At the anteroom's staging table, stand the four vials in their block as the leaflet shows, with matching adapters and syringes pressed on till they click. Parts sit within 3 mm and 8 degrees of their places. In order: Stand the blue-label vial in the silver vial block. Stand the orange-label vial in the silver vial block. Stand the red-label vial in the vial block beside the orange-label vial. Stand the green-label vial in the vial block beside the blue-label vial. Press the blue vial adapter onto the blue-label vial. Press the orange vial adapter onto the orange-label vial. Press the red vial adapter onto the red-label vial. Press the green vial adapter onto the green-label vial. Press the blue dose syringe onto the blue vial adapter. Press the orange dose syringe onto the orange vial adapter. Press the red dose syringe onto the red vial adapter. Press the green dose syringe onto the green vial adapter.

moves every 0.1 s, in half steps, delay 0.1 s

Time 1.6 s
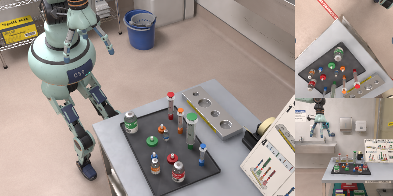C542 R442644474499600501572500569142t500418647i571541647m429541647e409572554

hold
B504501496
B515502485
B530504471
B543506458
B552507449
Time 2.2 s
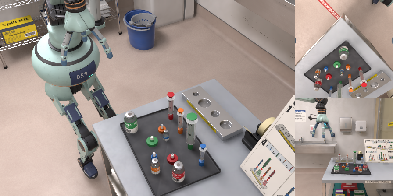C542 R443644464500600500577500564142t500418647i571541647m429541647e416572546

B557507443
B558507443
B553506447
B545505455
B533504466
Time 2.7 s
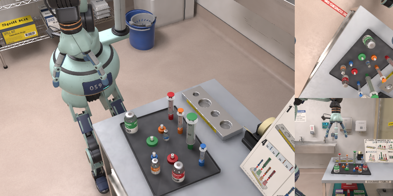C542 R443645437499600501588500547142t500418647i571541647m429541647e432572523

B520503480
hold
hold
hold
hold
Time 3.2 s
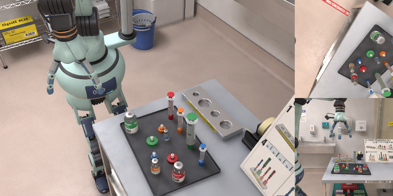C542 R441644433500600501590500544142t500418647i571541647m429541647e434572519

hold
hold
hold
R508508502t500503500i497498500m503498500
R521518503500502500500t500512500i490494500m510494500
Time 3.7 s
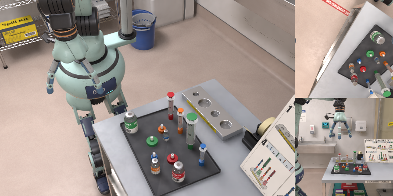C542 R442646433500600501590500543142t500420647i569540647m431540647e434572519

R532530507500504500500i490494500m510494500
R542538509500504500500t500510499i491495499m509495499
R550546511500506500500t500507499i491495499m509495499
R558552513500506500500t500506500i490495500m510495500
R561554512500506500500t500505500i489494500m511494500
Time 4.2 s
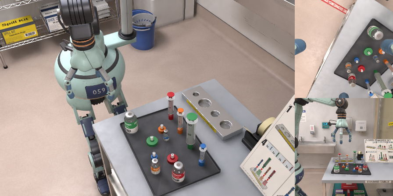C542 R454656435499600501592501540111t500435646i554531646m446531646e437573518

R561556512501506498500t500506500i489494500m511494500
R558554513499506497500t500507500i490494500m510494500
R558552513499506497500t500508500i490494500m510494500
R555548511500506500500t500509500i490494500m510494500
R555548511500506500500t500509500i490494500m510494500
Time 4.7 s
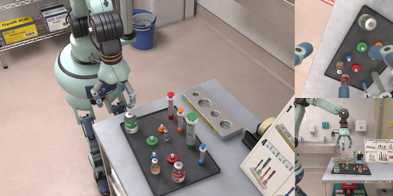C542 R470671439499600501594501534080t500446646i539523647m461523647e442575514

R552546512501506498500t500509500i490494500m510494500
R548544510t500512500i490494500m510494500
R547544509498504499500t500512500i490494500m510494500
R547542509498506499500t500512500i490494500m510494500
R544540510t500512500i491495500m509495500
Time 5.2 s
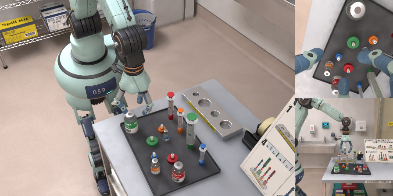C542 R484683441499600501596501529047t500463647i524514647m476514647e448579509

R542538509501504498500t500512500i495497500m505497500
R540538508501504498500t500512500i496498500m504498500
R537534507500504500500t500503499i495497498m505497498
R537534507500504500500t500510496i483490492m517490492
R534532508498504499500t500503499i496498498m504498498
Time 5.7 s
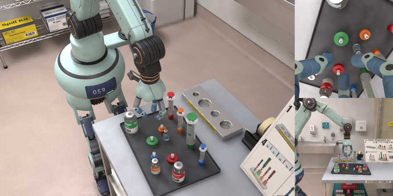C542 R494693444499600501597501526021t500477645i514508645m486508645e454583504

R528530507t500511497i490494495m510494495
R522526504501502498500t500499502i509505504m491505504
R521522503t500498502
R518520504500502500500
R516518503
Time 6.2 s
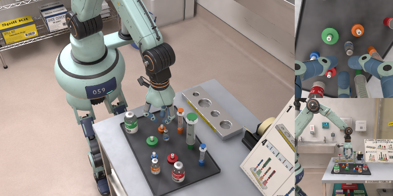C542 R501700445499600501597500524023t500480646i516509646m484509646e459587502

R514516503500502500500
R508514502
R504512502
R502508501
R502508501
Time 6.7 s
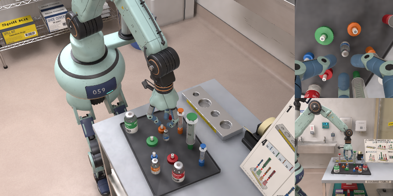C542 R503704446499600501597501523025t500479646i518510646m482510646e461589500

R503506499
R503506499
R500506500
R500506500
R500504500
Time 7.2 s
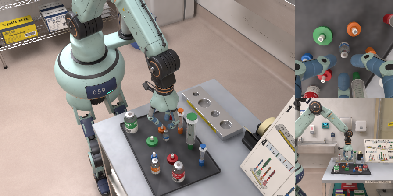C542 R503705445499600501597500523025t500479646i518510646m482510646e461590500

R502504501
hold
hold
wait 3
R500508500
R500516500
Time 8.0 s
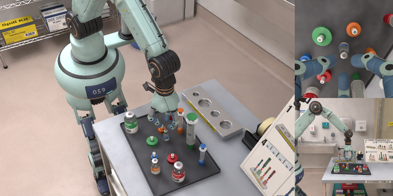C542 R504707446499600501597500523025t500479646i518510646m482510646e462590499

R500526500
R500532500498502499500
R500532500
R500526500
R500518500
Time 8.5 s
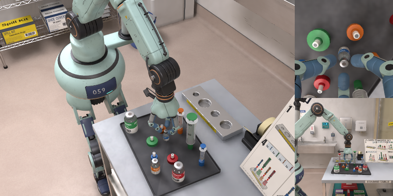C542 R504714446499600500597500522025t500479646i518510646m482510646e464593497

R500510500
R500506500
hold
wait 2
Rt500504500i496498500m504498500
hold
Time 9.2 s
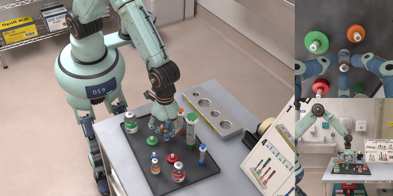C542 R504716446500600500597500522025t500479646i518510646m482510646e464594496

Rt500504500
Rt500504500i496498500m504498500
Rt500504500i496498500m504498500
Rt500504500i496498500m504498500
Rt500504500i498499500m502499500
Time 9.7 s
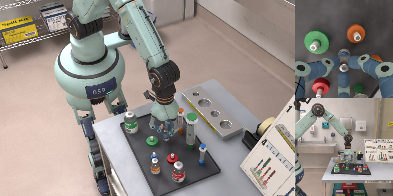C542 R504716446500600500597500522013t500486646i512507647m488507647e464594496

Rt500503498i495497497m505497497
Rt500509495i487492492m513492492
Rt500515491i480488486m520488486
Rt500516491i480488486m520488486
Ri480489487
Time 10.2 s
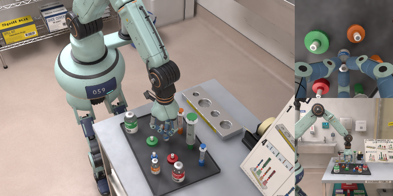C542 R504716446500600500597500522009t500488646i510506646m489506646e464594496

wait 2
R500486500
R500468500
R500450500
R500434500
R500414500i483491489m518486487
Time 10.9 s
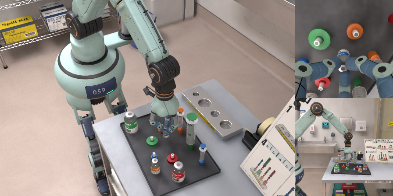C542 R504707445500600500597500522008t500487646i508505645m491509646e461589500

R501400503i485491490m516483487
R506396514t500515492i489494493m513483489
R516402530502504501500t500517491i490494493m514481488
R532428553502508501500m513480487
R546456574502510501500t500517490i490495493
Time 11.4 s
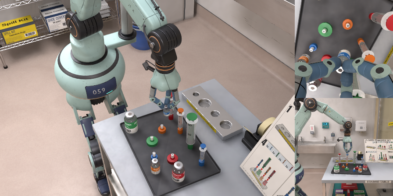C542 R506681450500600500598500520005t500487646i505503643m493510645e455580511

R554486586500512500500m512479487
R557506592500512500500
R556516592503512499500
R556518592503514499500i491496495m512478487
R556520592501514498500
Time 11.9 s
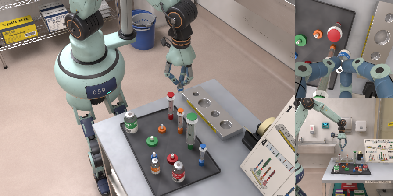C542 R521680474499600500600501509005t500487646i505503643m492509645e458578520

R556524592501512498500i492497496m512477487
R552536585503512499500
R547552576502510501500
R534564554500508500500i494497497m512477486
R521566535
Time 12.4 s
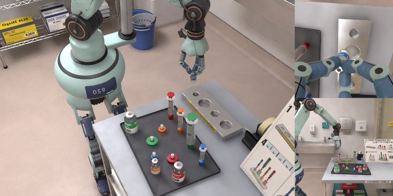C542 R535690497499600499600501498005t500486646i504503643m491507646e468581523

R510554516501502498500
R502540505i496498497m513478486
R500522500t499516491i499499499m511481489
Rt499514493i503501501m509484491
R500500500t499514492
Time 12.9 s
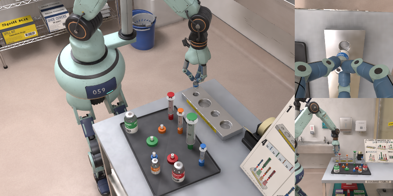C542 R537701500499600500600501496005t500486646i504503644m490507646e473584522

Rt499516491m510484490
R500502500t500512494i495497496m508489494
R504514502498500504500t500511495i496498497m507490495
R506526505497500507500t500510495i500500499m506489495
R508532506497500507500t500512494i499500499m508487493
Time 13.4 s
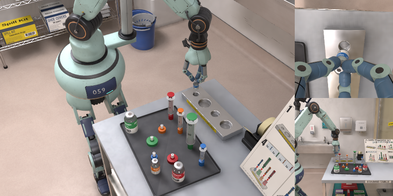C542 R537703500497600499600503496006t500486646i505503643m490508646e475586522

R505530503497500505500t499514493i497498498m510486492
R502524501i495497497m511485491
R500520500
R500516500t500514492
R500514500i497498498
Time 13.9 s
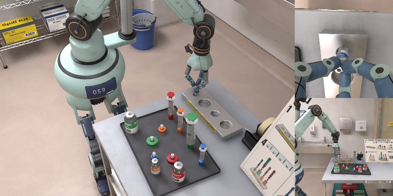C542 R538710501494600497600506496005t500486646i504502642m490508646e480589521

R500516500
R500516500
R500514500i497498499m510484491
R500512500
hold
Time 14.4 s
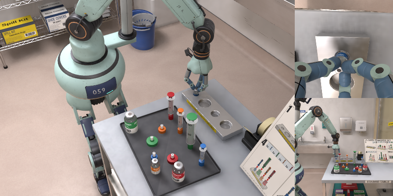C542 R538714501494600497600506496005t500487646i504503643m490508646e482591520

Rt500516492i496497497m512482489
Rt499518490i493496495m514481487
Ri492495494m516480486
Rt500514493i494496496m514488490
R498504499t500505498i498499499m504494497
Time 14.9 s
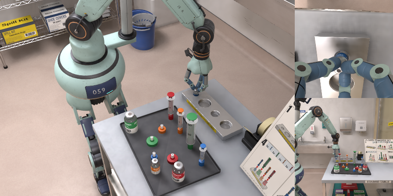C542 R538714501494600497600506496004t500487646i503502642m490508646e482591520

R500500500t500499500i501501500m499500500
Rt500497500i503502500m497501500
R500502500t500495500i505503501m496502500
R498502499t500494500i510506503m494502500
R498500499t500494500i510506503m494501500
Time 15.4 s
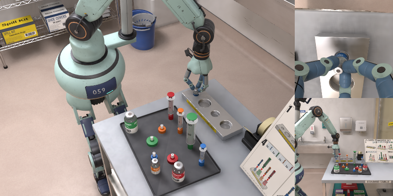C542 R538714501494600497600506496013t500482646i507504643m487510646e481591520

R496498498t500498501i508505503m496500501
R496500498i505503502
R497500496
R497500496t500501500
hold
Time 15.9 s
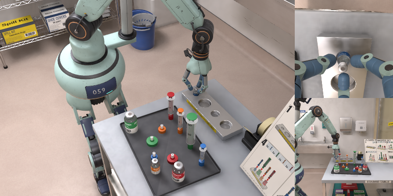C542 R537714500494600497600506496026t500479647i517510646m482510647e481590520

hold
Ri501500500
hold
R500498500t500497500i503502500m497502500
R500486500i503502500
R498472499
R496452498
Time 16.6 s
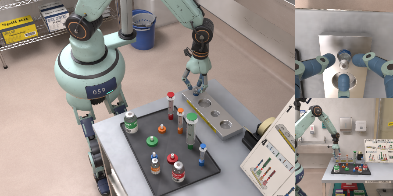C542 R537711500494600497600506496031t500476647i520512646m479512647e479589520

R496436494
R489422477
R478418458
R469432436
R462454419500500500500
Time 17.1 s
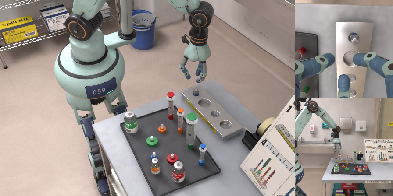C542 R532692491495600497600505496032t500476647i521512646m479512647e468582521

R456472407501500498500
R453486404
R453492404
R453492404500502500500
R453494404501502498500
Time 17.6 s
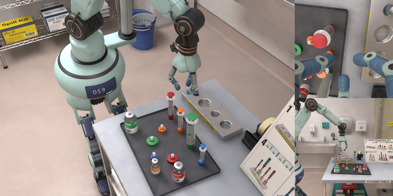C542 R520687466496600499600504496032t500476647i521512646m479512647e462582513

R453494404
R453494404498500499500
R453492404498500499500
R453492404
R453494404500500500500
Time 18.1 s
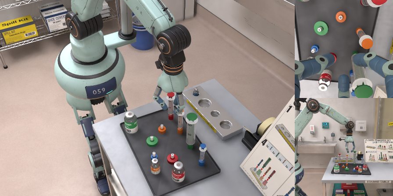C542 R507685439498600500600502496032t500476647i521512646m479512647e460587503

R453498404501500498500
R455504405
R457526410
R463548424498500499500
R474562448
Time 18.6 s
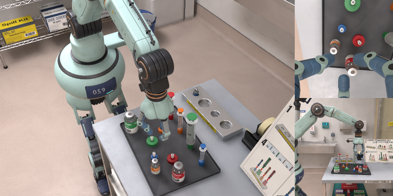C542 R495690415499600501600501496032t500476647i521512646m479512647e458598488

R487566472
R495558488
R499542497
R500522500
hold
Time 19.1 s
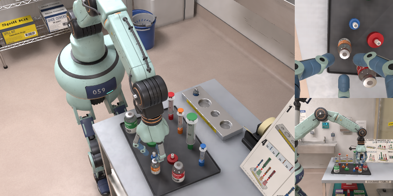C542 R493703411499600500600501496032t500476647i521512646m479512647e459604483

hold
hold
R502508501
R502518501
R500526500
R500532500
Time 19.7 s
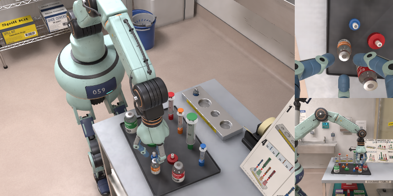C542 R493705411499600500600501496032t500476647i521512646m479512647e460605482

R500532500
R500526500
R500518500
R500512500
hold
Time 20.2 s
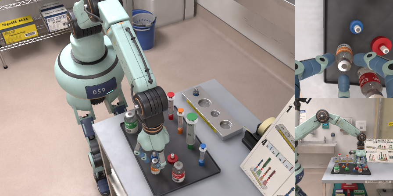C542 R493712411499600500600501496032t500476647i521512646m479512647e461608480

hold
R500500500
hold
Rt500506500i496498500m505497500
hold
Rt500506500i496498500m505497500
Rt500506500i496497500m505497500
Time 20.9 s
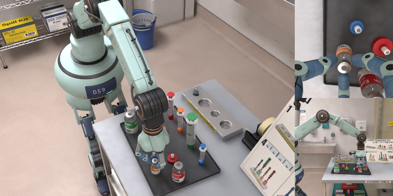C542 R493713411499600500600501496023t500482647i517510646m483510647e461608480

Rt500506500i496497500m505497500
Rt500506500i496497500m505497500
Rt500504498i497498498m505497497
Rt500510494i488493493m513493492
Rt500516491i481489488m520488487
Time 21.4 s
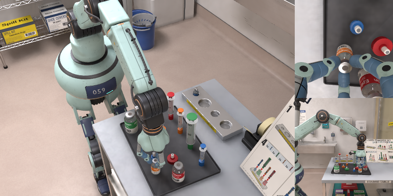C542 R493713411499600500600501496016t500486647i515509646m486508647e461608480

Rt500517490i479488486m521487485
Ri479488487m521487486
hold
hold
R500486500
R500470500
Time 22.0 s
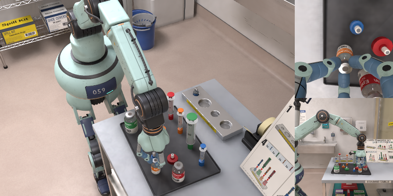C542 R493713411499600500600501496014t500487646i514508646m487508646e460608480

R500452500
R500436500
R500414500
R499400502503500499500
R501394503
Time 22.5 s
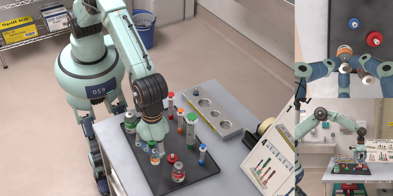C542 R493695411500600500600500496014t500487646i514508646m487508646e458600485

R505394504
R516402517
R531410533
R549432550
R562456564500502500500
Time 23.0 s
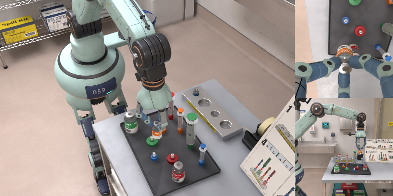C542 R500667418500600501600500496014t500487646i514508646m487508646e458593493

R570478572
R572490575
R574496576
R575500574
R574500576
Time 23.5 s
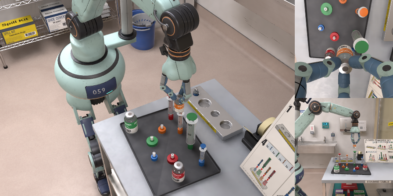C542 R518664436499600500600501495014t500487646i514508646m487508646e464588503

R572498575502502501500
R572498575
R574502576
R572508575501500498500
R571520573
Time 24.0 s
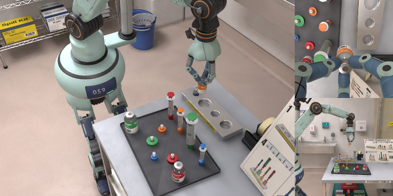C542 R538664457499600500600501494014t500487646i514508646m487508646e471589510

R561544561
R550570549
R532590531
R514596516i479489487
R505590504
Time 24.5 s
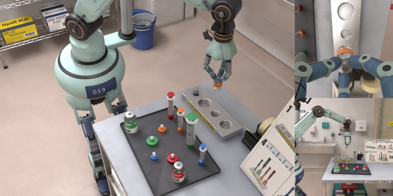C542 R552681470499600500600501494014t500487646i514508646m487508646e480594511

R502576501
R500560500
R498540499
R498520499
hold
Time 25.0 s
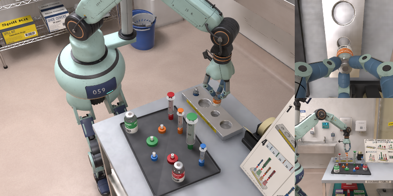C542 R552698471499600501600501494014t500487646i514509646m487508646e483598509

R500500500500502500500
hold
hold
R498512499
R498524499499500497500
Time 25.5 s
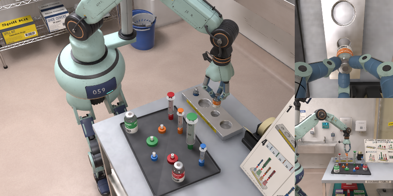C542 R552698471499600501600501493014t500487646i514509646m487508646e484599509

R498530499
R497530501
R499526502
R500520500
R500516500
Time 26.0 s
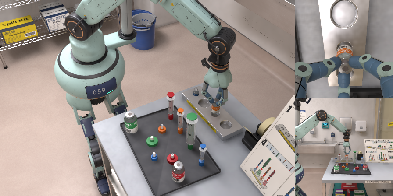C542 R551706471500600500600500493014t500487646i514509646m487508646e485601508

R500514500
R500516500
R500516500
R500514500
R500512500
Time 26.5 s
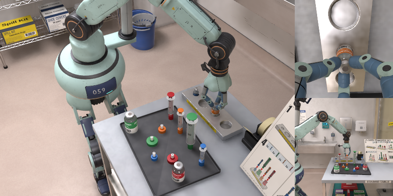C542 R551710471500600500600500493014t500487646i514509646m487508646e486602507

hold
R500502500
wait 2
Rt500508496i489494494m511494494
Rt500500501i499500500m501500500
Rt500498500i502501500m498501500
Rt500496500i503502500m497502500
Rt500491499i506504499m494503499
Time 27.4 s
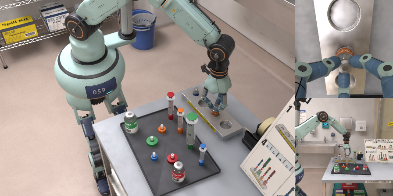C542 R551711471500600500600500493018t500485647i516510646m485509647e486603507

Rt500491500i507504500m494503500
Rt500494500i503502501
Ri501500501m498501500
hold
hold
R500486500t500496500i503501500m497502500
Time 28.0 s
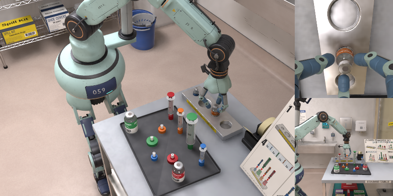C542 R551712471500600500600500493033t500476646i521512647m479512646e486603507

R500470500
R499452502
R500434500i501501500
R497416496
R494402490m499500500
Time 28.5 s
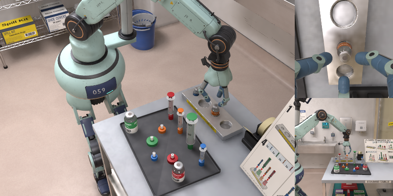C542 R551699470501600500600499493039t500472646i524514647m476514646e482597510

R484402474
R472414453
R460444432
R450470416
R446492409
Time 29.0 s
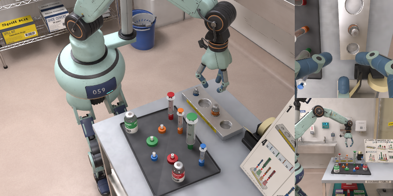C542 R544678458501600500600499493040t500472646i524514647m476514646e475593507

R447502408
R445506407
R445506407
R445506407
R447506408499500502500
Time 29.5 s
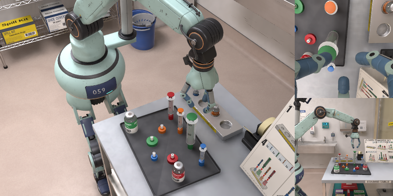C542 R529678433501600501600499493040t500472646i524514647m476514646e471599495

R447510408
R448518410
R453538419
R459558429
R473570451
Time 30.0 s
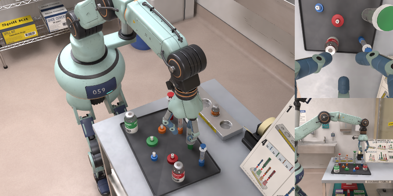C542 R515685409500600501600500493040t500472646i524514647m476514646e469614481

R486570473
R494556490
R497540496
R501522498
hold
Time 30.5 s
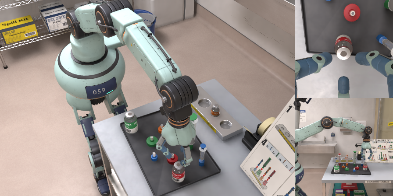C542 R512700404500600501600500493040t500472646i524514647m476514646e469620477

R500500500
hold
hold
R500508500
R500518500
R500528500
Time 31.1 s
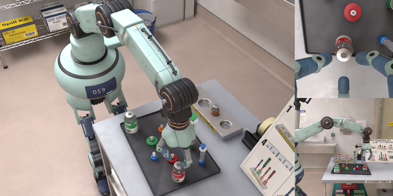C542 R512701404500600501600500493040t500472646i524514647m476514646e469620477

R500532500
R500532500
R499526502
R500518500
R500510500
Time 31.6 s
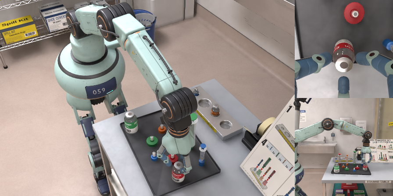C542 R512709404500600501600500493040t500472646i524514647m476514646e469622476

R500506500
hold
hold
hold
Rt500504500i496497500m504498500
hold
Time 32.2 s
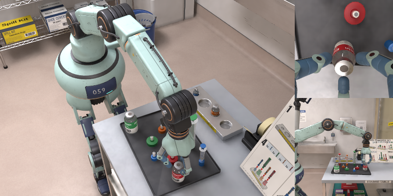C542 R512710404500600501600500493039t500473646i523514647m476513646e470623476

Rt500504500i496497500m504498500
Rt500504500i495498500m504498500
Rt500504500i495498500m504498500
Rt500504500i495498500m504498500
Rt500504500i499500500m502499500
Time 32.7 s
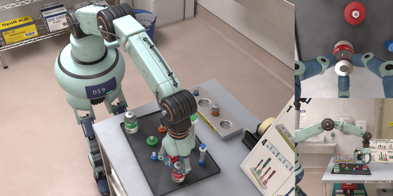C542 R512710404500600501600500493026t500480647i518511647m481511647e470623476

Rt500502499i495497498m504498498
Rt500508496i487492493m512493494
Rt500514493i479488488m520489489
Rt500516492i478487486m522488487
Rm521489488
Ri479488487
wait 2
R500484500
R500468500
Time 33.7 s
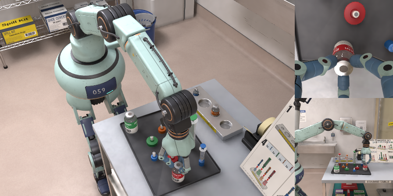C542 R512709404500600501600500493023t500481646i516509646m483509646e469622476

R500448500
R500430500
R499410502
R500394500
R503388504
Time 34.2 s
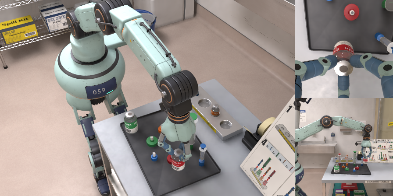C542 R512688404500600500600500493022t500481646i516509646m483509646e468616478

R507392508502502501500
R524400525502510501500
R539416543502516501500
R555442565500522500500
R569470578500526500500
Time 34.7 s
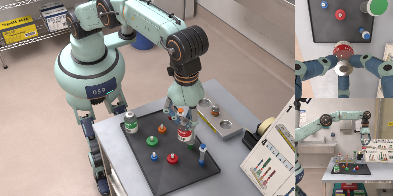C542 R520664413500600501598500482022t500481646i516509646m483509646e471611484

R575488583500528500500
R575500583502530501500
R575504583502530501500
R575506583500528500500
R575508583501528498500
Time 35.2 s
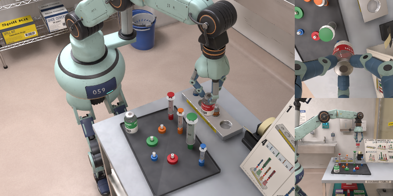C542 R540663435499600500590501456022t500481646i516509646m483509646e479604496

R575512583501528498500
R570532576501528498500
R561554567500524500500
R544578550500518500500
R527594531501510498500
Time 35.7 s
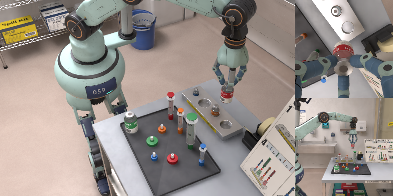C542 R558675454499600500577501436022t500481646i516509646m483509646e487606504

R512592512501504498500
R505580504
R500560500
R500542500
R500522500
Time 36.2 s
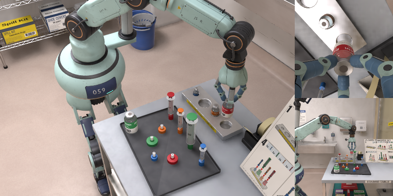C542 R559694456499600500576501435022t500481646i516509646m483509646e489610503

hold
hold
hold
R501512498
R501524498500502500500i479489487m521490488
R501530498
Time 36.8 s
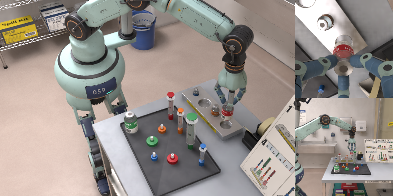C542 R559697456500600500576500435022t500481646i516509646m483509646e490611502

R501530498
R501526498
R500518500
R500514500
R500514500
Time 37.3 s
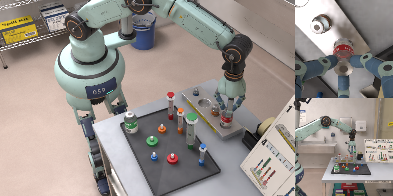C542 R560704456500600500575500434022t500481646i516509646m483510646e491613501

R500516500
R500516500
R500514500
R500512500
hold
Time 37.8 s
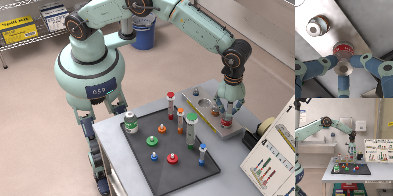C542 R560708456500600500575500434022t500481646i516509646m483510646e492615501

R500502500
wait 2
Rt500508497i489494495m511495495
Rt500500499i499500500m501500500
Rt500498500i502501500m498501500
Rt500496500i503502500m497502500
Rt500493501i507504500m495503500
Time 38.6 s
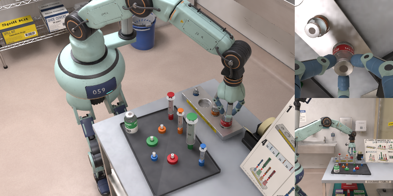C542 R560709456500600500575500434028t500478646i518510647m481511646e492615501

Rt500493500i507504499m494504500
Rt500496500i505503500m496502500
Rt500499500i502501500
hold
hold
R500486500t500498500i501501500m499501500
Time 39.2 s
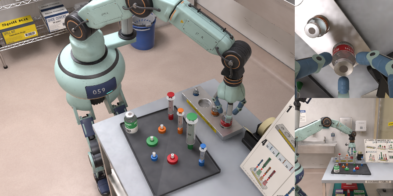C542 R560709456500600500575500434040t500472646i524514646m476514646e492615501

R497470501
R493452501500498500500
R484440501500496500500
R462430501500492500500i501500500
R435432502500486500500
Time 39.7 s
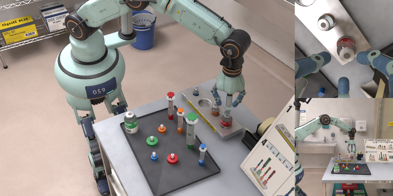C542 R556695456500600500577500437043t500470646i526515646m475514646e486606503

R411452504502482501500
R398474504502480501500
R392490503501478503500
R392496503501478503500
R394498504499478502500
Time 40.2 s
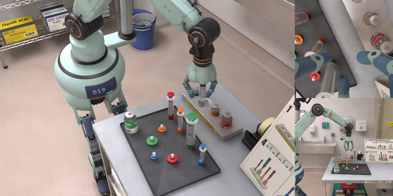C542 R529688457500600500588500453044t500470646i526515647m475514646e468588508

R394500504499478502500
R392500503501478503500
R392500503502478501500
R394500504502478501500
R394500504501478503500
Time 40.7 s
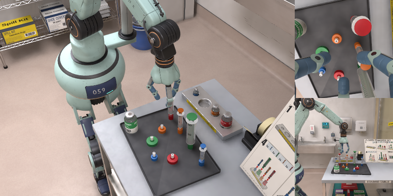C542 R499688458501600501596500472044t500470646i526515647m475514646e452578514

R394502502499478502500
R399508502499478502500
R411520504501482503500
R433528501501486503500
R460534500
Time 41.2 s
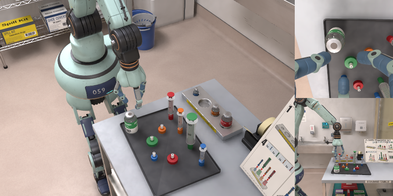C542 R474692459500600501600500490044t500470646i526515647m475514646e443574518

R482534500499496502500
R494522499
hold
hold
hold
R502508501
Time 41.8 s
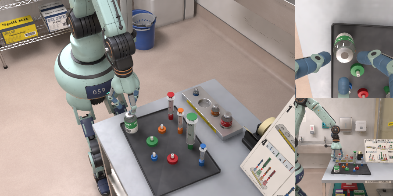C542 R472696459500600501600500492044t500470646i526515647m475514646e443575516

R502518501
R501528498
R501532498
R500532500
R500526500
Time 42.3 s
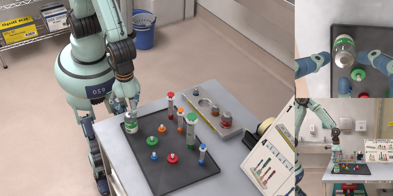C542 R472703459500600501600501492044t500470646i526515647m475514646e445577512

R500518500
R500510500
hold
hold
R500500500
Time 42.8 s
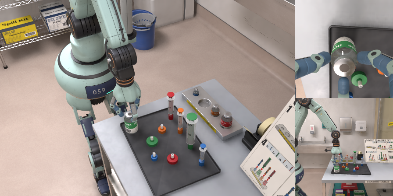C542 R472706459500600501600500492044t500470646i526515647m475514646e446578510

hold
Rt500504500i496498500m504498500
hold
Rt500504500i496498500
Rt500504500i496498500m504498500
Rt500504500i496498500m504498500
Rt500504500i496498500m504498500
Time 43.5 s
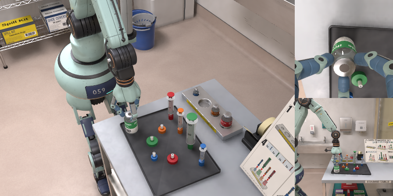C542 R472706459500600501600500492032t500477646i521512647m480512646e446578510

Rt500504500i499500500m499500500
Rt500503499i495497498m505497498
Rt500509496i487492493m514492493
Rt500515492i479488488m522488488
Rt500516492i479488488m521488488
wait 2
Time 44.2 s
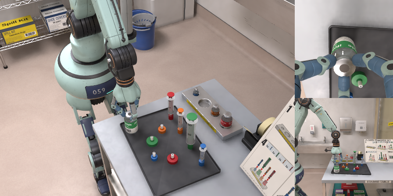C542 R472706459500600501600500492027t500479646i519511646m481511646e446578510

R500486500
R500468500
R500448500
R500430500
R500410500
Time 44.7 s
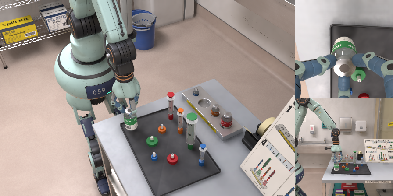C542 R472698459500600501600500492027t500479646i519511646m481511646e443574517

R502396501
R507390503
R519394507
R543410517
R569430527
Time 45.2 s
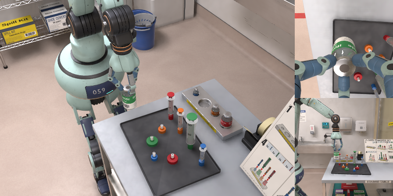C542 R475670460500600500600500492027t500479646i519511646m481511646e437569530

R589458532
R600482537
R603498539
R605502540501498498500
R605506540i479490489
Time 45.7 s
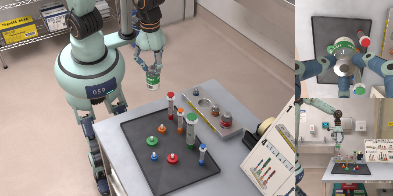C542 R500662470499600500600501492027t500479646i519511646m481511646e443571527

R605506540501498498500
R606506538
R604510537
R601522538501498498500
R595540537
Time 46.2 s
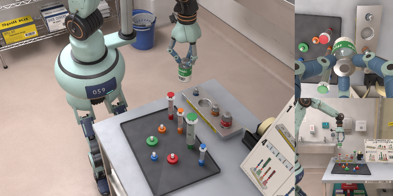C542 R528664480498600500600502493027t500479646i519511646m481511646e459577522

R575566528
R554588517
R529588510
R512580503
R503562499
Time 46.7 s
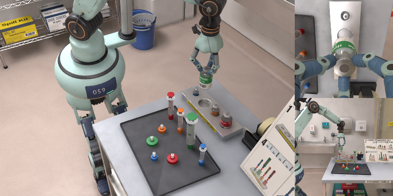C542 R544683486498600500600502494027t500479646i519511646m481511646e473585519

R498546499
R500524500
hold
hold
hold
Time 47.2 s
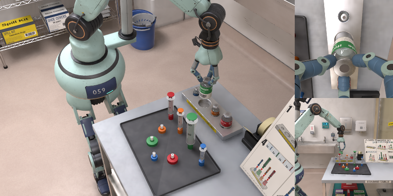C542 R544692486499600500600501494027t500479646i519511646m481511646e475587518

hold
R498510499
R497522501
R497528501499500497500
R500530500
R500526500
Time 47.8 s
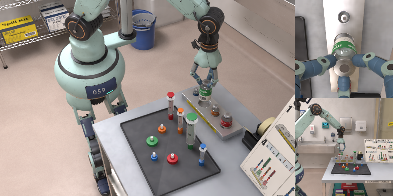C542 R544697486500600500600500494027t500479646i519511646m481511646e476588517

R500518500
R500514500
R498514499
R500514500
R500516500
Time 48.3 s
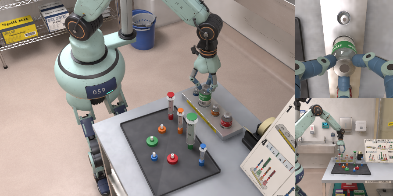C542 R544702486500600500600500494027t500479646i519511646m481511646e478590516

R500514500
R500512500
hold
hold
hold
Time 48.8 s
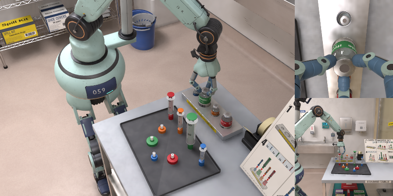C542 R544705486500600500600500494027t500479646i519511646m481511646e479591515

R500500500t500507497i489494495m511494495
Rt500500499i499500500m501500500
Rt500498500i502501500m498501500
Rt500496500i503502500m497502500
Rt500494501i505503500m495503500
Rt500494501i505503500m494503500
Rm496502500
Ri502501500
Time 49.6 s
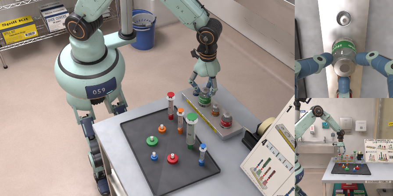C542 R544705486500600500600500494041t500472646i525515646m475515646e479591515

Rt500499500
Rt500499500
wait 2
R498486499
R497472496
R486460484
R473456469
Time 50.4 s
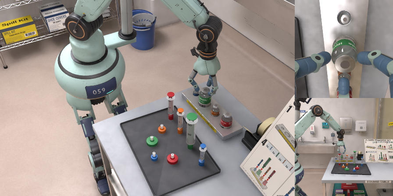C542 R543701485500600500600500494044t500470647i526515646m474515646e476589516

R456454448502502501500
R443458430502504501500
R436466422499504502500
R435470419499504502500
R435472419499504502500
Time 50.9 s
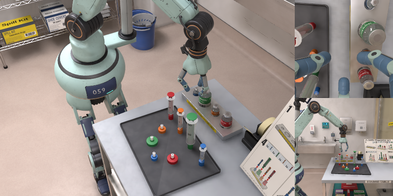C542 R529690469500600501600500492044t500470647i526515646m474515646e466584512

R435470419499504502500
R436472422499504502500
R435472419499504502500
R435472419499504502500
R434474421499504502500
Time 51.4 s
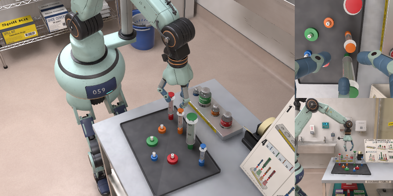C542 R511682447500600501599500488044t500470647i526515646m474515646e458584506

R433484418500504500500
R436502422500504500500
R447536434499504502500
R462570450
R478594472497502501500
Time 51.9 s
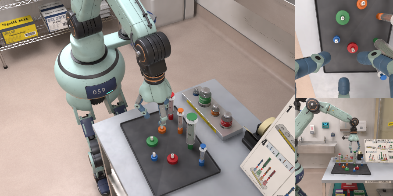C542 R494684427500600502599501484044t500470647i526515646m474515646e456590495

R492602489
R498592499
R500578500
R502560501
R501544503
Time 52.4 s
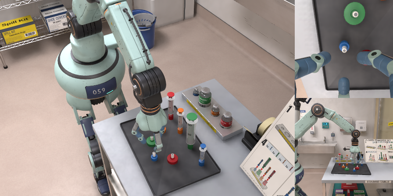C542 R492708424499600501599501484044t500470647i526515646m474515646e459598488

R500522500
hold
hold
hold
R499510502t500505500i496498500m504498500
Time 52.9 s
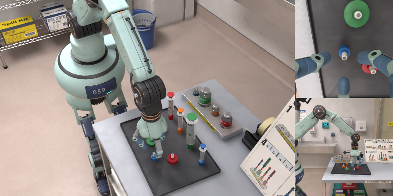C542 R492713424499600501599501484044t500470647i526515646m474515646e459599487

R499520502
R500532500i496498500
R500538500t500503499i497498499m503498499
R500536500t500507498i491495497m508495497
R500530500t500502499i498498499m502498499
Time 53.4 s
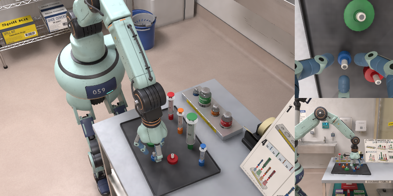C542 R492722424499600501599501484027t500479645i518511645m481511645e461603484

R500522500t500505498i494496498m506497498
R500514500t500496501i504502502m497502502
hold
Rm496502502
Rt500498501
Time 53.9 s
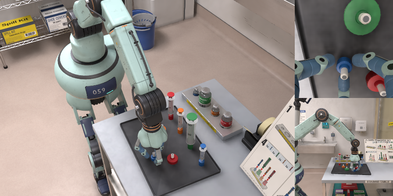C542 R492724424499600501599501484033t500475646i521512646m479512646e462605483

hold
Rt500504500i496498500m504498500
Rt500505500
Rt500505500i496498500m504498500
Rt500504500i496498500m504498500
Rt500505500i496498500m504498500
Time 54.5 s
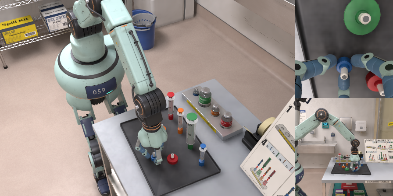C542 R492724424499600501599501484023t500481646i517510647m483510646e462605483

Rt500505500i496497500m504498500
Rt500504498i495497497m505497497
Rt500512493i483490490m517490490
Rt500521487i473484480m527484480
Rt500524486i470483478m529483478
Rt500522487
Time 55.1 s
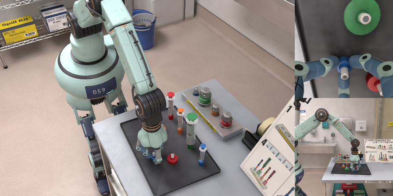C542 R492724424499600501599501484017t500484645i515508646m486508646e462605483

hold
Ri471483478m529485479
hold
hold
R500486500
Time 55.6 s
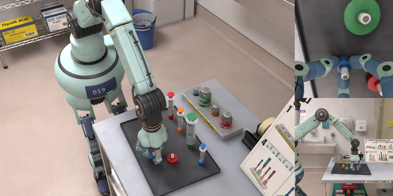C542 R492724424499600501599501484017t500484645i515509646m486508645e462605483

R500472500
R500454500
R502436501
R501418503
R502404505500502500500
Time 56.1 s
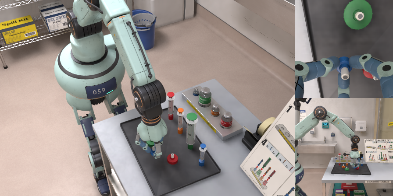C542 R492712424500600500599500484017t500484645i515509646m486508645e459598488

R510400516502506501500
R520410532502510501500
R532430553500518500500
R542452574500526500500
R547474585502530501500
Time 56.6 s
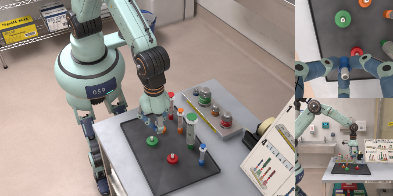C542 R498689434500600500596500473017t500484645i515509646m486508645e457586501

R550490589503530499500
R553500588503530499500
R553502588502532501500
R552502590502532501500
R552502590501530498500
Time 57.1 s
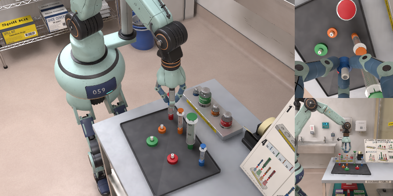C542 R512687458499600500584501446017t500484645i515509646m486508645e459581512

R552500590501530498500
R552500590503532499500
R550502589503532499500
R551504587501530498500
R551512587501530498500m529486479
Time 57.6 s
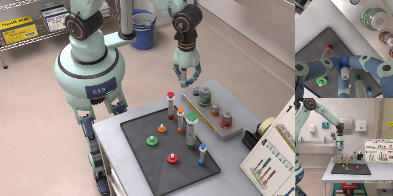C542 R528688485499600500563500422017t500484645i515509646m486508645e462579520

R548522584502530501500
R539536566502524501500
R527548544501516498500
R514546522501508498500
R505536509
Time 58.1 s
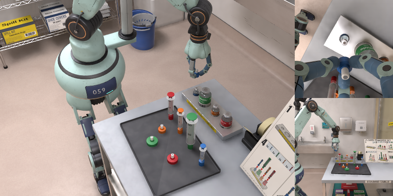C542 R537697500499600500547500412017t500485645i515509646m486508645e471583523

R501522503
hold
hold
hold
R499512497497500496500
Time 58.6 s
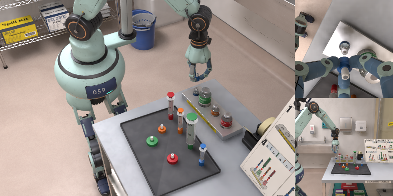C542 R537700500500600500547500412017t500485645i515509646m486508645e472584522

R498524499494500495500
R499530502494500495500t500521488i470483477
R500530500494500495500
R500528500
R500524500
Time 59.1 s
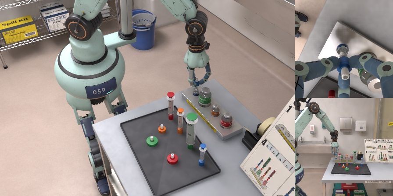C542 R537708500503600495547494412017t500484645i515509646m486508645e474585522

R500518500
R500514500
R500512500
R498512499
hold
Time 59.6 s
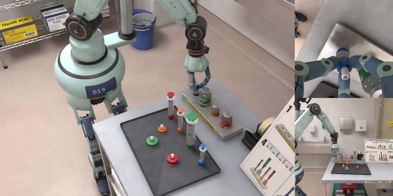C542 R537711500504600495547494412017t500484645i515509646m486508645e476586521

hold
hold
R500510500
R500514500
R500518500
R500520500
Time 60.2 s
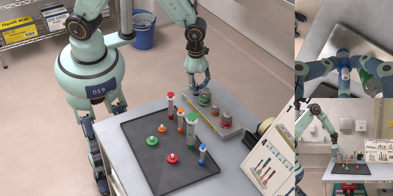C542 R537713500504600495547494412017t500485645i515508646m486508645e477587521

R500520500
R500518500
hold
Rt500522487i471483478m528483479
R500510500
R500504500
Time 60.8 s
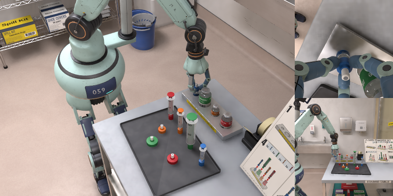C542 R537713500504600495547494412016t500485645i515508646m486508645e477587520

R500502500
R500500500
hold
R500500500
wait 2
Rt500512494i484491491m516492491
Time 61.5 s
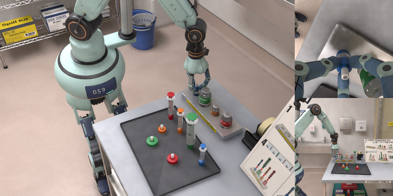C542 R537713500504600495547494412017t500484645i515509646m486508645e477587521

Rt500499500i499500500m501500500
Rt500498500i502501500m498501500
Rt500496500i503502500m497502500
Rt500496500i503502500m497502500
hold
Rt500498500i503501500m497501500
Rt500498501i502501500m497502500
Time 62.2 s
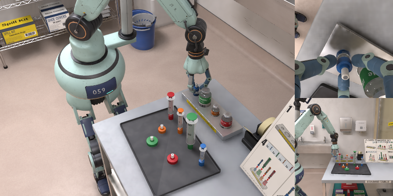C542 R537713500503600495547494412028t500478645i519511646m481510646e477587521

Rt500497501i502501500
Rm498501501
hold
hold
R500486500t500496500i503502500m497502500
R500470500
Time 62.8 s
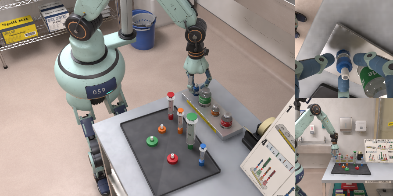C542 R537712500503600495547494412034t500475646i521512646m478512647e476587521

R498452499
R495438497
R487422485501494503500
R476416471501488503500
R459428451501482503500
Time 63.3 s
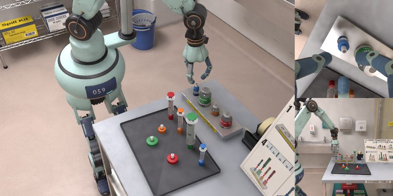C542 R534694497503600496551495414040t500472646i524514646m476514647e466580524

R446448434501476503500
R439472424503472504500
R437490420502470505500
R435498419500468504500
R435500419500468504500
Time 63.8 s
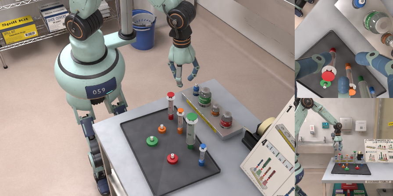C542 R517686477502600499572498430040t500472646i524514646m476514647e456577520

R435510419501470503500
R438524421501470503500
R448548433501474503500
R460570449500480504500
R475578470499488502500
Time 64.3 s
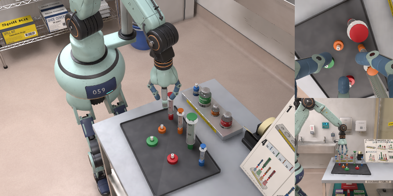C542 R502696458500600501587501451040t500472646i524514646m476514647e456581510

R489572486497494501500
R495556496
R498540499
R500522500500500500500
hold
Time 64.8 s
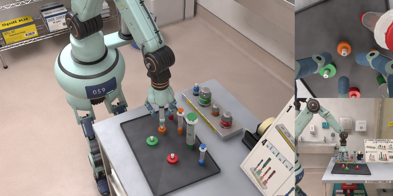C542 R500710456499600501588501453040t500472646i524514646m476514647e460586504

hold
hold
R500508500
R500518500
R501526503
R501532503
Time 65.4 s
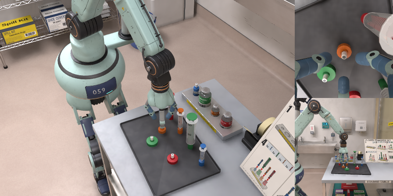C542 R500713456499600501588501453040t500472646i524514646m476514647e461588502

R500538500
R500538500
R500532500
R500526500
R500518500
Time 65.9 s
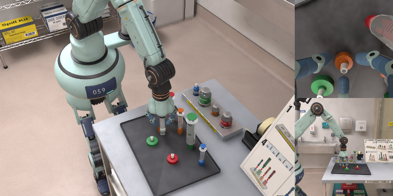C542 R500722457499600501588501453040t500472646i524514646m476514647e465592498

R500510500
R500504500
R500502500
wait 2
Rt500505500i496498500m504498500
hold
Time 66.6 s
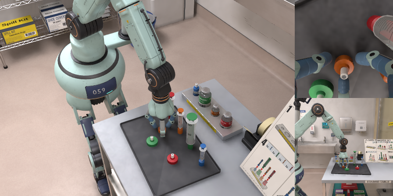C542 R500724457499600501588501453040t500472646i524514646m476514647e465593498

Ri496498500m504498500
Rt500505500i496497500m504498500
Ri496497500m504498500
Rt500505500i496497500m504498500
Rt500501499i499499499m501499499
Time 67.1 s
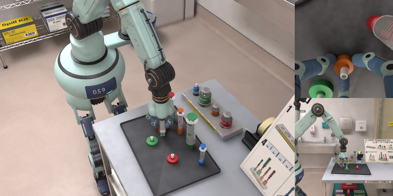C542 R500724457499600501588501453027t500479647i519511647m481511647e465593498

Rt500510495i487493493m513493493
Rt500519490i476487485m524486485
Rt500524487i470483479m530482479
hold
hold
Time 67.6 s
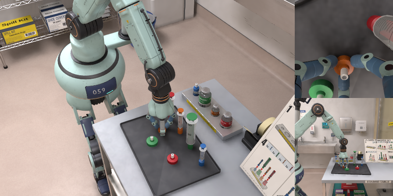C542 R500724457499600501588501453023t500481646i516509645m482510646e465593498

R500486500i472484480
R500468500
R500450500
R500434500
R502412501
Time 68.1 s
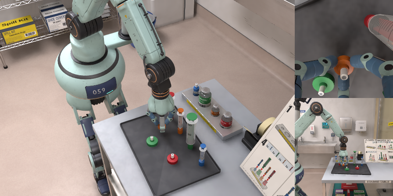C542 R500716456499600500588501453023t500481646i516509645m482510646e461588502

R507398503
R527398509
R551414514
R578444522502502501500
R596472527
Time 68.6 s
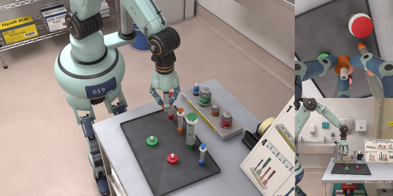C542 R509691459499600500588501453023t500481646i516509645m482510646e459581511

R606496529
R608508530
R608514530501502498500
R603516530
R590518526
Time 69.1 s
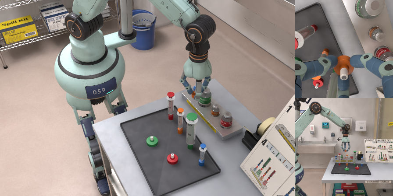C542 R537691467499600501587502451023t500481646i516509645m482510646e475591510

R574522521
R549526513498502499500
R525528508
R510518503
hold
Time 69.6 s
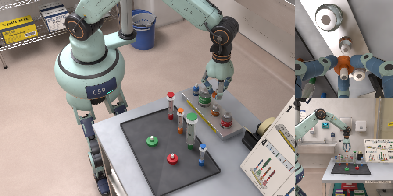C542 R552697471499600500587501450023t500481646i516509645m482510646e483598509

hold
hold
R499512502499500497500
R499524502
R499530502499498497500
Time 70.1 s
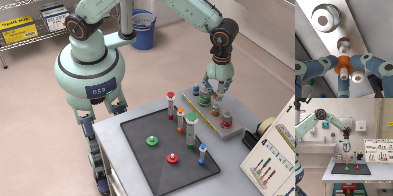C542 R552699471500600500587500450023t500481646i516509645m482510646e483598509

R501532503
R501528503
R500524500
R500518500
R500514500
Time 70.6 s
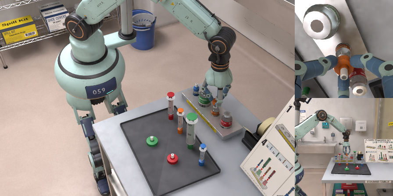C542 R552706471501600499587499451023t500481646i516509645m482510646e485600508

R500512500t500523487i472485480m530484479
R500510500
R500506500
hold
hold
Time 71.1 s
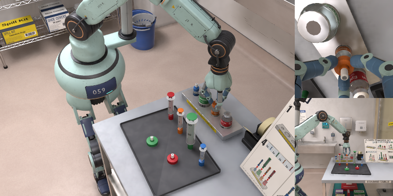C542 R552709471501600499587499451023t500482645i516509645m483510646e486601508

R500508500
R500514500
R500516500
R500518500
R500520500
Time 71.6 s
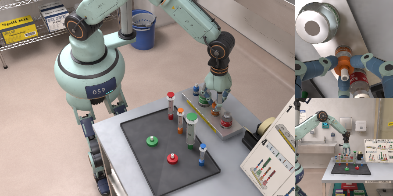C542 R552710471501600499587498451022t500482645i516510645m483510645e486602508

R499520502
hold
hold
R500508500
R500502500
R500500500i472485481m529482480
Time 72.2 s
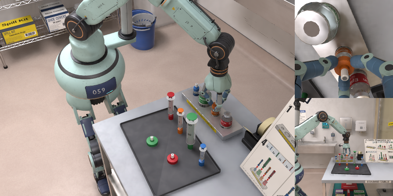C542 R552710471501600499587499451022t500482645i516510645m483510645e486602508

R502500501
hold
R499500502
hold
R500500500
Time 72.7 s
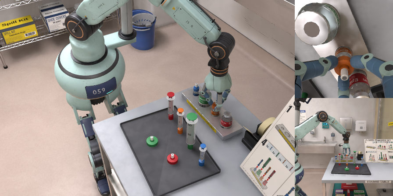C542 R552710471501600499587499451022t500482645i516510645m482510646e486602508

Rt500517492i478488487m523487486
Rt500506498i492496497m509495497
Rt500499500i501500500m499500500
Rt500497500i502501500m498501500
Rt500495499i504502499m496502499
Rt500493500i506503500m495503500
Rt500494501
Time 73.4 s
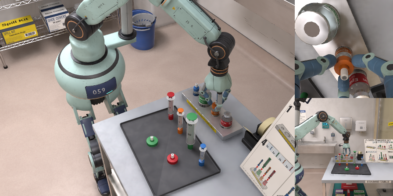C542 R552710471501600499587499451031t500477645i519512645m479512646e486602508

hold
Ri502501501
hold
hold
R500486500t500496500i503502500m497502500
R500470500
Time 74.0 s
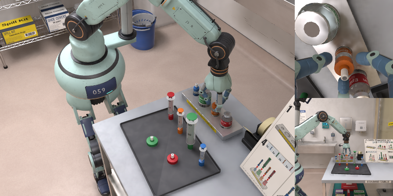C542 R552710471501600499587499451040t500472646i524514647m475514646e486601508

R496452498i503501500
R493438492500498500500
R478426476500490500500
R463424457500482500500
R450436442501476503500
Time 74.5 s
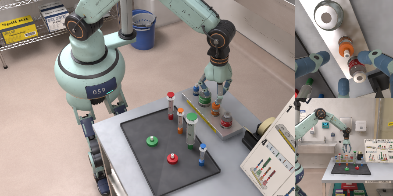C542 R549694468501600499590498456047t500468646i527516647m473515646e479594509

R439450433501472503500
R436460426499468502500
R434466426499468502500
R434468426499468502500
R435468424499468502500
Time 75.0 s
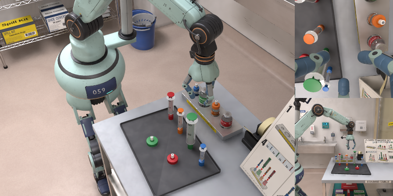C542 R532681448501600500598499482047t500468646i527516647m473516646e469591504

R435470424499468502500
R434476426501468503500
R434496426501468503500
R439522428499472502500
R456556448498480499500
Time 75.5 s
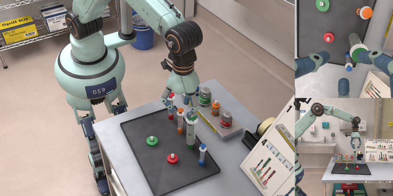C542 R513677428500600501599500513047t500468646i527516647m473516646e463594495

R473586469500486500500
R487602485
R498602495
R500592500497500501500
R499576502
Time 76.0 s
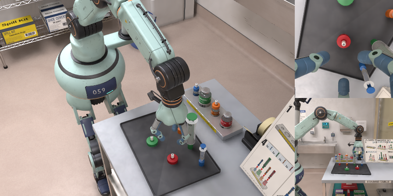C542 R508701422500600501598500521047t500468646i527516647m473516646e466603487

R501558503
R502540501
R500522500
hold
hold
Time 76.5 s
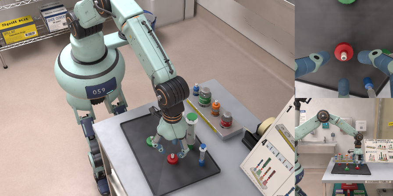C542 R508713422499600501598500521047t500468646i527516647m473516646e467606485

hold
R500510500
R500522500
R500532500
R500538500
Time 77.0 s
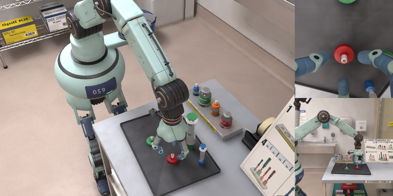C542 R508717422499600501598500521047t500468646i527516647m473516646e468608484

R500536500
R500530500
R500522500
R500514500
hold
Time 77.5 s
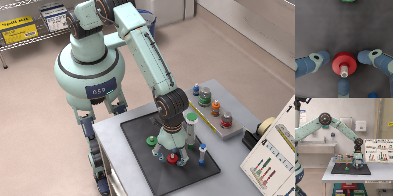C542 R508724422499600500598500521047t500468646i527516647m473516646e469612482

hold
hold
Rt500504500i496498500m504498500
hold
Rt500504500i496498500
Rt500504500i496498500m504498500
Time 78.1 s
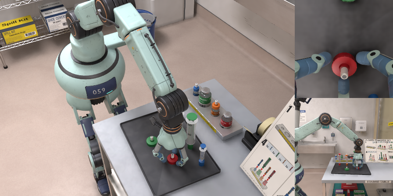C542 R508724422500600500598500521040t500472646i524514647m476514646e469612482

Rt500504500i496498500m504498500
Rt500504500i496498500
Rt500499500i499500500m501500500
Rt500509496i488493494m512493494
Rt500519491i476486486m523487487
Rt500525487i469482479m530482480
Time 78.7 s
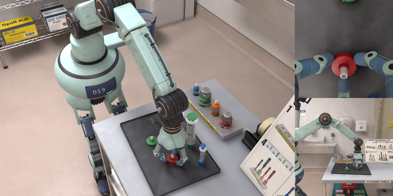C542 R508724422500600500598500521033t500476646i521512646m479512646e469612482

Ri471483481
Rm529483482
hold
hold
R500486500
R500472500
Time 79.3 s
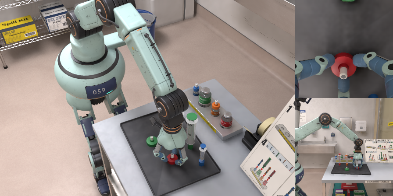C542 R508724422499600501598500521031t500477645i520512646m480512645e469611482

R500454500
R500436500
R500418500
R500402500
R500396500
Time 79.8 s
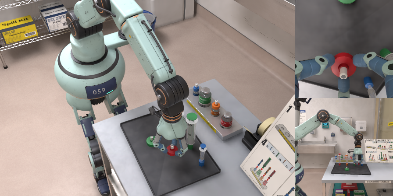C542 R508707422500600500598500521031t500477645i520512646m480512645e466603488

R502396501
R510400507502504501500
R522406515502512501500
R542426527500522500500
R558450537500530500500
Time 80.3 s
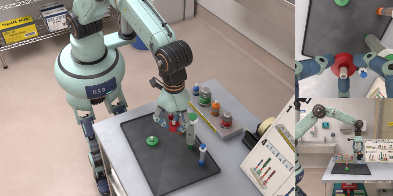C542 R513678425500600500599500512031t500477645i520512646m480512645e464595494

R566476543502534501500
R567496546503534499500i472482481m528483482
R568508547501536498500
R569512545500536500500
R569514545500534500500
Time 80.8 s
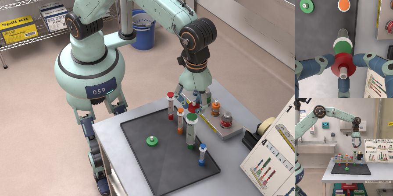C542 R532676437499600500598501479031t500476645i520511646m480512645e472597498

R568514547501534498500
R567516546501536498500
R568518544500536500500
R569526545500536500500
R566534543501534498500
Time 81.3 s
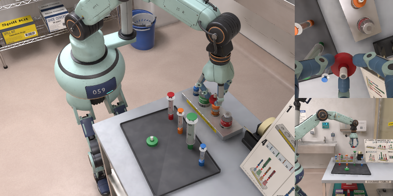C542 R548680448499600500587501451031t500476645i520511646m480512645e483603502

R552546534501528498500
R539552526500520500500
R522550515500510500500
R509538504499504497500
R502520501
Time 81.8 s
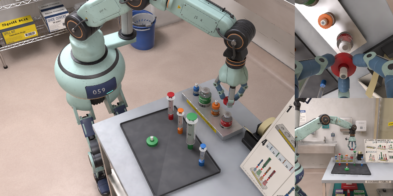C542 R559693456499600500576501435031t500476645i520511646m480512645e489610502

hold
hold
hold
R500512500502500501500
R501526498504500500500
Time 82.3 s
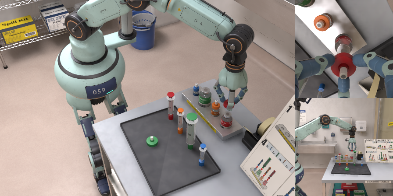C542 R560695456500600501576501434031t500476645i520511646m480512645e490610502

R501532498
R501532498502500501500
R500528500
R500524500
R500518500i473481481m527482482
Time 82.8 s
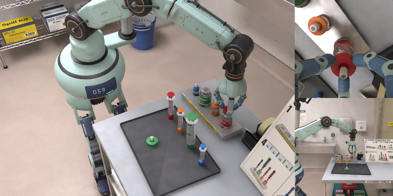C542 R560703456499600502576502434031t500476645i520511646m480512645e491614500

R500514500
R500512500
R500510500
R500506500
hold
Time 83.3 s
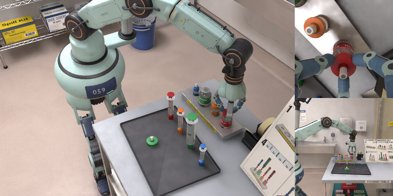C542 R560706456499600502576502434031t500476645i520511646m480511645e492615500

hold
R500510500
R500516500
R500518500
R500520500
R500522500
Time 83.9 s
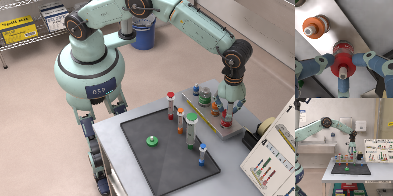C542 R560707456500600502576502434030t500476646i520510645m480511645e492616500

R500522500i472483482m526483483
R500522500
R498518499
R498512499i471484481m528485482
R500506500
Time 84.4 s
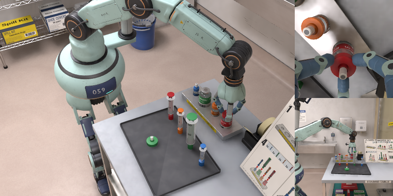C542 R560708456500600502576502435030t500476645i520511645m480511645e492616500

R500504500
R500502500
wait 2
Rt500513495i484491492m515491493
Rt500499500i499500500m501500500
Rt500498500i502501500m498501500
Rt500496500i503502500m497502500
Rt500497500i503502500m497502500
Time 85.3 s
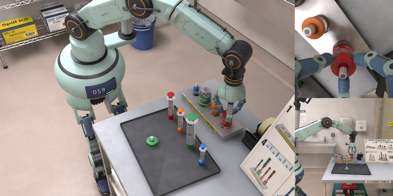C542 R560707456499600502576502434036t500473646i522512646m478513645e492616500

Rt500497500
Ri503502500m498501500
Rt500498500m497501500
Ri503502501m497502501
Rt500498501
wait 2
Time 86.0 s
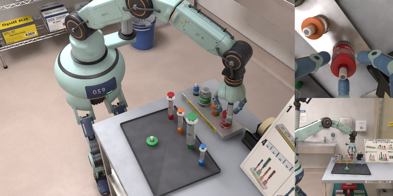C542 R560708456499600502576502434047t500468647i527515647m473516646e492616500

R500486500t500498500i502502500m497502500
R500470500t500498500
R498452499m498501500
R494436499500498500500
R479420497500494500500i501500500
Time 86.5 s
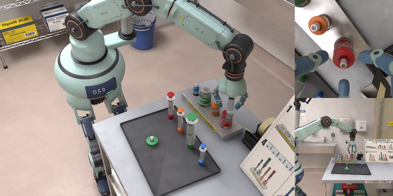C542 R559698455499600502576502435052t500466647i529517647m471517646e490612501

R463414493500490500500
R439424488500484500500
R418446485500478500500
R404468482500474500500
R399484480500472500500
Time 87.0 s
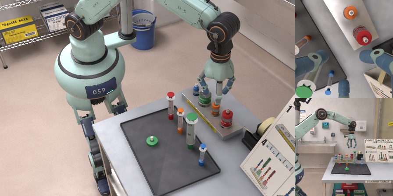C542 R541681452500600502586501449052t500466647i530517647m471517646e476595504

R397492479499472502500
R397494479499472502500
R396494481499472502500
R396496481499472502500
R399504480499472502500
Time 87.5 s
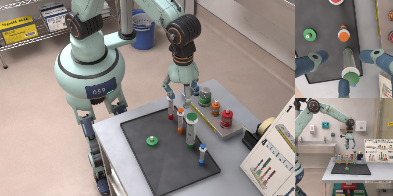C542 R513679447500600501596500474052t500466647i530517647m471517646e459584507

R401516479499472502500
R415542483499476502500
R431566486499482502500
R456588490499488502500
R480596495499494502500
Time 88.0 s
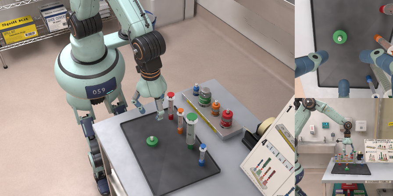C542 R492693442500600501600500493052t500466647i530517647m471517646e453583504

R494592499
R500578500
R500558500
R500540500
R499522502
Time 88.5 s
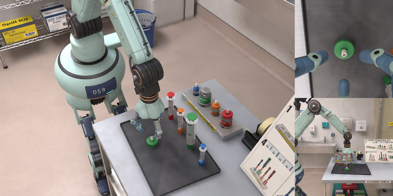C542 R491712442499600501600501494052t500466647i530517647m471517646e458590497

hold
hold
hold
R501510498
R501520498
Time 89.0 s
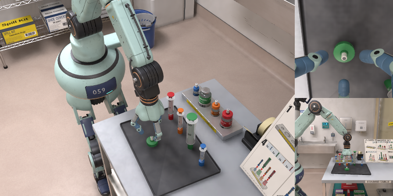C542 R491714442499600501600501494052t500466647i530517647m471517646e458591496

R500530500
R500538500
R500538500
R500530500
R500522500
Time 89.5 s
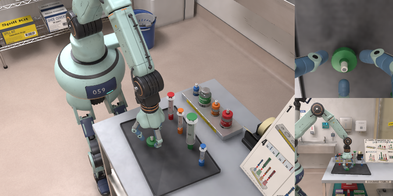C542 R491722442499600501600501494052t500466647i530517647m471517646e460595492

R500512500
R500506500
hold
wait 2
Rt500505500i495498500m504498500
hold
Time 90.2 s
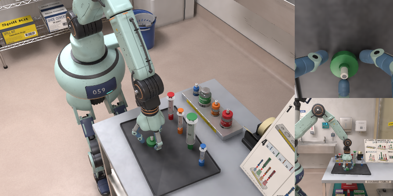C542 R491724442499600501600501494052t500466647i530517647m471517646e461596491

Rt500505500i496497500m504498500
Rt500505500i496497500m504498500
Rt500505500i496497500m504498500
Rt500505500i495497500m504498500
Rt500505499i494497498m505497499
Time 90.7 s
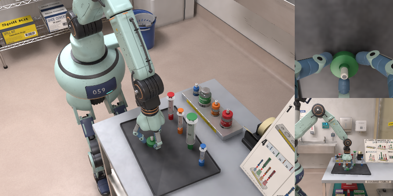C542 R491724442499600501600501494039t500474647i524514647m476514647e461596491

Rt500514494i482490491m517490492
Rt500523488i471483482m527484483
Rt500526486i469481479m531482480
Rt500519491i476485486m524486487
Rt500517492i478486488m521488489
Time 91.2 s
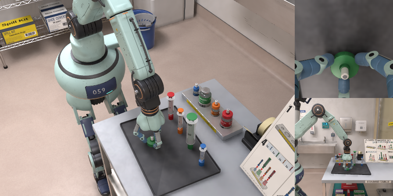C542 R491724442499600501600501494036t500475646i523513646m478513646e461596491

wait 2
R500488500
R500472500
R500452500
R500436500
R502418501
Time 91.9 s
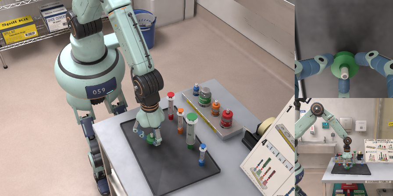C542 R491716442499600501600501494036t500475646i523513646m478513646e458591496

R505408504
R514404511t500520491i474485485m524486487
R527408522500502500500t500522490i471484483m527485485
R546426538500506500500t500524488i469482480m529483482
R563450553502508501500
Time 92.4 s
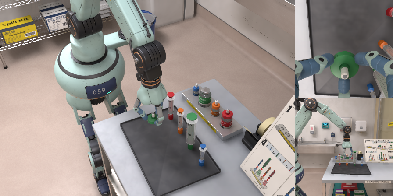C542 R495692446500600500600500493035t500475646i523513646m478513646e454582508

R573472560502508501500
R578488564503508499500
R579496565501508498500
R578500564501508498500t500522490i472483483m527485485
R577500566501508498500t500524488i469482480m529484482
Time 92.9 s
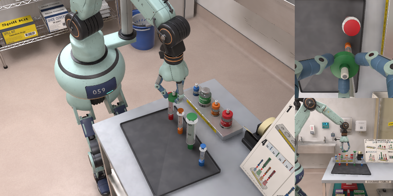C542 R516686463499600500599501485035t500476646i523513646m478513646e460581514

R579500567500508500500
R579500565500508500500
R578504564503508499500t500519491i475485486m523487488
R569506556503508499500m524487487
R555512547501506498500t500518492i476486487m523488489
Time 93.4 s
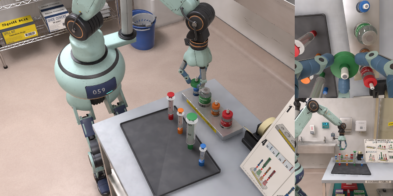C542 R537687480499600500597501477035t500475646i523513646m478513646e470585517

R536520531t500517493i477487488m521489490
R519524516
R506516505
hold
hold
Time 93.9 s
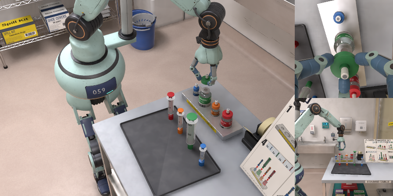C542 R544691486499600500597501475036t500475646i523513646m478514646e474587518

hold
hold
R500512500502502501500
R500524500503502499500
R500532500503500499500
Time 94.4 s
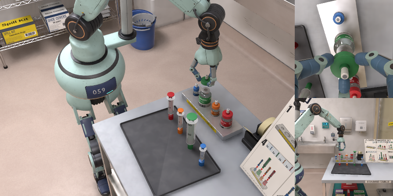C542 R544694486499600501597501475036t500475646i523513646m478514646e475588517

R500532500
R500528500
R500524500
R500518500
R500514500
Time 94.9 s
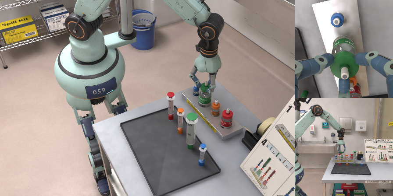C542 R544701486499600502597501475036t500475646i523513646m478514646e478590515

R500512500
R500510500
R500506500t500518492i476486487m523487488
Rt500521490i473484484m525485486
Rt500523488i470483481m528484483
Rt500524488i469482480m529483482
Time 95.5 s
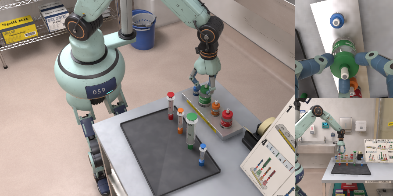C542 R544703486500600502597501475035t500476646i523513646m478513646e478591515

R500504500
R500510500
R500514500
R501518498
R501520498
R500520500
R500520500
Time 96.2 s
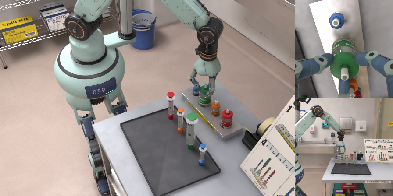C542 R544704486500600502597501475035t500475646i523513646m478513645e479591515

R500518500
R500516500
R500510500
R500504500
R500502500
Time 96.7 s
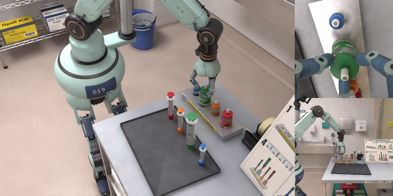C542 R544704486500600502597501475035t500476646i523513646m478513645e479591515

R500500500
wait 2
Rt500517493i478488489m520488490
Rt500506498i492495497m507496497
Rt500499500i501500500m499500500
Rt500497500i502501500m498501500
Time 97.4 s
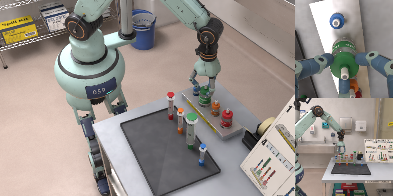C542 R544704486500600502597501475039t500474646i524514646m476514646e479591515

Rt500495500i504502500m496502500
Rt500492500i505503500m494503500
Ri505503500m494503500
Rt500496500i503502500m497501501
Rt500499500
hold
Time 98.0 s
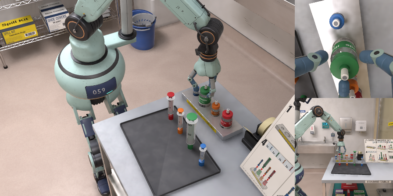C542 R544704486500600502597501475053t500466646i530517646m470517647e479591515

hold
R500486500
R500470500
R499452497500502500500
R498442490502506501500
R495436473502518501500
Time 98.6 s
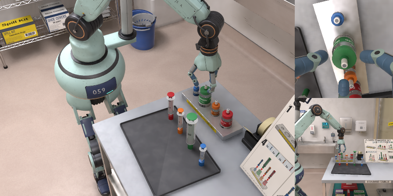C542 R544695485500600502596501473053t500466646i530517646m470517647e476588516

R493440454500530500500
R490456446499534502500
R490470444499536502500
R491482445500536500500
R491488445500536500500
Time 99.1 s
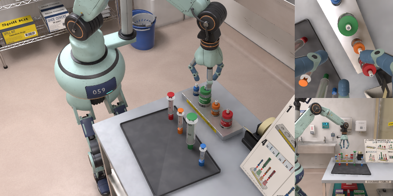C542 R541683471500600502583501444053t500466646i530517646m470517647e473588513

R491490445499536502500
R491492445499536502500
R491494445499536502500
R491494445498536499500
R490494446498536499500
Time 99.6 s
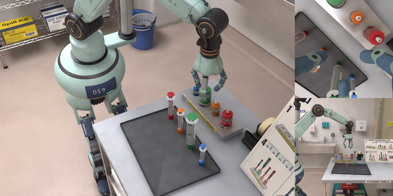C542 R539681456500600502559502419053t500466646i530517646m470517647e473592506

R491492445499536502500
R491492445499534502500
R491494445498534499500
R491494445498536499500
R491492445500536500500
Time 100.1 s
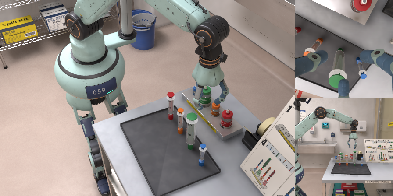C542 R536679441500600501529501404053t500466646i530517646m470517647e475598499

R490494446499536502500
R490498446497536501500
R491502445498536499500
R491510445500534500500
R491526445500536500500
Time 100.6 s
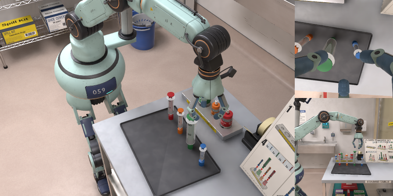C542 R534679426500600501495501400053t500466646i530517646m470517647e476608490

R494540448498534499500
R493556459497526501500
R497564474499516502500
R500554487500508500500
R500540496
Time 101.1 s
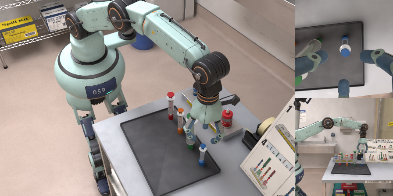C542 R532693417499600501474501403053t500466646i530517646m470517647e479620483

R498522499
R500506500498500499500
R500500500
hold
R500502500t500505500i496498500m505497500
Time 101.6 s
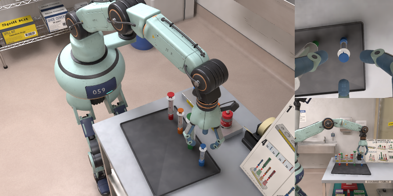C542 R532696416500600500474500404053t500466646i530517646m470517647e478620483

R500510500t500509500
R502518501t500504500i496498500
R502528501t500504500i496498500m505497500
R500538500t500503500i496498500
R500542500t500503500i496497500
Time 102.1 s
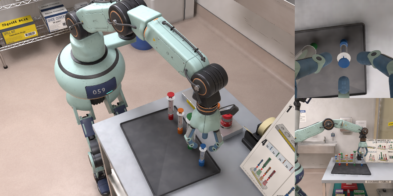C542 R532702417500600500474500403038t500473646i524514646m477513647e479622483

R500540500t500504499i494496498m507496498
R500536500t500500501i499499500m500500499
R500530500m499501500
R500520500t500499501
R500512500
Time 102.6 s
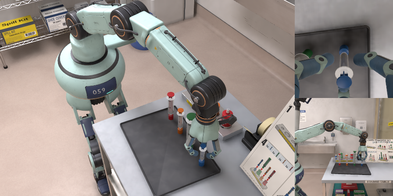C542 R532711417500600500474500403034t500475647i522513646m479512646e480625482

R500506500
hold
hold
Rt500506499i496498500m504498500
hold
Rt500506499m504498500
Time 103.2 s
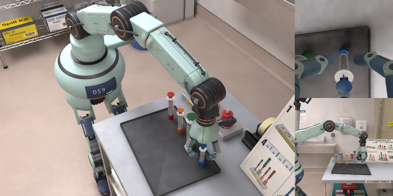C542 R532712417500600500474500403028t500479646i519511646m481511646e480625482

Rt500505500i496498500m504497500
Ri496498500m504497500
Rt500504500i496498500m504497500
Rt500504500i496497500m504498500
Rt500504500i496497500m504498500
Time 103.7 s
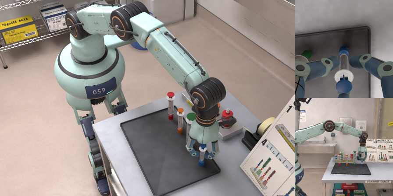C542 R532712417500600500474500403016t500486646i514509646m486508647e480625482

Rt500504500i496497500m504498500
Rt500500501i496498500m501500500
Rt500504498i494497497m507496497
Rt500514492i483490488m518489488
Rt500522486i474485480m527484479
Rt500517490i480488486m522487485
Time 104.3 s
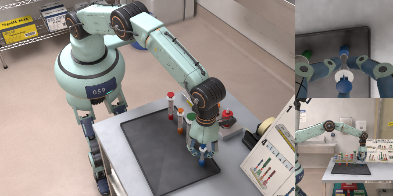C542 R532712417500600500474500403009t500488646i511506646m489506646e480625482

hold
hold
R500486500
R500470500
R500450500
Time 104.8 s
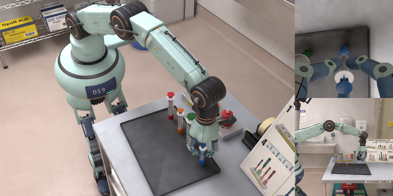C542 R532709417500600500474500403008t500489646i511506646m489506646e480624482

R500432504500498500500
R501416521502492501500
R501410538502484501500
R503422562500476500500t500517490i479488485m523487483
R505444580500468500500t500519488i476487482m525485480
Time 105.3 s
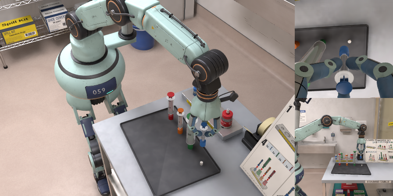C542 R533688425500600500485500401008t500489646i510506646m489506646e477610489

R504466589502464501500t500520487i475486481m527484479
R505482591502462501500t500523485i473485478m529483476
R505492591500462500500t500522486
R505494591500462500500
R505494591502462501500
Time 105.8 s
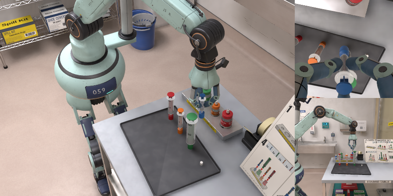C542 R534682449500600500521500402008t500489645i510506645m489506646e472592504

R505494589502464501500
R505494589502464501500
R506494592502462501500
R504494593502462501500
R505494591502462501500
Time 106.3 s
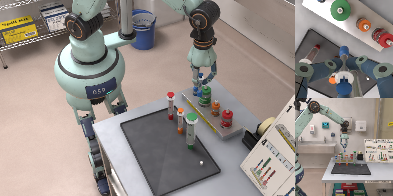C542 R536681475499600500554500416008t500489645i510506645m489506646e467583516

R505496589502462501500
R505498589500464500500
R504502580500468500500
R503506566503474499500
R503516544503482499500
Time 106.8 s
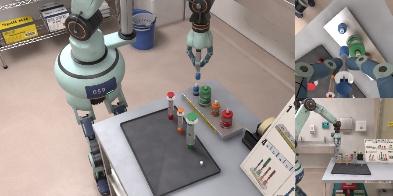C542 R537681497500600500577500437008t500489645i510506645m489506646e464579524

R501524525502490501500
R502518510502496501500
hold
hold
hold
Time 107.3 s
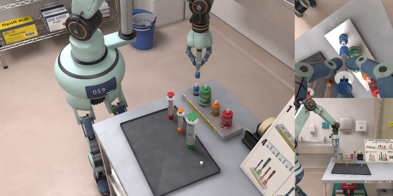C542 R537684500499600500580501440008t500489645i510506645m489506646e466579525

R499512502
R499522502497498501500
R499526502
R499526502497500501500
R498524499
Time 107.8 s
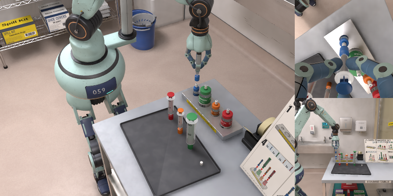C542 R537689500499600499581501441008t500489645i510506645m489506646e468580524

R500518500
R500516500
R500514500
R500512500
R500512500
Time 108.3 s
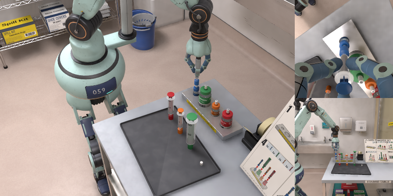C542 R537694500499600499581500441008t500489645i510506645m489506646e469581524

R500510500
R500508500
hold
R500502500
Rt499522486i474485480m529482476
hold
R500502500
R500506500
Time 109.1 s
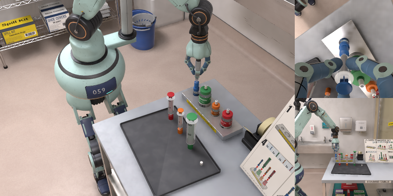C542 R537696500499600499581500441008t500489645i510506645m489506646e470582523

R500510500
R500516500
R500522500
R498524499
R498526499i473484478m529484477
hold
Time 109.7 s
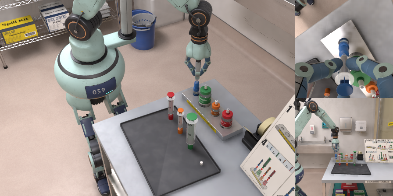C542 R537696500499600498581499441007t500490645i510506645m489506645e471582523

hold
R499518502
R499508502
R500502500
R500494500
R500490500
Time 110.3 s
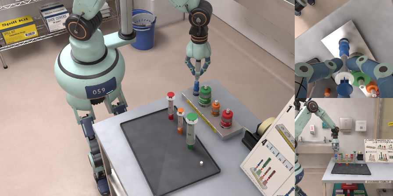C542 R537696500499600499581500441008t500490645i510506645m489507646e470582523

R500490500t500520488i475486481m526485480
R500494500t500515492i481489487m521488486
hold
hold
R500504500t500516491
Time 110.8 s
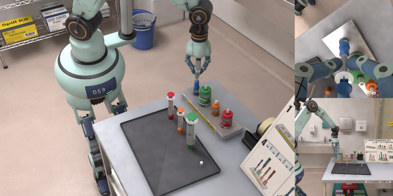C542 R537694500499600499581500441008t500489646i510506645m489506646e470582523

R500508500
R500510500
R500508500
hold
Rt500517490i479488486m523487485
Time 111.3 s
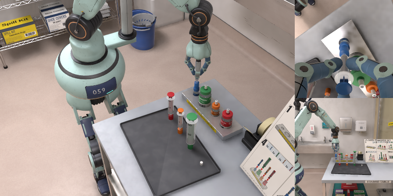C542 R537696500499600499581500441008t500489645i510506645m489507646e470582523

Rt500519488i477486483m526486482
Rt500522486i474485480m528484479
Rt500517490i479487485m523487484
Rt500506497i492495496m508495496
Rt500499500i501500500m499500500
Rt500497500i503502500m497502500
Rt500495500i504502500m496502500
Rt500487500i511506500m490506500
Rt500488501i509505501m492505500
Rt500493501
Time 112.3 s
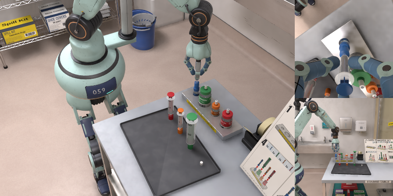C542 R537696500499600499581500441026t500479646i517510645m482510646e471582523

hold
hold
hold
hold
R500488500t500498500i502501500m499501500
R500472500
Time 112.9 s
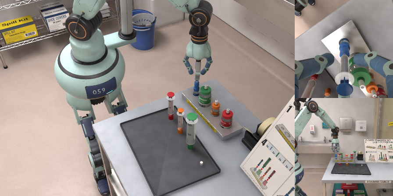C542 R537694500499600499581500441036t500474647i522513646m477513646e470582523

R498454499
R496442494
R487444467500502500500
R473456436
R466478415500504500500
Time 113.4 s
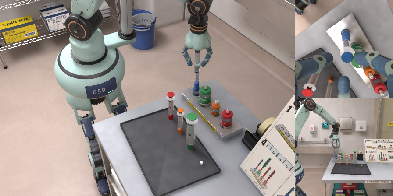C542 R534682493499600499580500440038t500473647i523513646m477514646e463578524

R464498409500504500500
R464512409500504500500
R462516408500504500500
R461518407500504500500
R463518411500504500500
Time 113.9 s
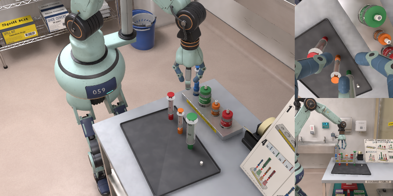C542 R523684468499600500578501437038t500473647i523513646m477514646e462581515

R469520423499504502500
R473524436
R482526460498502499500
R492528480
R496518494
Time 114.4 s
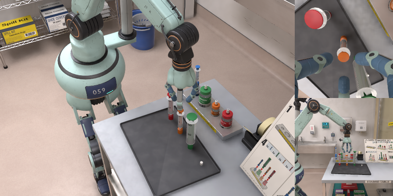C542 R517691454500600500576501435038t500473647i523513646m477514646e463586507

hold
R500500500
hold
hold
R502508501
R502520501
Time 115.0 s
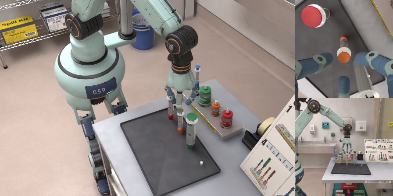C542 R517692453500600500576500435038t500473647i523513646m477514646e463586507

R500530500
R500536500
R500542500
R500542500
R500536500
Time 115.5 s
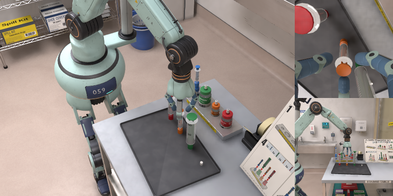C542 R517702453499600500576501435038t500473647i523513646m477514646e466590504

R500530500
R500520500
R500512500500500500500
hold
hold
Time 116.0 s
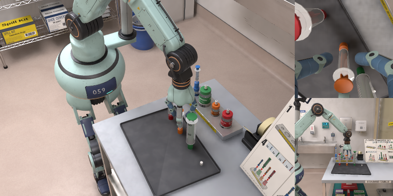C542 R517707453499600500576501435038t500473647i523513646m477514646e468592502

hold
Rt500505500i496498500m503498500
hold
Rt500505500m503498500
Rt500505500i496498500m503498500
Rt500505500i496498500m503498500
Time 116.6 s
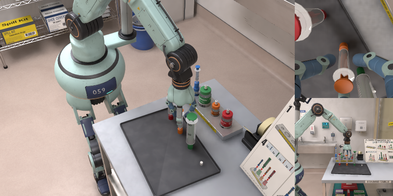C542 R517707453499600500576501435027t500480647i519511646m481511646e468591502

Rt500505500i496498500m503498500
Rt500505500i496498500m503498500
Rt500505500i496498500m503498500
Rt500505500i496497500m503498500
Rt500505500i496497500m504498500
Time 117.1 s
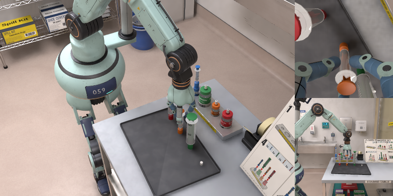C542 R517707453499600500576501435016t500487647i514509647m484509646e468591502

Rt500501500i500499500m504498500
Rt500509495i489493493m511494494
Rt500518489i478487485m521487486
Rt500519488i476487483m522487484
Rt500517490i478488486m520488486
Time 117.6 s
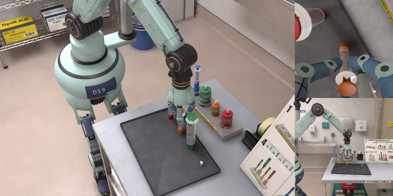C542 R517707453499600500576501435011t500490646i512507646m487508646e468591502

hold
Rt500516491
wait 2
R500488500
R502472501
R505456503500498500500
R513444506500494500500
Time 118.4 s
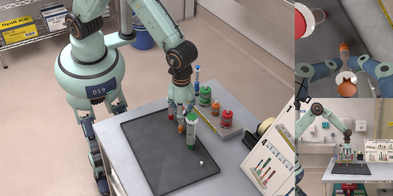C542 R518701454499600500577501436011t500490646i512507646m487508646e466589504

R531438515500482500500
R550438524500472500500
R562442532502468501500
R562450532502468501500t500517490i477488485m521486485
R563456531500466500500t500519488i474487482m524485483
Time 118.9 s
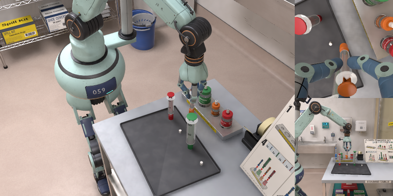C542 R531685460499600500590501456011t500490646i512507646m487508646e469587509

R563460531500466500500t500521486i472486479m526483480
R563460531500466500500t500519488i475487482m524485482
R561464530500468500500t500515491i479489486m520487486
R555472529500472500500m520487487
R544482524501476498500
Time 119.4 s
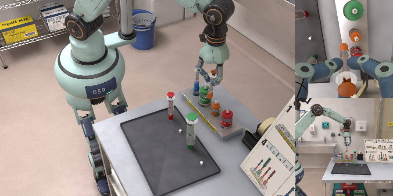C542 R548675468498600500599501485011t500490646i512507646m486508646e476591512

R531500515501484498500
R519514507500490500500
hold
R502504501
hold
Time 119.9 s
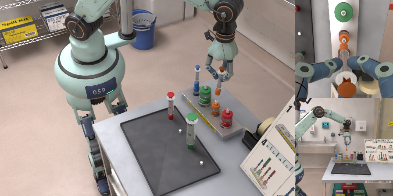C542 R552676471499600500600501494011t500490646i512507646m486508646e479593512

hold
R497512501500500496500
R494522504499500493500
R494526504498500495500
R496524503497500496500
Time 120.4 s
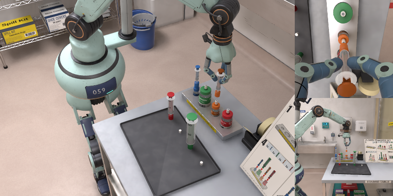C542 R551680471502600499600498494011t500490646i512507646m486508646e478591513

R499522502
R500518500
R500516500
R500514500
R500512500
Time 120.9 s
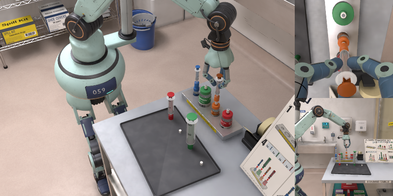C542 R551685471503600498600497494011t500490646i512507646m486508646e478592512

R498512499
R500512500
R500510500
hold
hold
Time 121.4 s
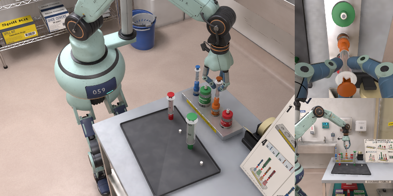C542 R551688471503600498600497494011t500490646i512507646m486508646e479593512

Ri479490487m520487486
hold
hold
R500504500
R500510500
R500514500
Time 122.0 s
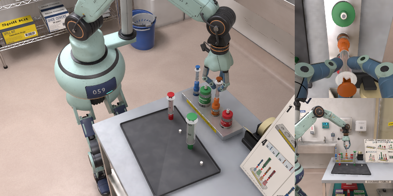C542 R551688471503600498600497494011t500490645i512507646m486508645e479593512

R500520500t500517490i476488484m523486483
R500524500t500519489i474487482m526484481
R500526500t500521487i471485479m529483478
Rt500522486i472483479m528484480
hold
R500516500
R500506500
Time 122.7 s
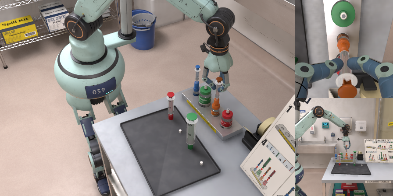C542 R551689471504600498600496494010t500491645i511507645m486508645e479593512

R500500500
R500492500
R500488500
R500488500
hold
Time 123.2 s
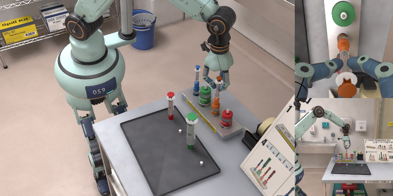C542 R551687471503600498600497494011t500490645i512507645m486508645e478592512

hold
hold
R500504500
R500510500
R500510500
R500506500
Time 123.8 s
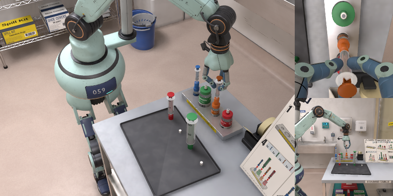C542 R551688471503600499600497494011t500490645i512507645m486508645e479593512

hold
R500502500
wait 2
Rt500512494i485491491m515491492
Rt500501500i499500500m501500500
Rt500498500i502501500m498501500
Rt500496500i503502500m497502500
R500502500t500487500i509505500m491505500
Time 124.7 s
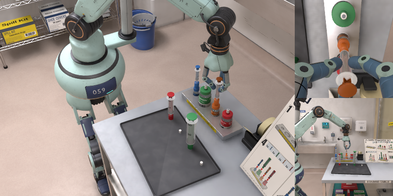C542 R551689471503600498600497494016t500488646i514509646m484510646e479593512

Rt500484500i511506500m489506500
Rt500489501i508504501m493504501
Rm499500501
hold
hold
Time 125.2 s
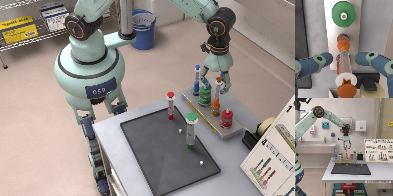C542 R551689471503600498600497494039t500473647i523514647m476514647e479593512

hold
R500486500t500497500i502501500m498501500
R500470500
R497452501
R490444502m499501500
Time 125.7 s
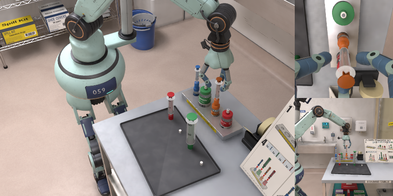C542 R551683471503600498600497494042t500471647i525515647m475514647e477591513

R457452501
R424470501502500501500
R404496500503500504500
R400516500
R402528501500498504500
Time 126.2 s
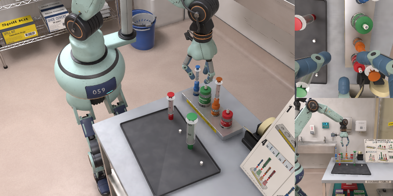C542 R531677472502600499600498494043t500470647i525515647m475515647e463581517

R402532501
R415534501503500504500
R431534500503500504500
R460532500
R479530501
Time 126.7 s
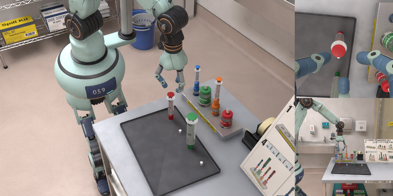C542 R511686472500600501600500495043t500470647i525515647m475515647e454577519

R493518501
R498506499
hold
hold
R500510500499500502500
R500520500
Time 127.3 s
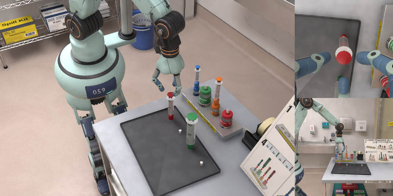C542 R510689472500600500600500495043t500470647i525515647m475515647e455577518

R500530500
R500536500
R500540500
R500542500
R500538500
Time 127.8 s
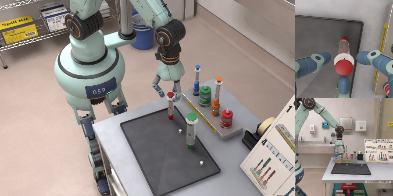C542 R510698472499600500600501495043t500470647i525515647m475515647e459580514

R500528500
R500520500
R500512500
R500506500
hold
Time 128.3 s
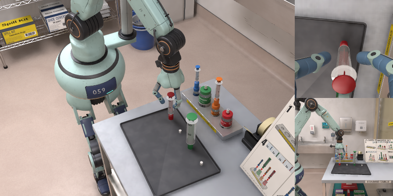C542 R510704472499600500600501495043t500470647i525515647m475515647e461582512

hold
Rt500505500i496497500m505497500
hold
Rt500505500i496497500
Rt500505500i495498500m505497500
Rt500505500i495498500m505497500
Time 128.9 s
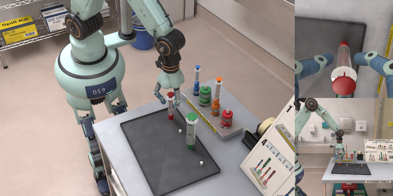C542 R510704472499600500600501495033t500476647i522512647m479512647e461582512

Rt500505500i495498500m505497500
Rt500505500i495497500m505497500
Rt500505500i495497500m505497500
Rt500505500i495497500m505497500
Rt500506497i493496496m507496496
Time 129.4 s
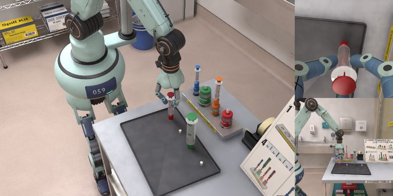C542 R510704472499600500600501495020t500482648i516509648m485509648e461582512

Rt500515492i481489488m519489487
Rt500523485i472483478m529483477
Rt500525485i470482477m530482476
Rm529483477
Rt500523486i471483478
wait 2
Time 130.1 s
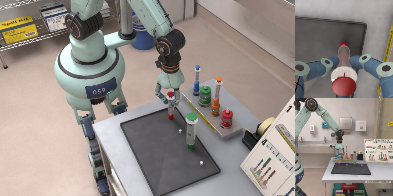C542 R510705472499600500600501495016t500484646i514509646m487508646e461582512

R500486500
R500470500
R505454498
R519442494
R545436486
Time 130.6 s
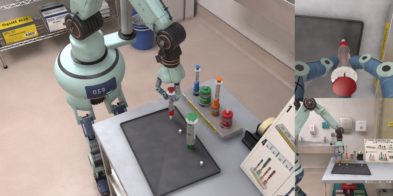C542 R512695471499600500600501495016t500484646i514509646m487508646e458579515

R569436478
R584444474
R590448470
R590452470
R590454470500502500500
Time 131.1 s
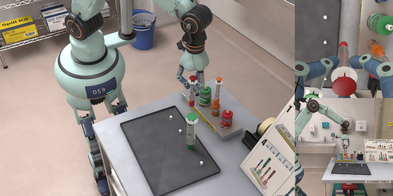C542 R533680464499600500600501495016t500484646i514509646m487508646e468586512

R592454471m528482478
R590458470
R582466473
R569478478
R545498484
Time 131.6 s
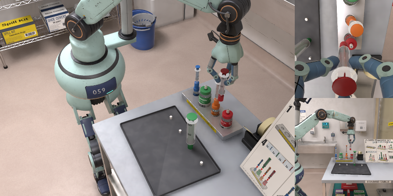C542 R557669456498600500600502494016t500484646i514509646m487508646e485602505

R527514491
R513514495
hold
hold
hold
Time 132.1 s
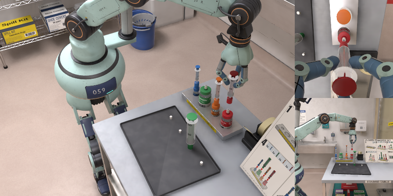C542 R560671456499600500600501494016t500484646i514509646m487508646e488607504

R498512499
R498522499501500498500
R500526500
R500526500
R500524500
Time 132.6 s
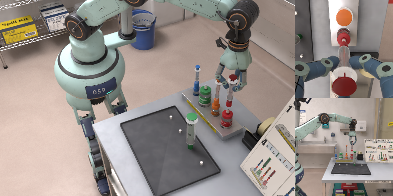C542 R559676456499600501600501494016t500484646i514509646m487508646e488607504

R500518500
R500514500
R500514500i471482478
R500514500
R500512500
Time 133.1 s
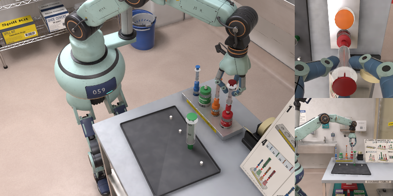C542 R560681456499600501600501494016t500484646i514509646m487508646e488607503

R500510500
R500508500
hold
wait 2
R500506500
R500512500
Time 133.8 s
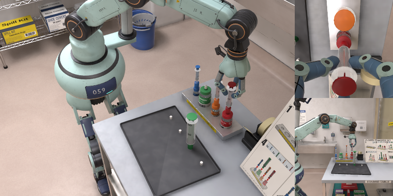C542 R559683456499600501600501494016t500484646i514509646m487508646e488607503

R500516500
R500522500
R501526498
R501526498
R500526500
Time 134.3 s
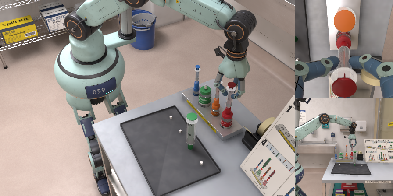C542 R559683456500600500600500494016t500484645i514509646m487508646e488608503

hold
R500518500
R500510500
R500502500
R500494500
R500490500
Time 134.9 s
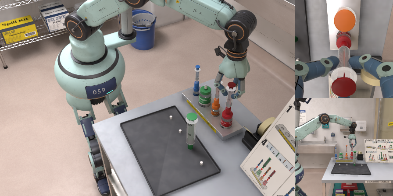C542 R559683456500600501600501494016t500484645i514508646m487508646e488607503

R500490500
R500494500
hold
R500498500
hold
hold
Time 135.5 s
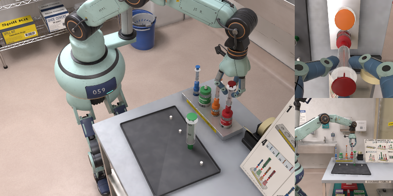C542 R559681456499600501600501494016t500484645i514508646m487508646e488607503

hold
R500504500
R500508500
R500508500
hold
R500502500
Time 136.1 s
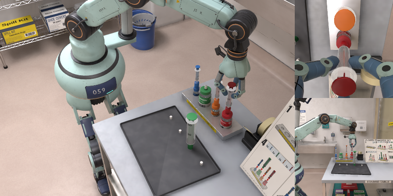C542 R559683456499600501600501494016t500484645i514508646m487508646e488608503

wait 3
Rt500512494i484491491m516491491
Rt500499500i499500500m501500500
Rt500498500i502501500m498501500
Rt500496500i503502500m497502500
Rt500490500i509505500m490506500
Rt500488500i511506500m488507500
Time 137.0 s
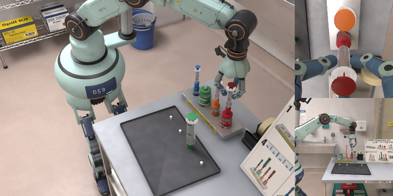C542 R559683456499600501600501494026t500478646i518511646m483510646e488608503

Rt500493500i508504500m491505500
Rm496502500
hold
hold
R500486500t500496500i503502500m497502500
R500470500
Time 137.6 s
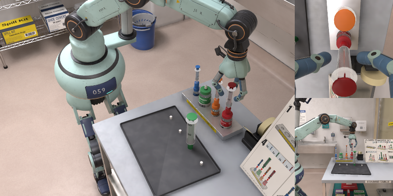C542 R559683456499600501600501494044t500471646i526515646m474515646e488607503

R500452500
R493438497
R468438482
R441452465
R421480453
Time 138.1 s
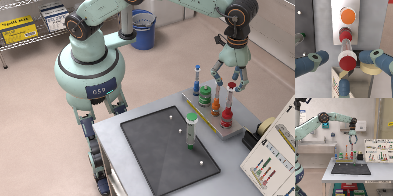C542 R555669453500600500600500494051t500467646i529517646m471517646e483602503

R414512449
R413530446
R416538448
R428538456
R441536465499498502500
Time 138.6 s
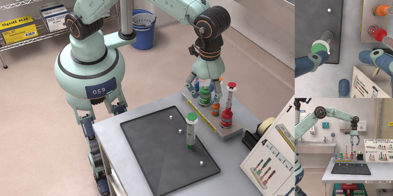C542 R532674439500600501600500494051t500467646i529517646m471517646e471595499

R462536477
R481532489
R495520496
hold
R500500500
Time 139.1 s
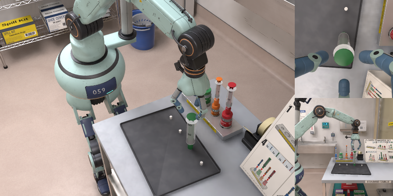C542 R525681435499600501600501495051t500467646i529517646m471517646e469596497

hold
hold
R500508500
R500520500
R500530500
R500536500
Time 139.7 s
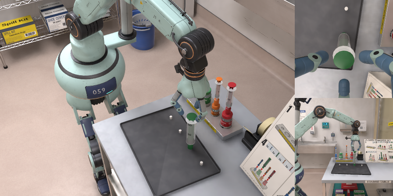C542 R525685435499600501600501495051t500467646i529517646m471517646e470597497

R500540500
R500542500
R500538500
R500530500
R500520500
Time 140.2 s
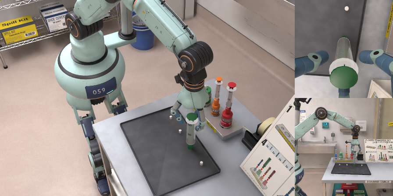C542 R525695435499600501600501495051t500467646i529517646m471517646e471600495

R500512500
hold
hold
hold
Rt500503500i496498500m504497500
hold
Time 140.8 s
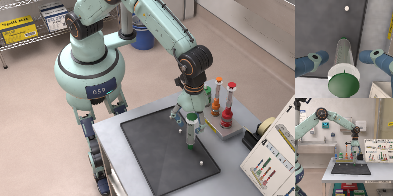C542 R525697435499600501600501495050t500467646i528516646m472517646e472600494

Rt500503500i496498500
Rt500503501i496498500m504498500
Rt500503500i496498500m504498500
Rt500504500i496498500m504498500
Rt500505500i496497500m504498500
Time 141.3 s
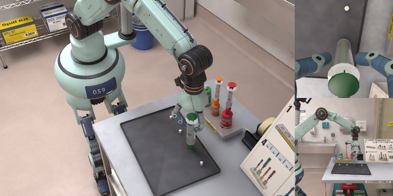C542 R525697435499600501600501495037t500472646i522513646m478513646e472600494

Ri496497500m504498500
Rt500504500i496497500m504498500
Rt500504500i496498500m504498500
Rt500502500i500501500m500499500
Rt500508496i489493494m511493494
Rt500517491i477486486m523487486
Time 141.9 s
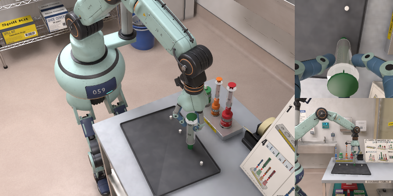C542 R525697435499600501600501495028t500477647i519511647m481511647e472600495

Rt500524487i470482478m530482478
Ri471483480m529483480
hold
hold
R500486500
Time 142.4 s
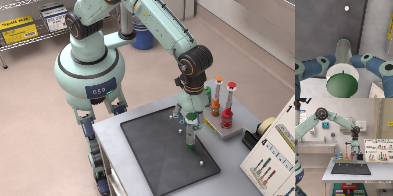C542 R525697435499600501600501495024t500479646i517510645m483510645e472600494

R499470502
R502452510
R507438521
R518432546
R526432570
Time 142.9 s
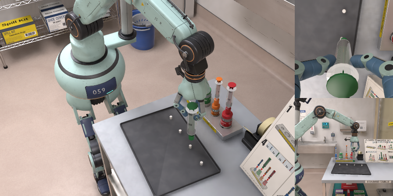C542 R527683440499600500600501495024t500479646i517510645m483510645e470594500

R531436586
R534442590
R534446590
R534448590
R535448593
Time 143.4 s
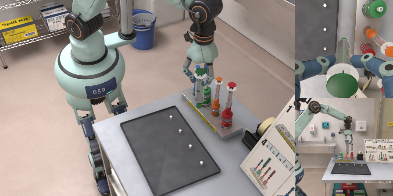C542 R536667464499600500600501495024t500479646i517509645m484510645e467584514

R533450592
R530458584
R527472569
R519494547
R511510528
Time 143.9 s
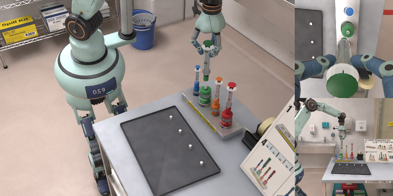C542 R544658484499600500600501495024t500479646i517509645m484510645e467581522

R505510512501502498500
R501504503
hold
hold
R500510500501500503500
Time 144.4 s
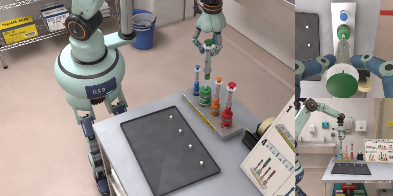C542 R544660486500600500600500494024t500479646i517509645m484510645e467581522

R500520500
R500526500501498503500
R500526500
R502524501499500502500
R500518500
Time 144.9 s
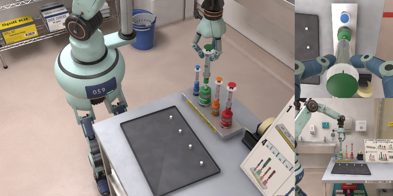C542 R544666486497600501600503495024t500479646i517509645m484510645e469582521

R500514500
R500512500
R500512500
R500512500
R500512500
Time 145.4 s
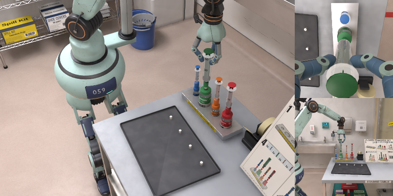C542 R544670486497600500600503495024t500479646i517509645m484510645e470583521

R500510500
hold
hold
hold
R500506500
R500510500
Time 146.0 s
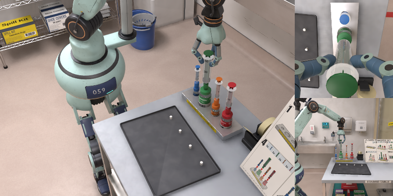C542 R544671486497600500600503495024t500479646i516509645m484510645e470583521

R500516500
R500520500
R500524500i473483480m527483481
R500526500i472484480m528483480
R500526500
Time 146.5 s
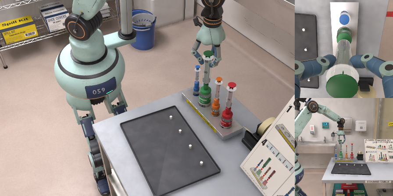C542 R544672486498600500600502495024t500479645i516510645m484510645e470583520

hold
R501516498
R500508500
R502500501
R500494500
R500490500
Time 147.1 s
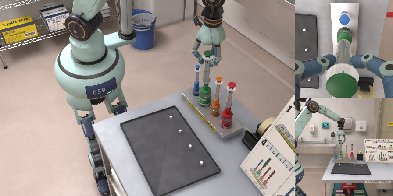C542 R544671486497600500600503495024t500479645i516510645m484510645e470583521

R500488500
R500492500
hold
hold
R500504500
R500508500
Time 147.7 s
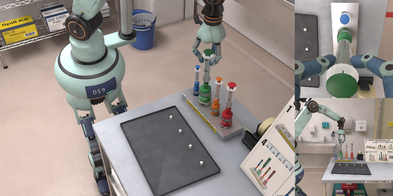C542 R544670486497600500600503495024t500479645i516510645m484510645e470583521

R500506500
R500504500
hold
hold
hold
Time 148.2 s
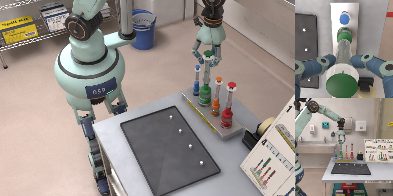C542 R544671486497600500600503495027t500477646i518510646m483511646e470583520

Rt500512495i485491492m515491492
Rt500499500i499500500m501500500
Rt500498500i502501500m498501500
Rt500496500i503502500m497502500
Rt500490500i509505500m490505500
Rt500489500i511506500m489506500
Rt500494501i508505501m492504501
Rm496502501
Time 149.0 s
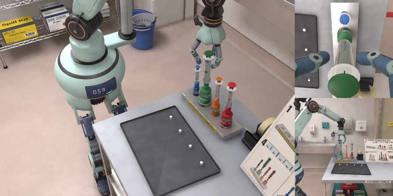C542 R544671486497600500600503495049t500466646i528516646m472516646e470583520

hold
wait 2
R500488500
R500472500t500499500
R499452502
R497438507
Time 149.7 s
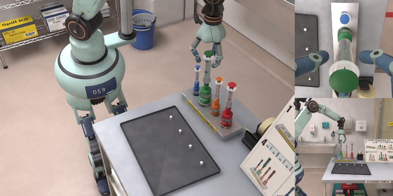C542 R544667486497600500600503495051t500467647i529517646m471517647e469582521

R484436532
R470440561
R461454581
R456470585
R459482580
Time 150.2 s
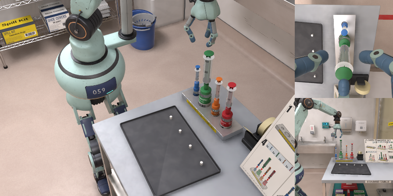C542 R537652500498600500600502495051t500466647i529517646m471517647e456574530

R467488568
R476492553
R483496536
R491498518
hold
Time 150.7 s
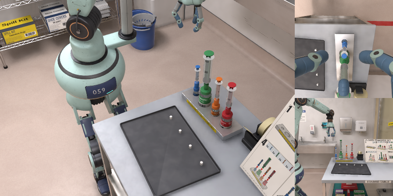C542 R530649515497600500600503495051t500466647i529517646m471517647e448571534

R500500500
hold
hold
hold
hold
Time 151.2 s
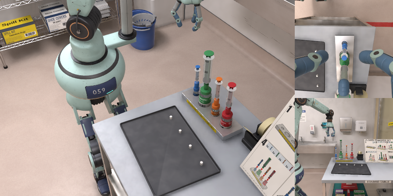C542 R530649515497600500600503495051t500466647i529517646m471517647e448571534

hold
hold
hold
hold
hold
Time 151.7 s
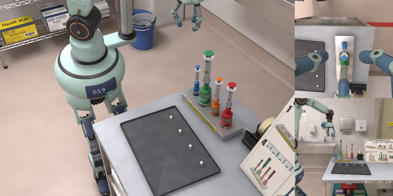C542 R530649515497600500600503495051t500466647i529517646m471517647e448571534

done
